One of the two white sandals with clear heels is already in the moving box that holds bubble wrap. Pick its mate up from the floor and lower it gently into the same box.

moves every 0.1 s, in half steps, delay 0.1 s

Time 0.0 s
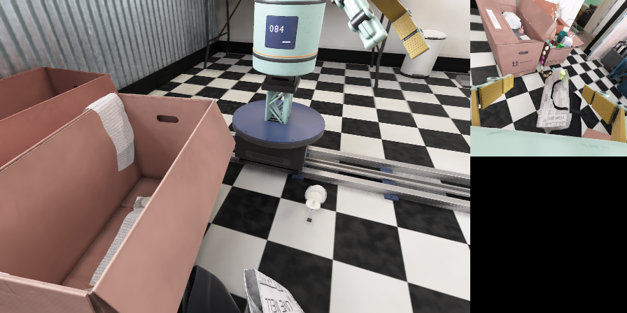C535 R575527373533561428420477444176e547357425

hold
B500496504
B500484516
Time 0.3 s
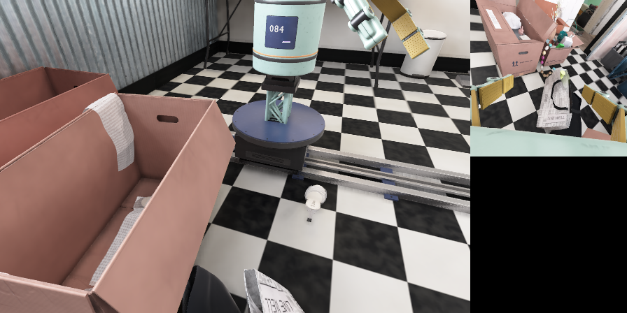C535 R575527373533561428420477444176e547357425

B500469531
B499455545
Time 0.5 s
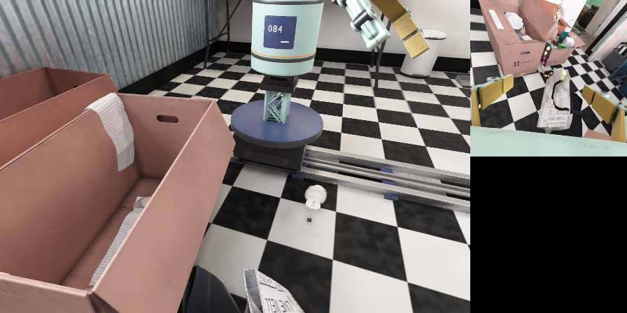C535 R577527374535561429422477442176e547357426

B497447553
B496445555
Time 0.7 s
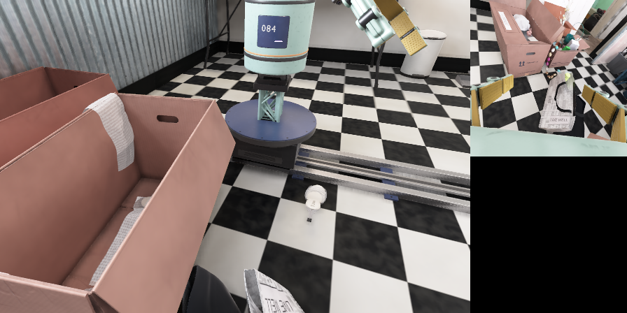C535 R581527380539561432426477437176e548357429

B494449551
B493459542
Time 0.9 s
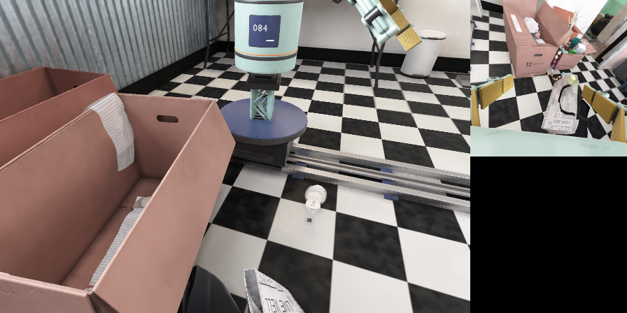C535 R584527387544561435431477431176e548357433

B494473528
B498488512
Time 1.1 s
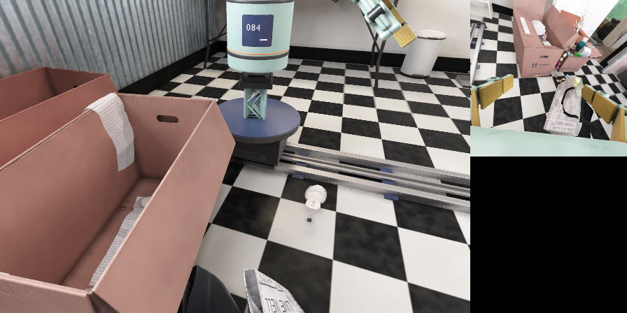C535 R586526394548561437435477428176e547357438

hold
hold
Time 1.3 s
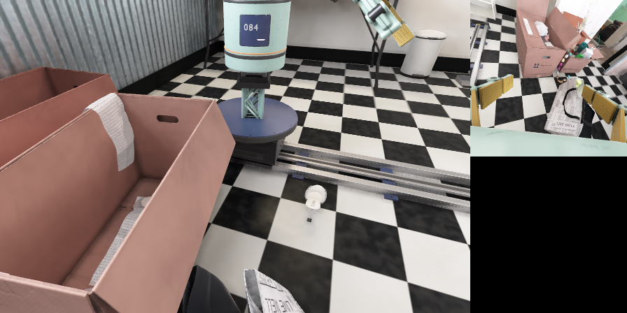C535 R587526395549561438436477427176e547357439

hold
hold
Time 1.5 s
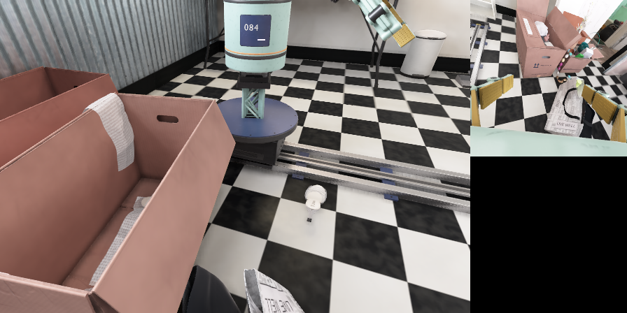C535 R587527395549561438436477427176e547357439

hold
hold
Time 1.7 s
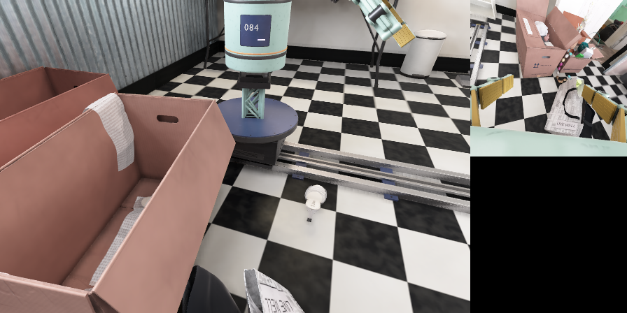C535 R587527395549561438436477427176e547357439

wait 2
R501516507499498507500
R504534516498494516500
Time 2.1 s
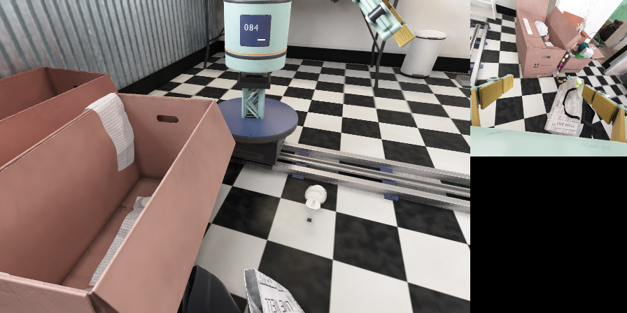C535 R587527395549561438436477427176e547357439

R508556526497492525500
R508568531496490532500
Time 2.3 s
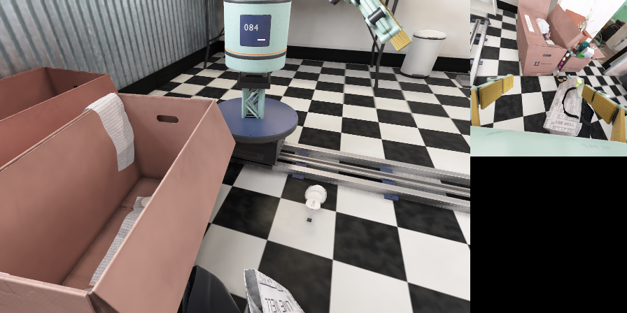C535 R587531397547564439440472425176e552361437

R510578535496488535500
R508582540497486537500
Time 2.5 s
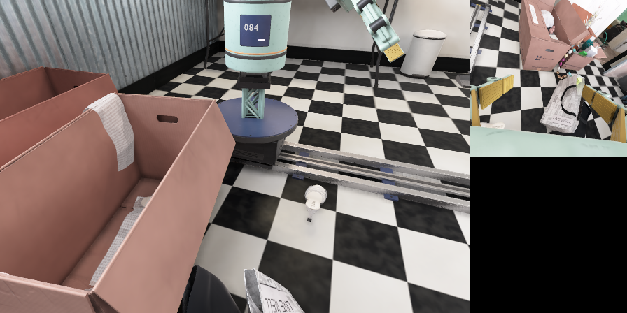C535 R588537399543567439445466424176e556363436

R510582541497486540500
R510580541497486540500
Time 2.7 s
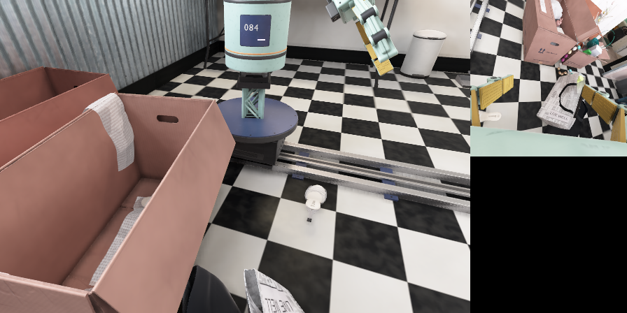C535 R589547404536571440457456421176e568372434

R510582541497484540500
R507580541498484538500
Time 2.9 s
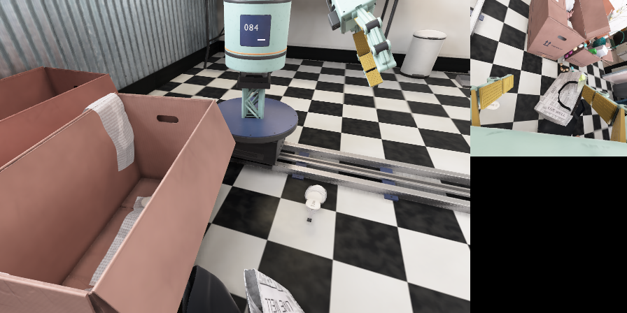C535 R590553407531574441465451420176e573375433

R507578541498484538500
R505578542498484538500
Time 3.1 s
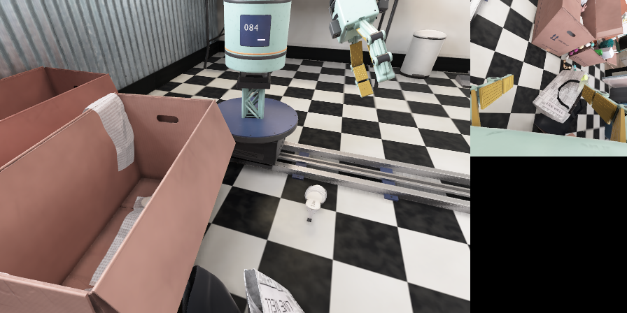C535 R591562411526577442477446419176e582383433

R505578542498482538500
R505578542500482537500
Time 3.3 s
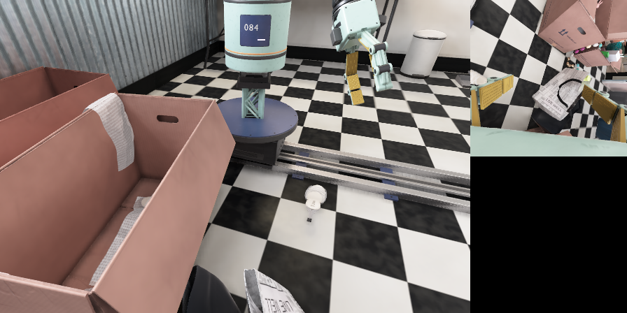C535 R591570416519579442489443418176e591390433

R505578545500482537500
R505578545498480535500
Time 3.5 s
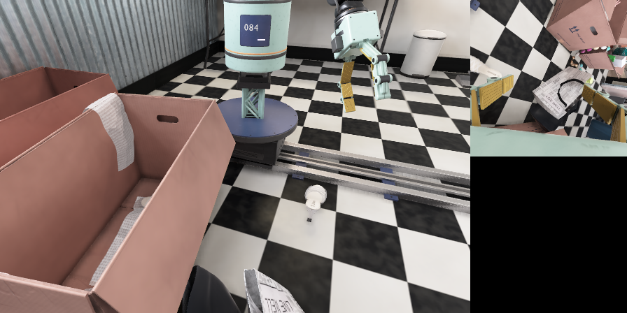C535 R592578420513581443502442419176e601398435

R504578547498480535500
R503578545500480537500
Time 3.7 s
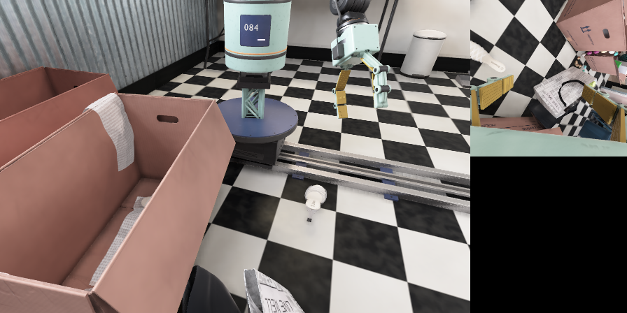C535 R592586425508582443516443420176e610407437

R502576548500480537500
R504578547500480534500
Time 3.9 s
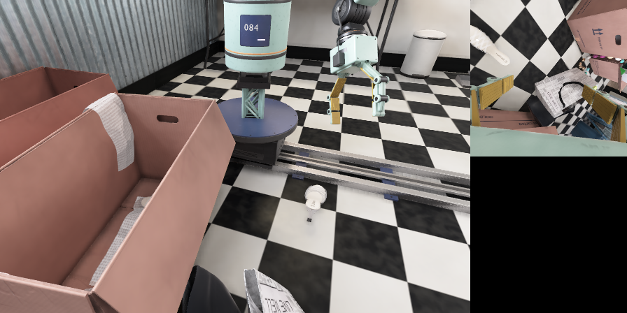C535 R592594429502582443529445422176e620416441

R502580548500478534500
R501582550503478534490
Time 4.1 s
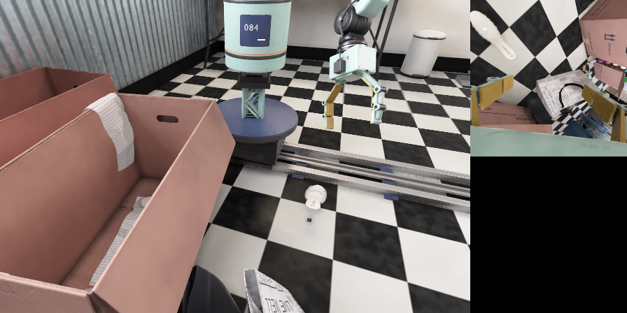C535 R593602434497582443542449425176e629426445

R501584552503478534500
R502588554503478534479
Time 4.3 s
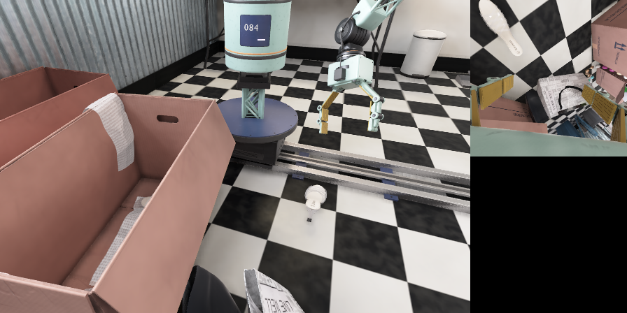C535 R593611439492581442554455429176e637436451

R501592555503478534500
R501596555504478533482
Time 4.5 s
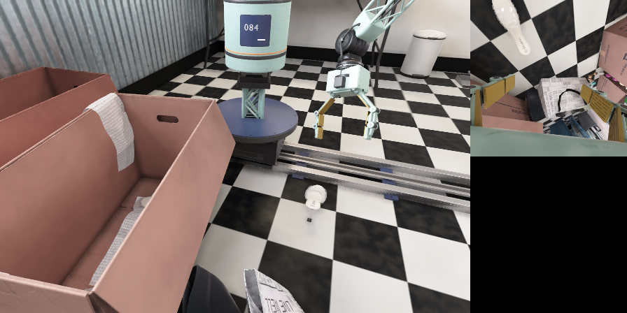C535 R593622446485580442567464435156e649453462

R502602557504478530500
R501604555505478528488
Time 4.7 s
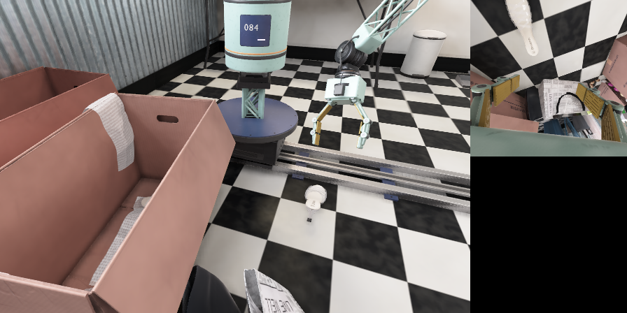C535 R593630450482579441574471439146e653459466

R501604552507480524500
R502606548507480521487
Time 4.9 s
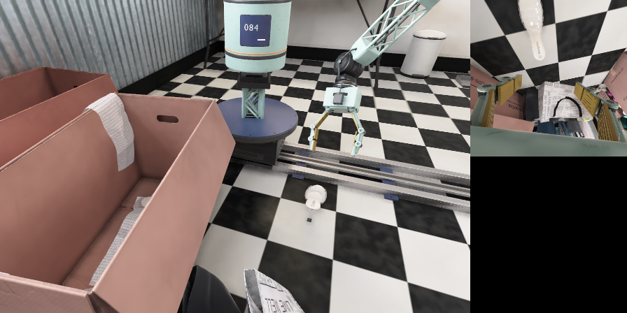C535 R593641456478577440581480445136e658472476

R501608541508482517500
R500610537508486514500
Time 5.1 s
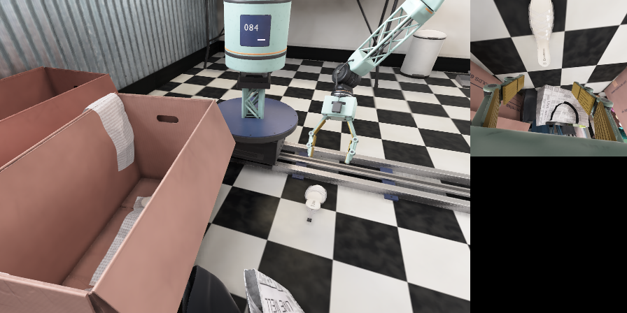C535 R593652461476576440586488450125e662483484

R498612527507488510500
R498612518506490509500
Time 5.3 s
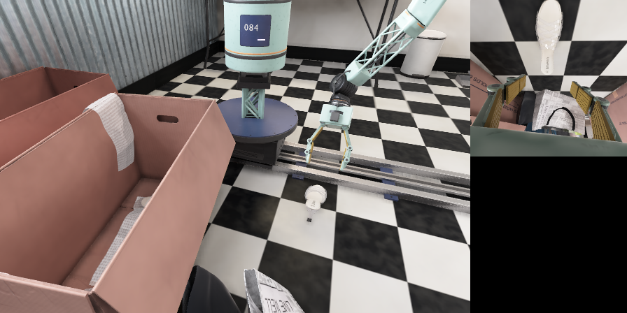C535 R593666465474576440589496455124e663500492

R496602507507492504500
R496586501
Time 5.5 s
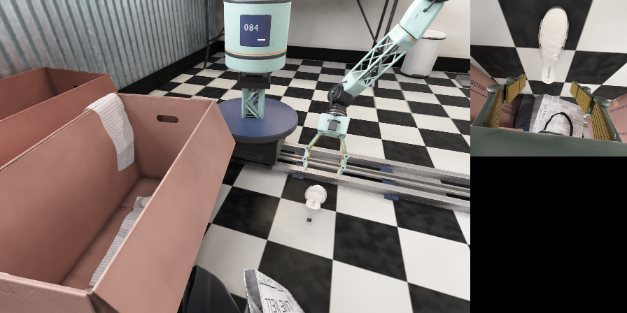C535 R593675466473575440591499458124e662506494

R496562499
R497540497503498497500
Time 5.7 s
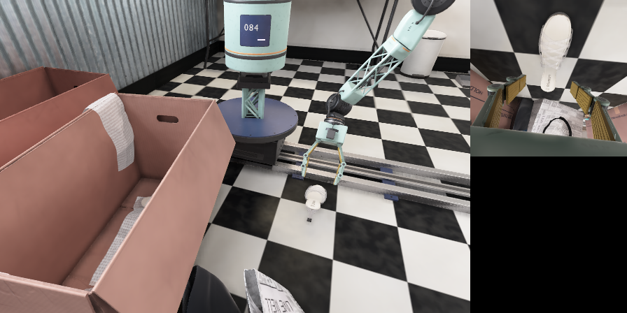C535 R592685467473576441591501459124e659513495

R501518496
R499508499
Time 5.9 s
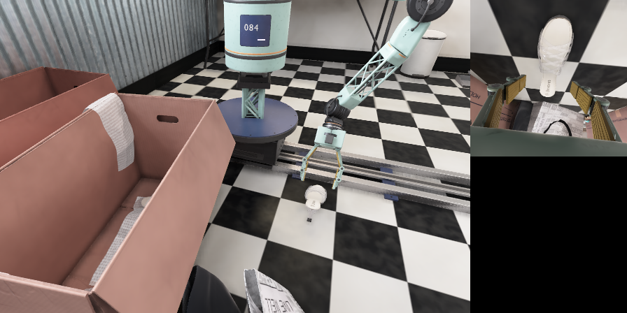C535 R592690466473576441591501459124e657518494

hold
hold
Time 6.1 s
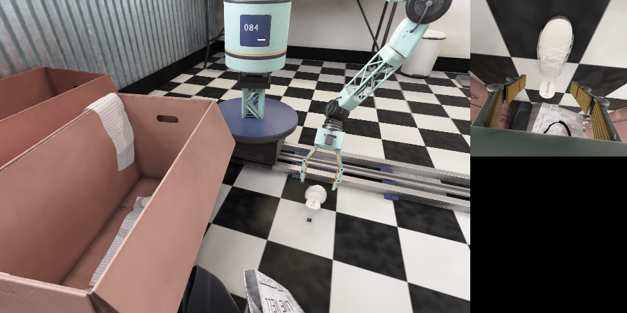C535 R592690466474576441592500460124e657518494

R494512486
R489528472
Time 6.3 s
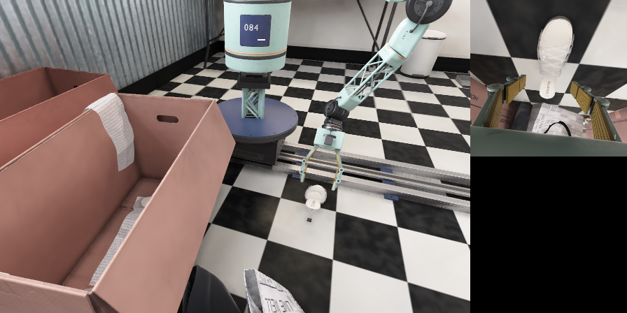C535 R592690466474577441592500460124e657518493

R482546459
R482550456499500499475
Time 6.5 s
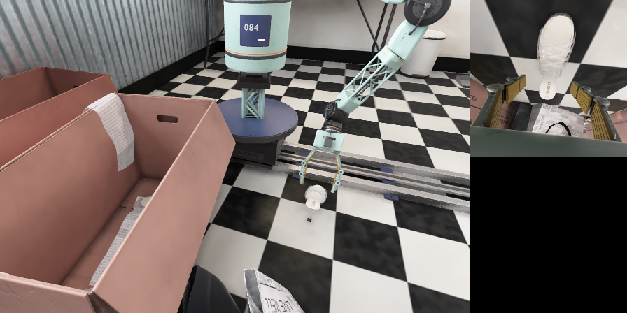C535 R591693463474577441591500460124e654520490

R482548459
R486538469499498499462
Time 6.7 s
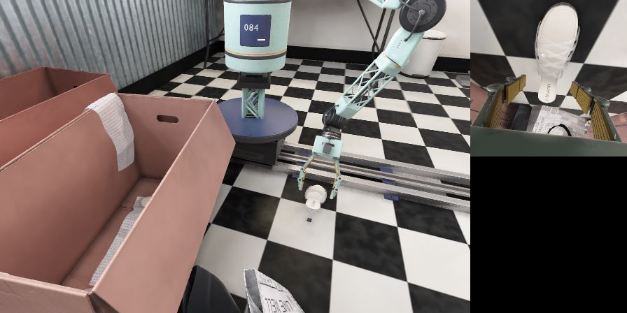C535 R589698459473577441591501459124e649524485

R490528479
R493518487
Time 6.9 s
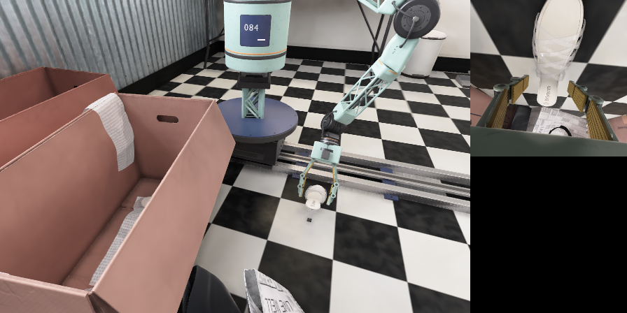C535 R587703455473576441591500459102e645528481

R499508493
hold
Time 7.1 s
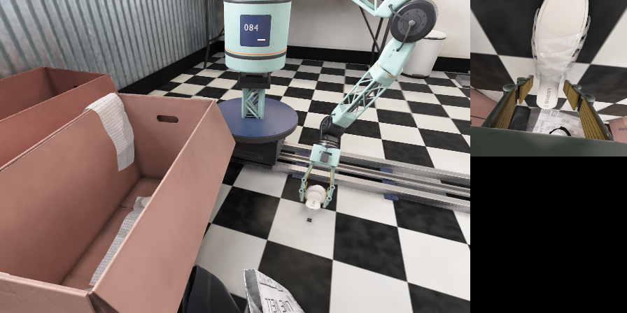C535 R587705453474576441592500460086e643530480

hold
R500500500501500499460
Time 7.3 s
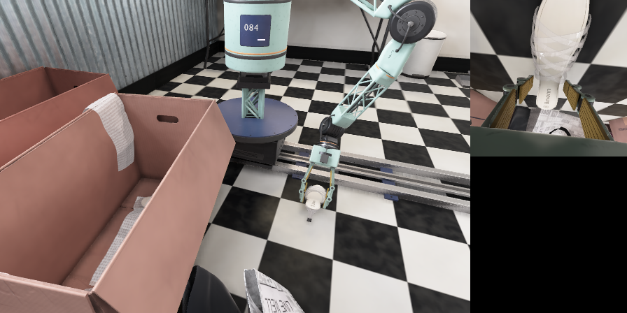C535 R587705453474576441592500460086e642530480

R500500500500500500460
R500500500500500500460
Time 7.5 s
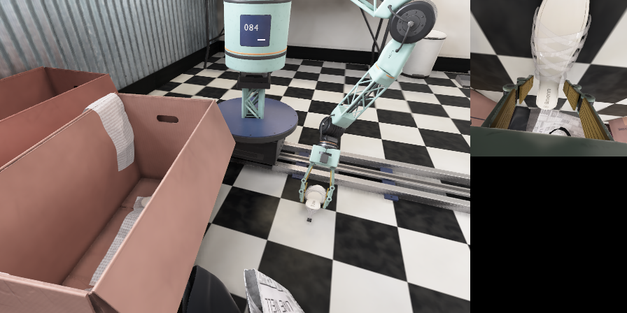C535 R587705453474576441592500460085e642530479

R500500500500500500460
R500500500500500500468
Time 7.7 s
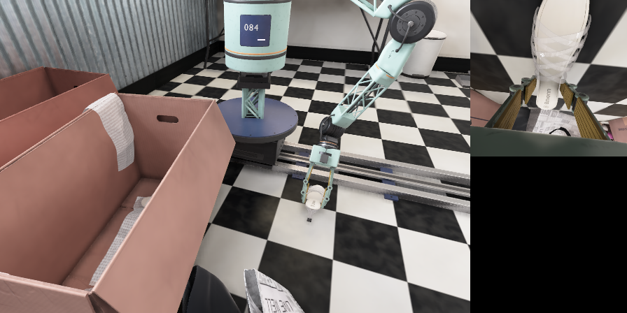C535 R587705453474576441592500460060e642530480

hold
R500498500
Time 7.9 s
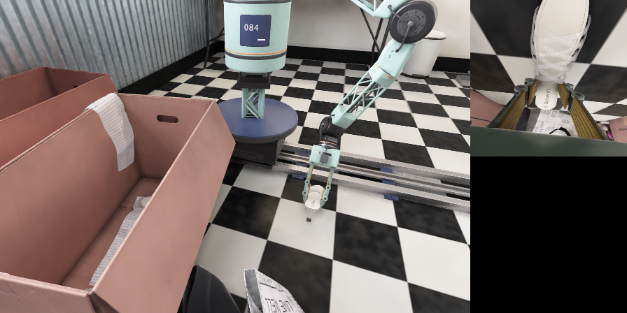C535 R587705453474576441592500460053e642530479

R499484499
R499468499
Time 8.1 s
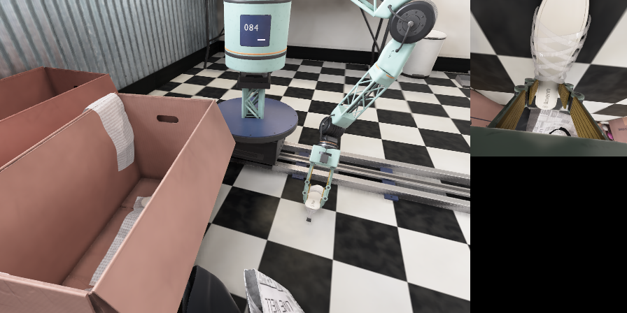C535 R586705453474576441592500460053e642529479

R496448496
R489432491501500501500
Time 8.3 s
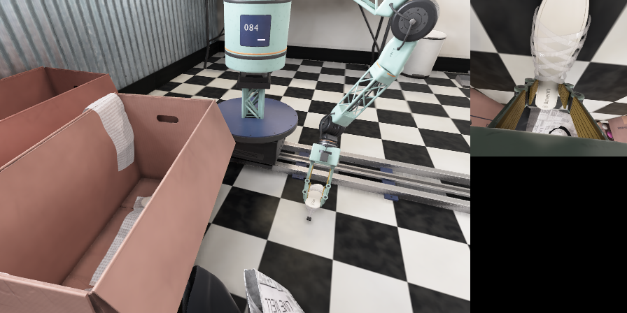C535 R586702453475577441592499460053e643527478

R482420487
R475414483
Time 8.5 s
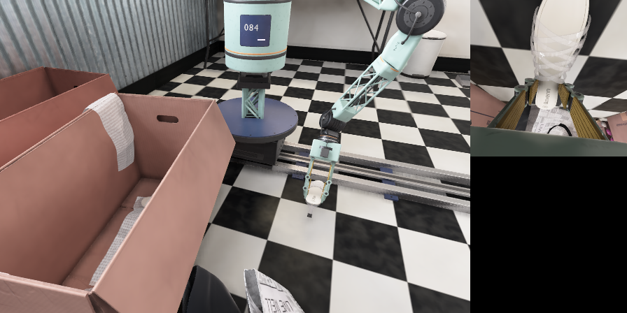C535 R586695452475577441592499461053e644522475

R470412479
R466414474497500503500
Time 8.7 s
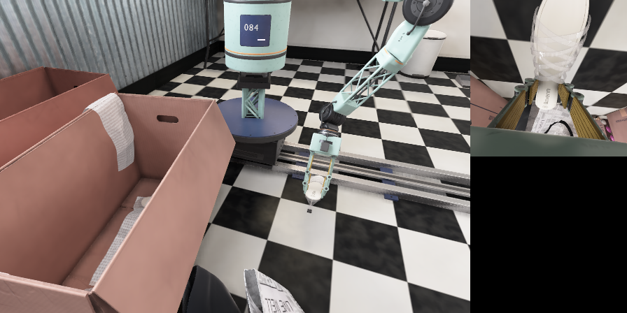C535 R583686451476578442592499461053e643514470

R465422473
R463428474
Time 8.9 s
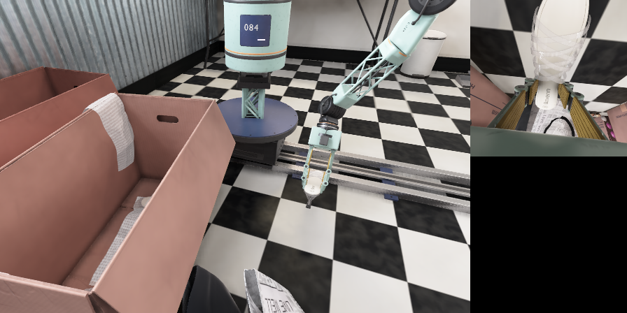C535 R580677449476578442592499461053e641507463

R469440477
R477456483
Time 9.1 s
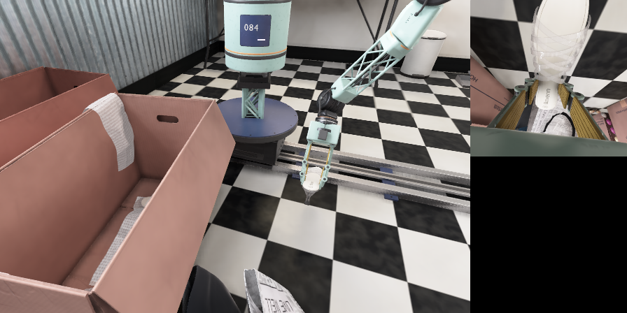C535 R576670446476577442592500461053e638501457

R486476489
hold
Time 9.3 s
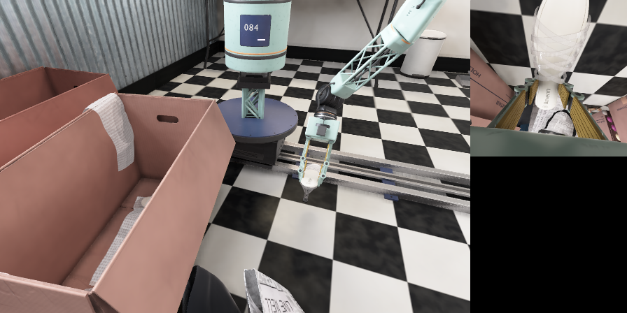C535 R574665444476577441592500461053e636497453

hold
hold
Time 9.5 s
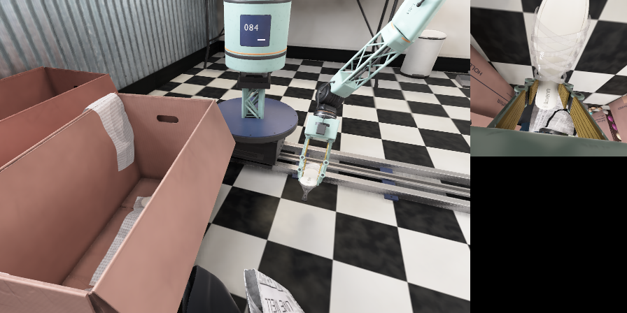C535 R573664444475577441592500461053e635496453

R490482493
R477460486500498500500
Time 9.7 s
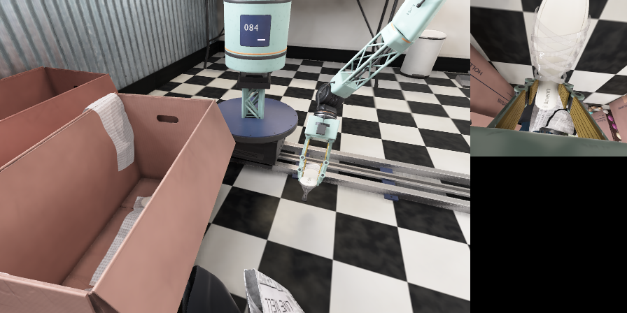C535 R573664444475576441592500461053e636496453

R465440476501498499500
R454428470
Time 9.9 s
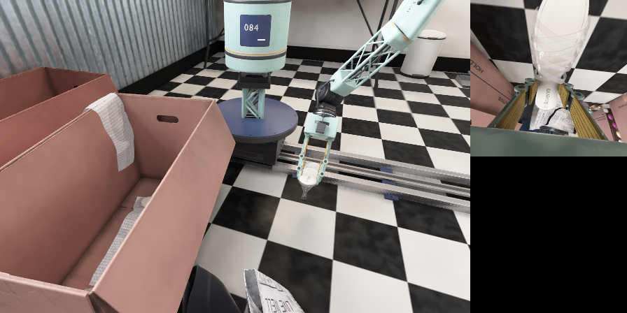C535 R571660442475576440592500462053e634493450

R444416463500500500500
R437410459499498501500
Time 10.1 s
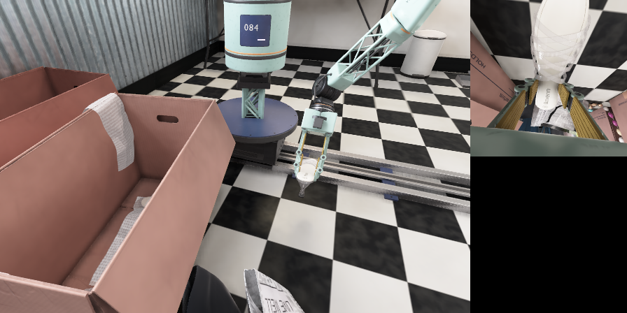C535 R567653439476577441593500462053e627487443

R431408456
R430410454
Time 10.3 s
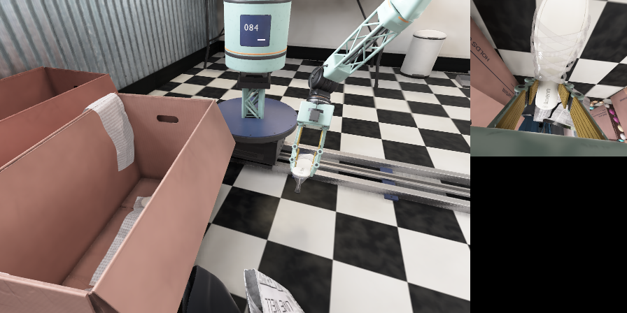C535 R559641434477578441593500463053e612474429

R427410454
R425412456499498501500
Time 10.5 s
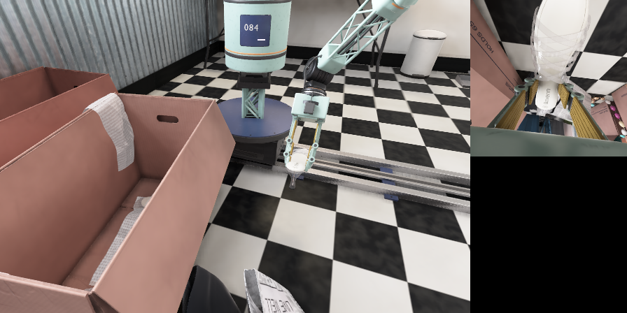C535 R551632430477578441593500463053e600465421

R425414456
R424416457497498500500
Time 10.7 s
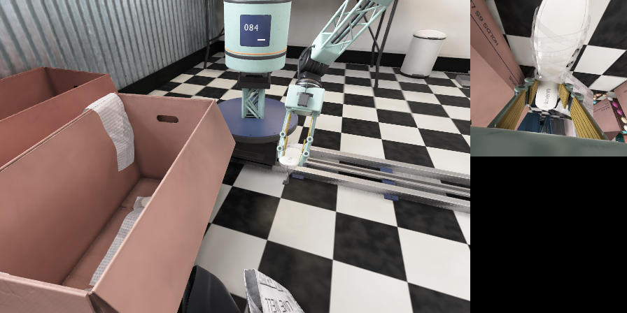C535 R544622425477578441593500464053e586456414

R421418457496498501500
R418418457
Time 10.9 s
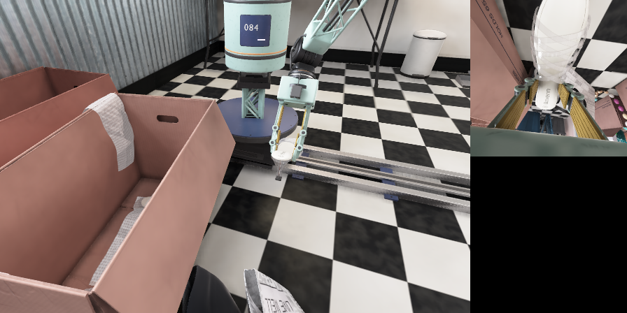C535 R538616422478578441594500465053e579451411

R417420458499496501500
R415422460
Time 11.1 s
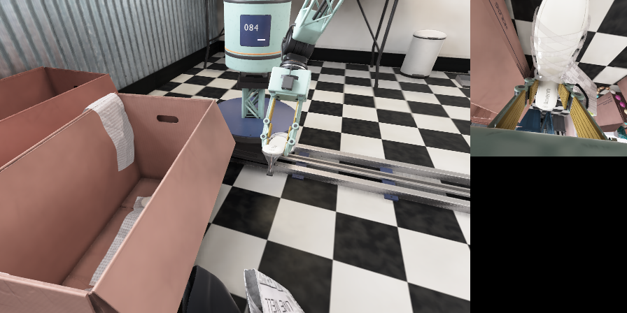C535 R530607417478577440594500465053e565442407

R414424458497496500500
R411424461
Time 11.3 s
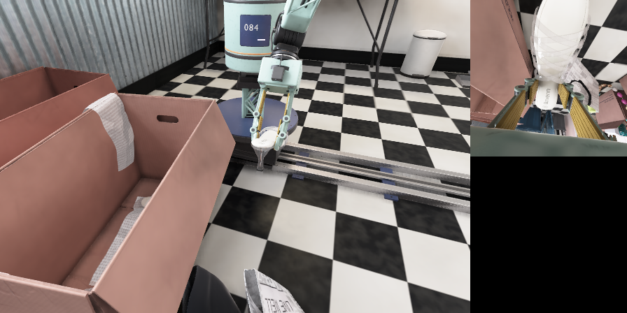C535 R521599413479577440594500467053e549432406

R408426464499496499500
R408428467
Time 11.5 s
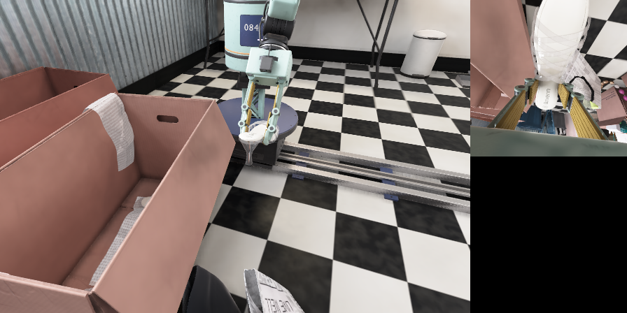C535 R512591409479577439595500468053e533422406

R403432470500496500500
R401436471499496501500
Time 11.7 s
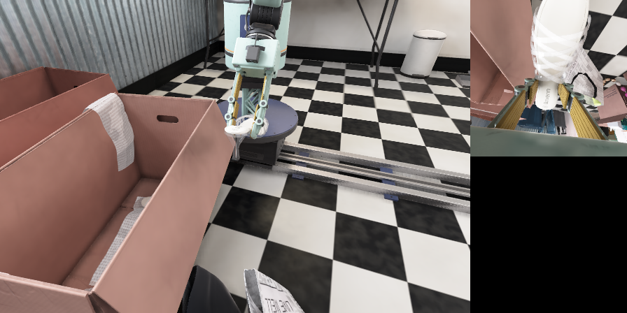C535 R502584406480577439595500469053e518411408

R396442474499496499500
R394446475499496499500
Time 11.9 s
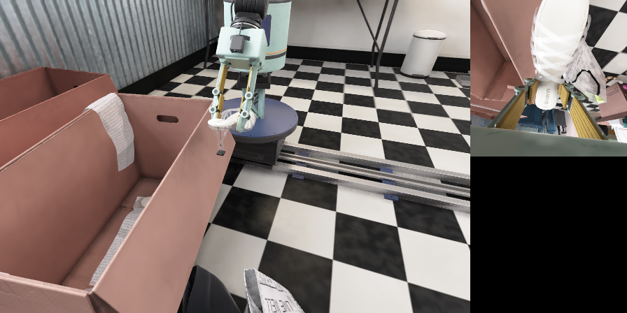C535 R489576402481577439596500471053e496398415

R388452478499496499500
R387460479499494501500
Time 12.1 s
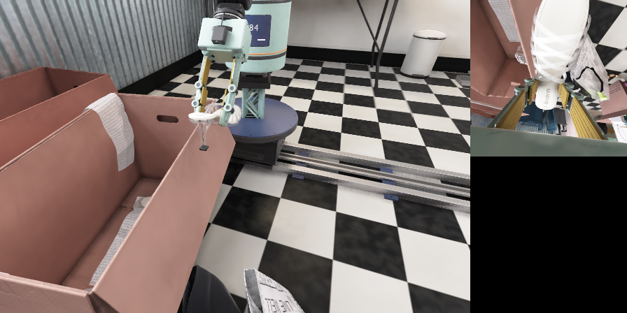C535 R481572400482577439596500472053e488394419

R383472481499494501500
R381484485
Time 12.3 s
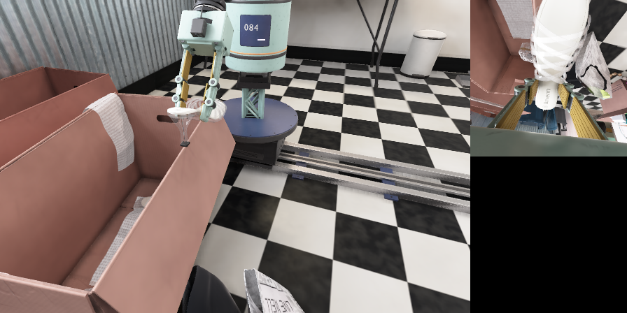C535 R469567398483577438597500474053e475387425

R381504488499496499500
R384522491500496500500
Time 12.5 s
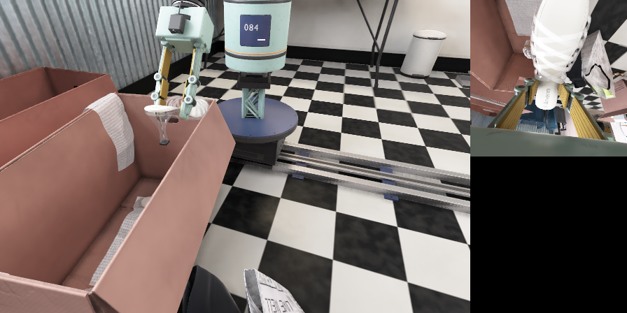C535 R457566396484577438597500476053e463384432

R390546491500494500500
R398562494499496501500
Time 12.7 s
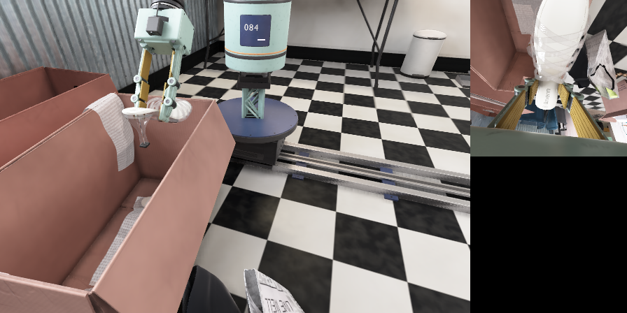C535 R442569395486577438598500478053e445388439

R410578494499498501500
R424590494
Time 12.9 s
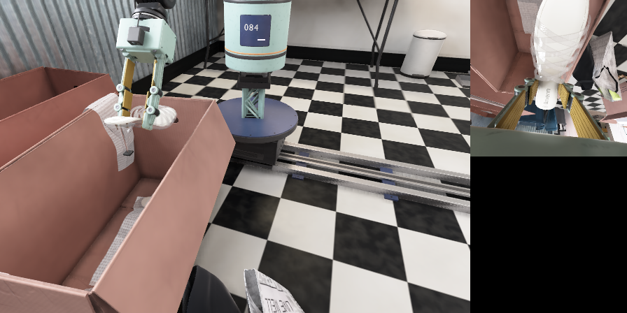C535 R434574394488577437598499480053e440391441

R436602492499500501500
R445608493
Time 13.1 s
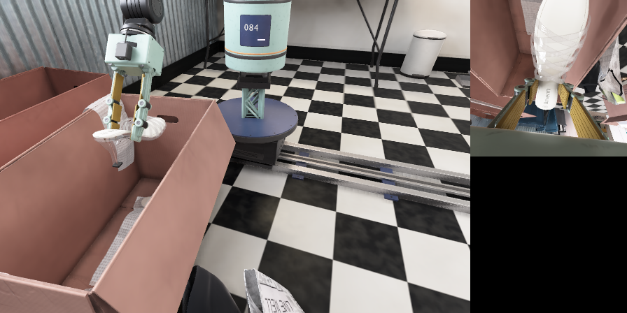C535 R426583394488577437598499481053e432400442

R453612493500500503500
R460614494
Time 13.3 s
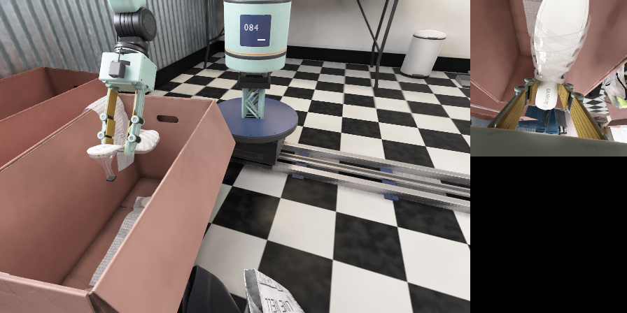C535 R418597393489576436598499481053e423418442

R468616493501500501500
R472618494
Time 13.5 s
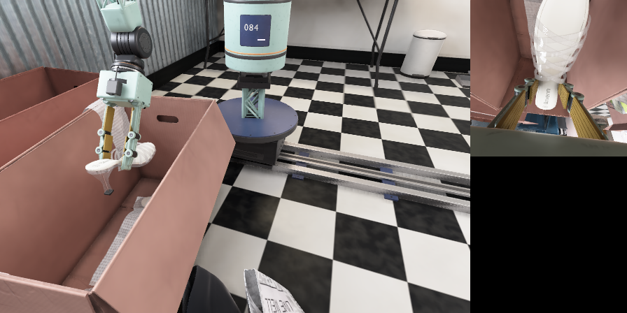C535 R415606392489576436598500482053e421423442

R476620496
R479620496
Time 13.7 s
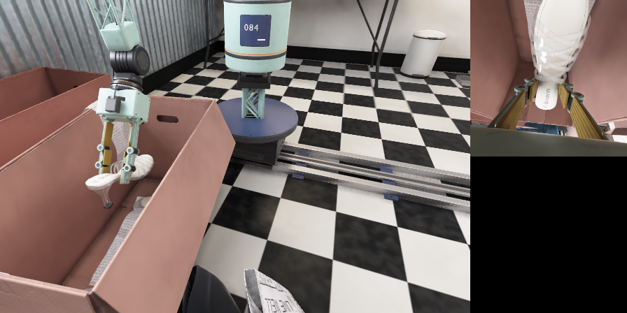C535 R411621391489577437598499483053e416442442

R482620496
R484618496
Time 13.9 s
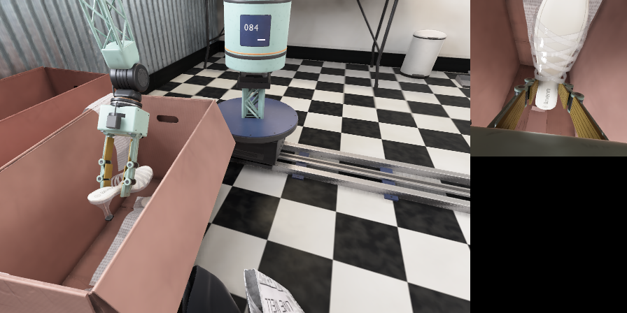C535 R408634391489577437598499483053e414454442

R487610496
R492600497
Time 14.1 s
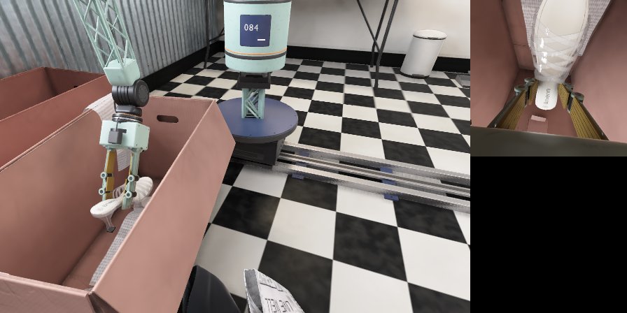C535 R406646390490577437599499483053e414466443

R494582497
R499562499
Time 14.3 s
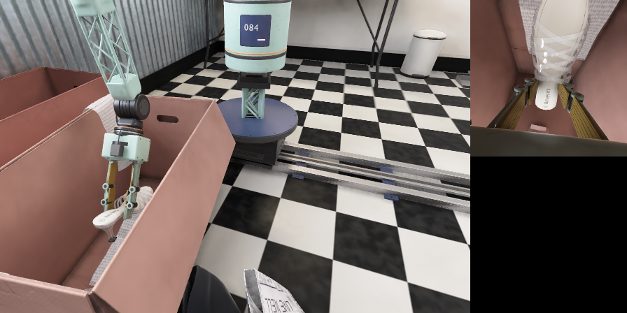C535 R405656390489576436598499483053e414475443

R501532499
hold
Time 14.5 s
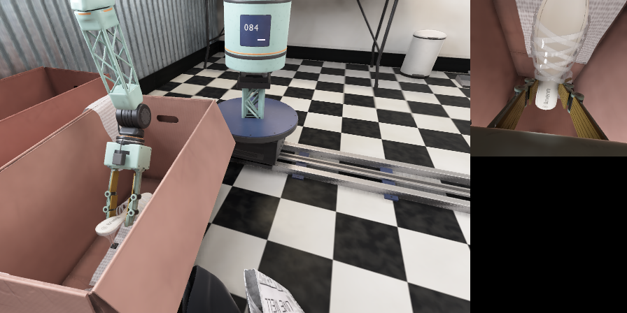C535 R405660390489576436598500482053e414478444

R503500500
hold
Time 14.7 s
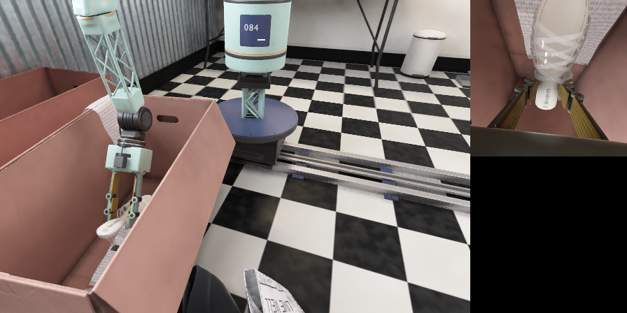C535 R405662390488576436598500482053e415479443

hold
hold
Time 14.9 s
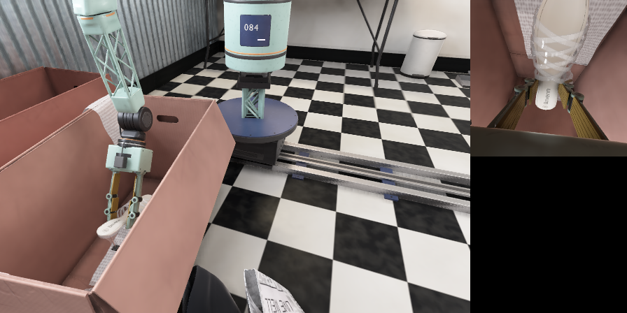C535 R405662390488577437598500482053e415479443

R497520500
R496546499500498500500
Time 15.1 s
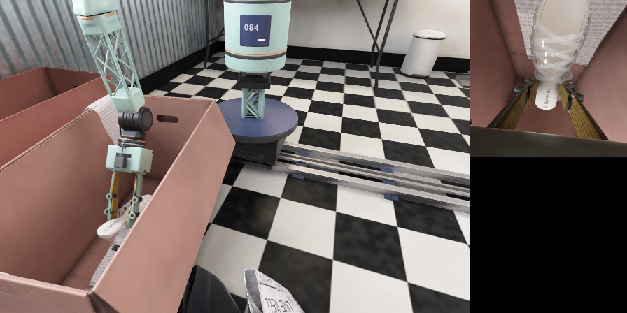C535 R405662390488577437598500482053e415479443

R496572499
R494584500
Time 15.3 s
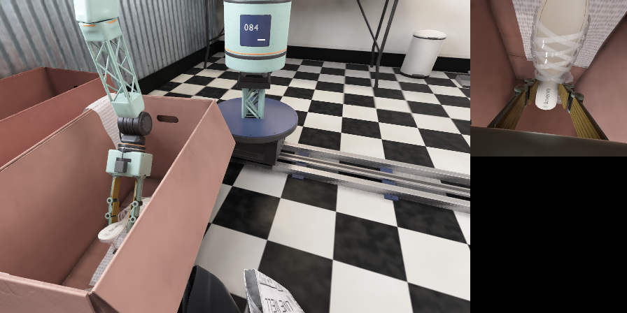C535 R404668389489577437599500483053e415483444

R494596500
R497602500
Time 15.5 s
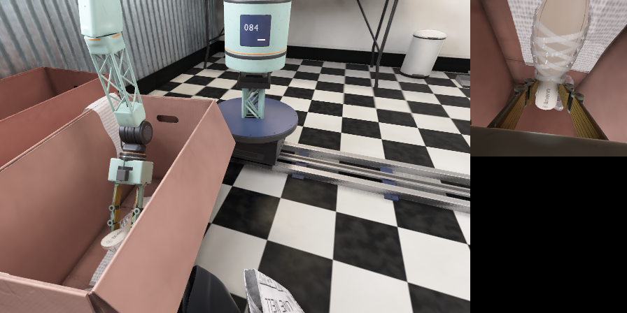C535 R404677389490577437599499483053e415492446

R499598499
R500586500
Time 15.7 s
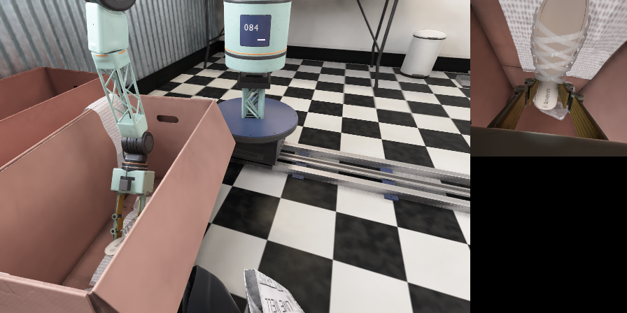C535 R403688389490577437599499484053e417503448

R500568500
R501548501
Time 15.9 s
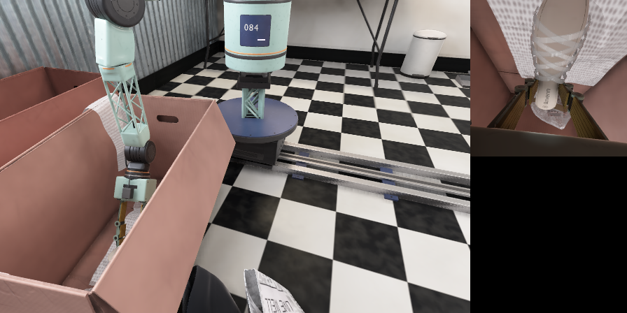C535 R403697389490577436599499483053e419512450

R500528500
R501516501
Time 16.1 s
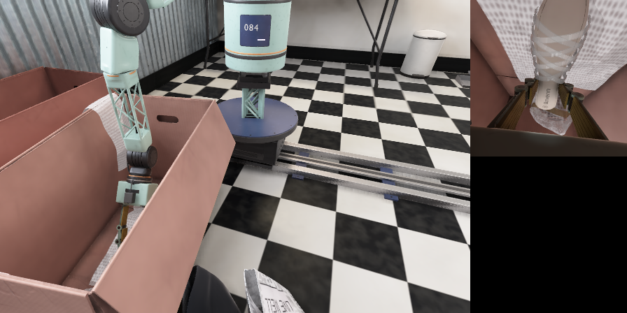C535 R403701389489576436599500483053e420518452

R500506500
hold
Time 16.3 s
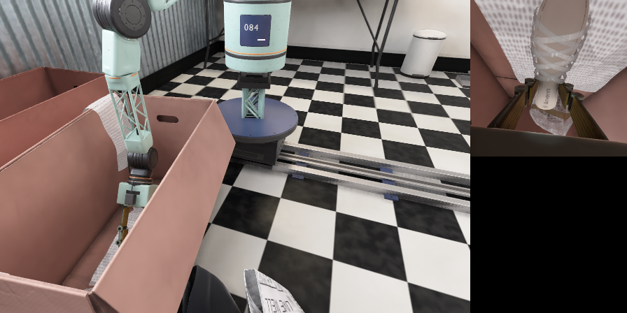C535 R403702389489576436599500483053e421520452

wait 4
R500500500500500500500
hold
hold
hold
R500500500500500500540
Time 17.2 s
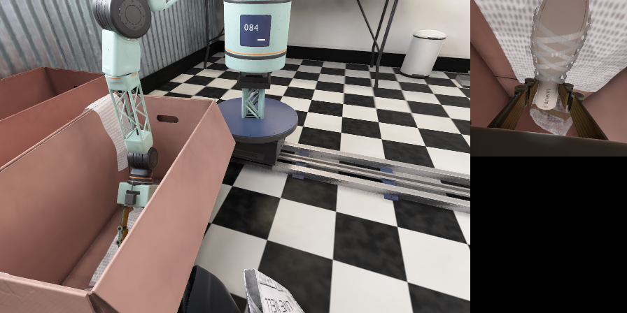C535 R403702389489576436598500483053e421520452

R500502500500500500540
R500502500500500500540
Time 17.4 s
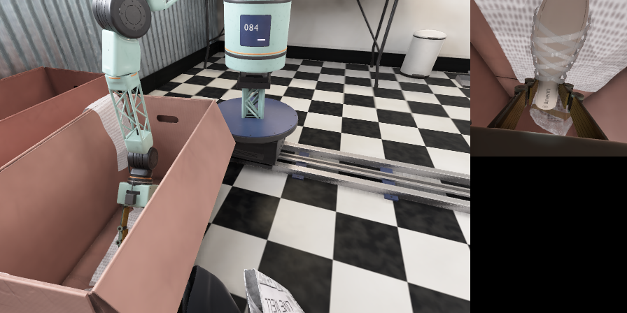C535 R403702389489576436598500483053e421520452

R500502500500500500540
hold
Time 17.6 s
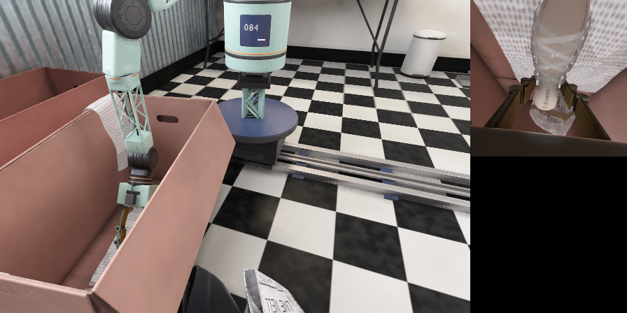C535 R403702389489576436599500483077e421520452

hold
hold
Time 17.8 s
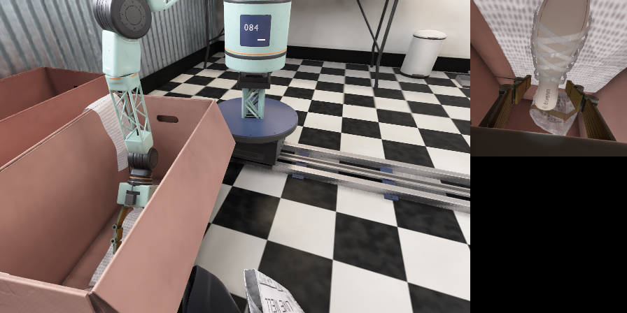C535 R403702389489576436599500483097e421520452

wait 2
R500490500
R501476501
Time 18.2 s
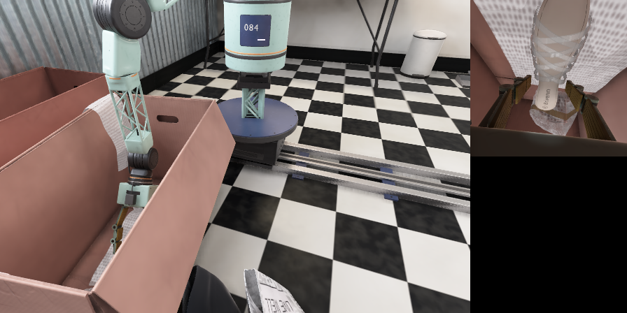C535 R403702389489576436598500483097e421520452

R500454503
R501436504
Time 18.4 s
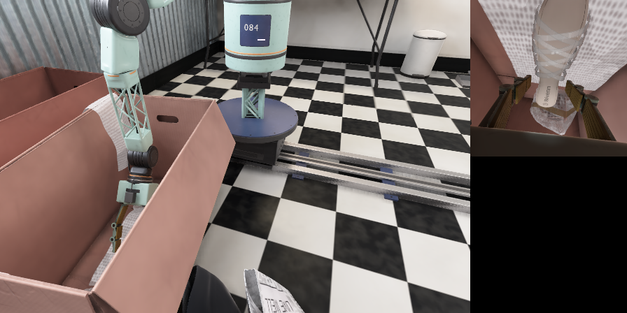C535 R403699389488576436598500483097e420518451

R500414503501500499500
R501398504
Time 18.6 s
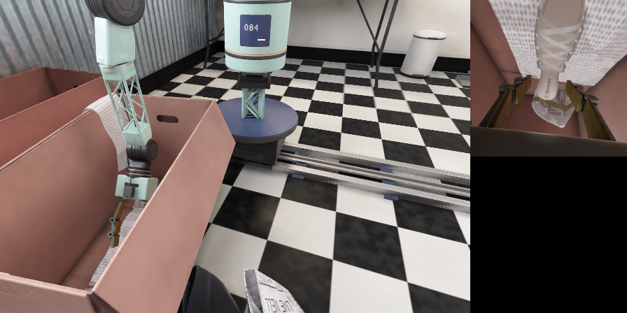C535 R403691390488576436598501482097e419512450

R501388504
R503386506
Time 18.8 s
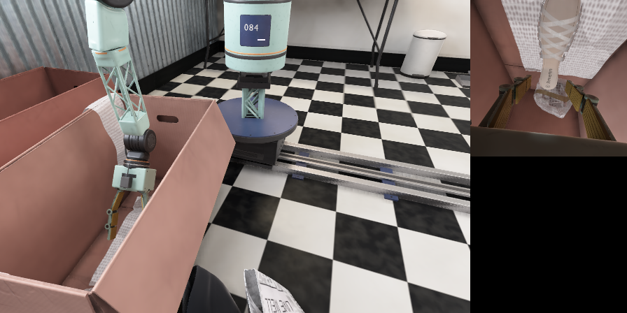C535 R403680390488576437598501482097e417501447

R501386507
R501386507
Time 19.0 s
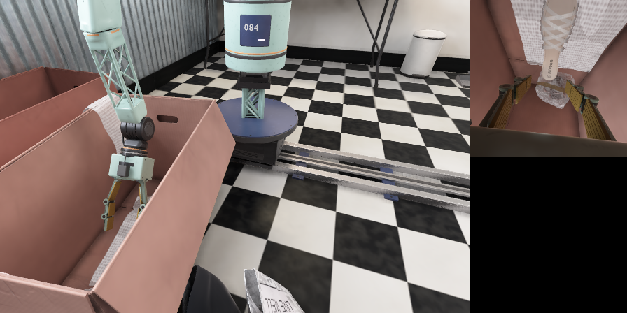C535 R404669391488577437598501482097e415489445

R503386509
R501386510
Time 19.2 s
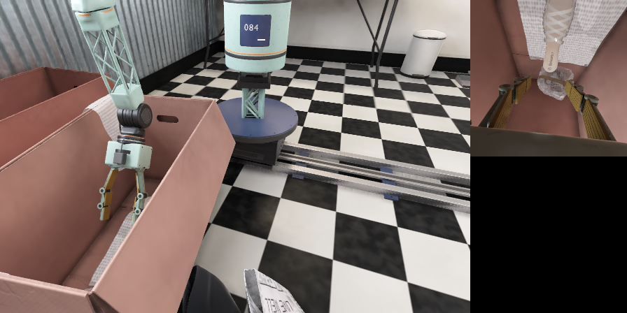C535 R404657392488577437598501482097e413477444

R501386510
R503388511
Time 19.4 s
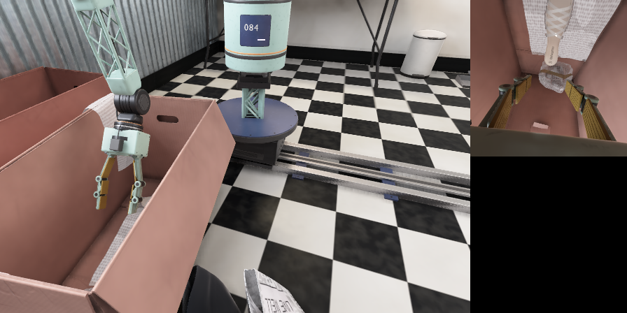C535 R404645393488577437598501482097e412465444

R503388514
R503386514
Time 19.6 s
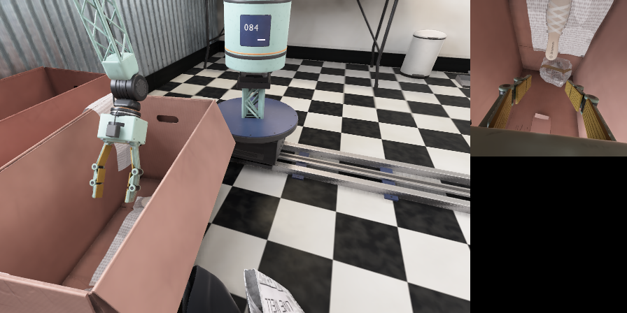C535 R404633395488577437598501482097e412454444

R501386516
R503388517
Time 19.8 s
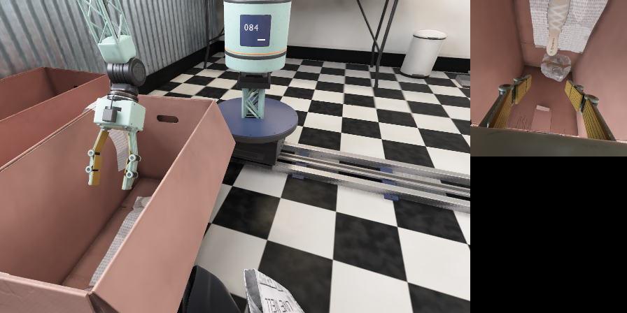C535 R405619397488577437598501482097e412436447

R503388520
R503388520
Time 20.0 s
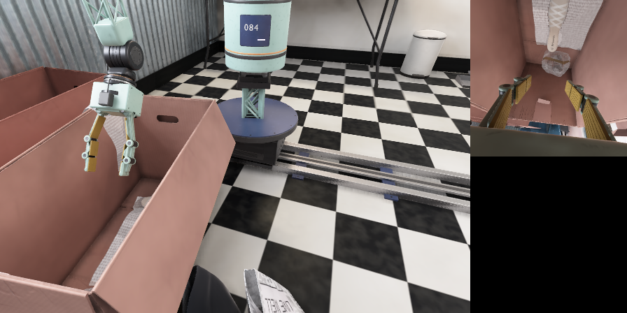C535 R405607399488577437598501482097e412425449

R503394520
R504404518
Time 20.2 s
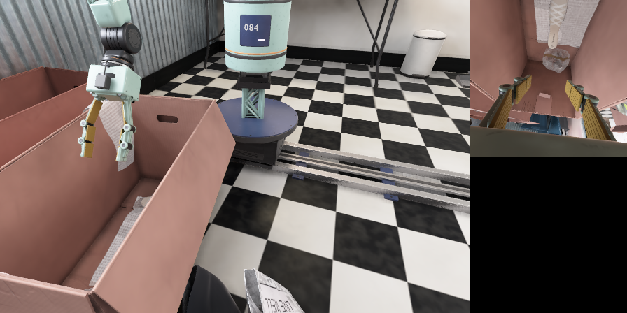C535 R405596401488577437598501482097e413413452

R504422516
R503440511
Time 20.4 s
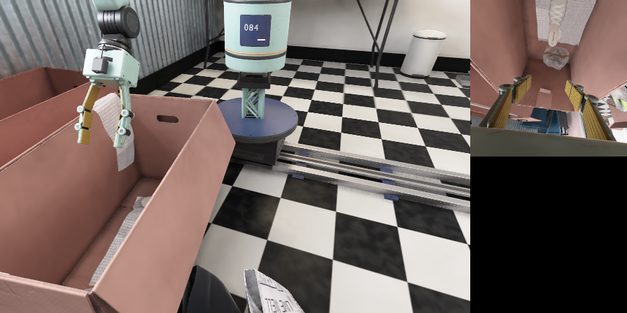C535 R406589402488577437598501482097e414408453

R501466507
hold
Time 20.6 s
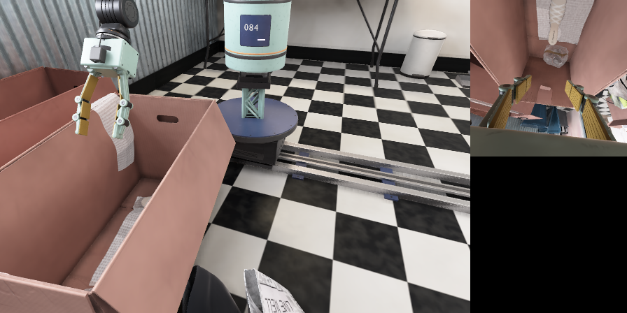C535 R406583404488577437598500482097e415400456

hold
hold
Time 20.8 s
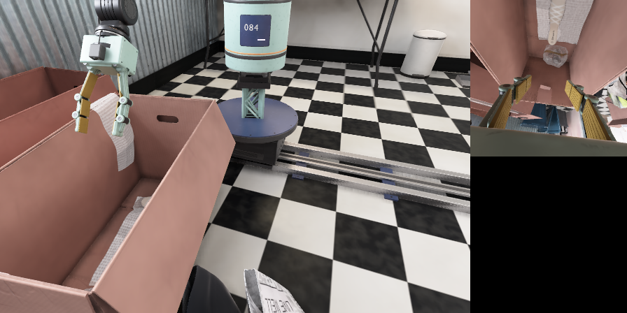C535 R406583404489577437598500482097e415400456

hold
hold
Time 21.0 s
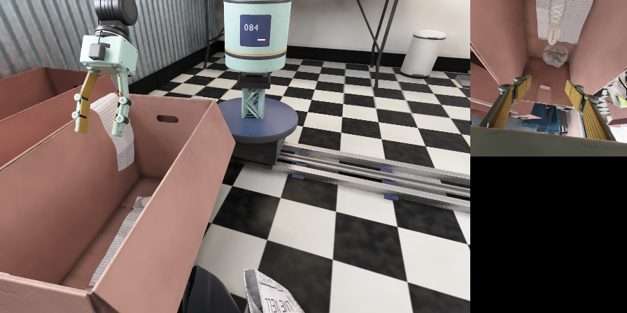C535 R406583404489577437598500482097e415400457

hold
hold
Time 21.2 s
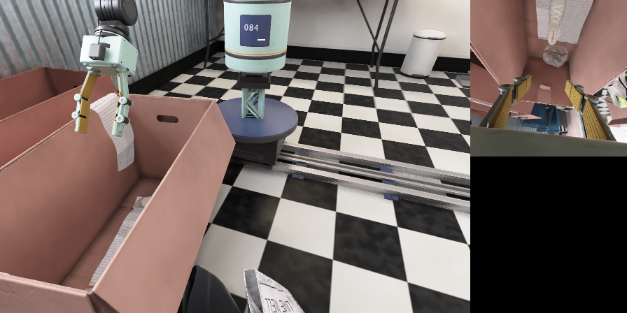C535 R406583404489577437598500482097e415400457

hold
hold
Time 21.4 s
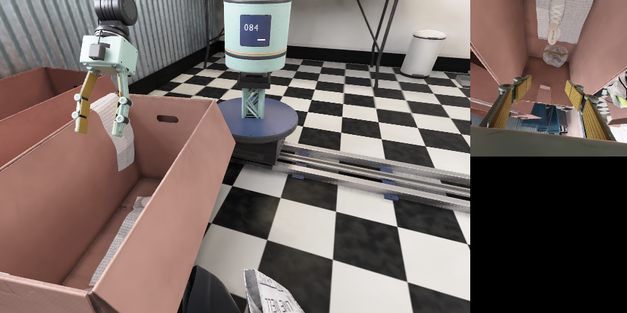C535 R406583404489577437598500482097e415400457

hold
hold
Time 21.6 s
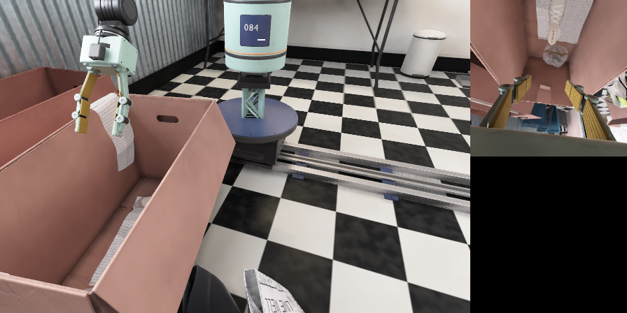C535 R406583404489577437598500482097e415400457

done
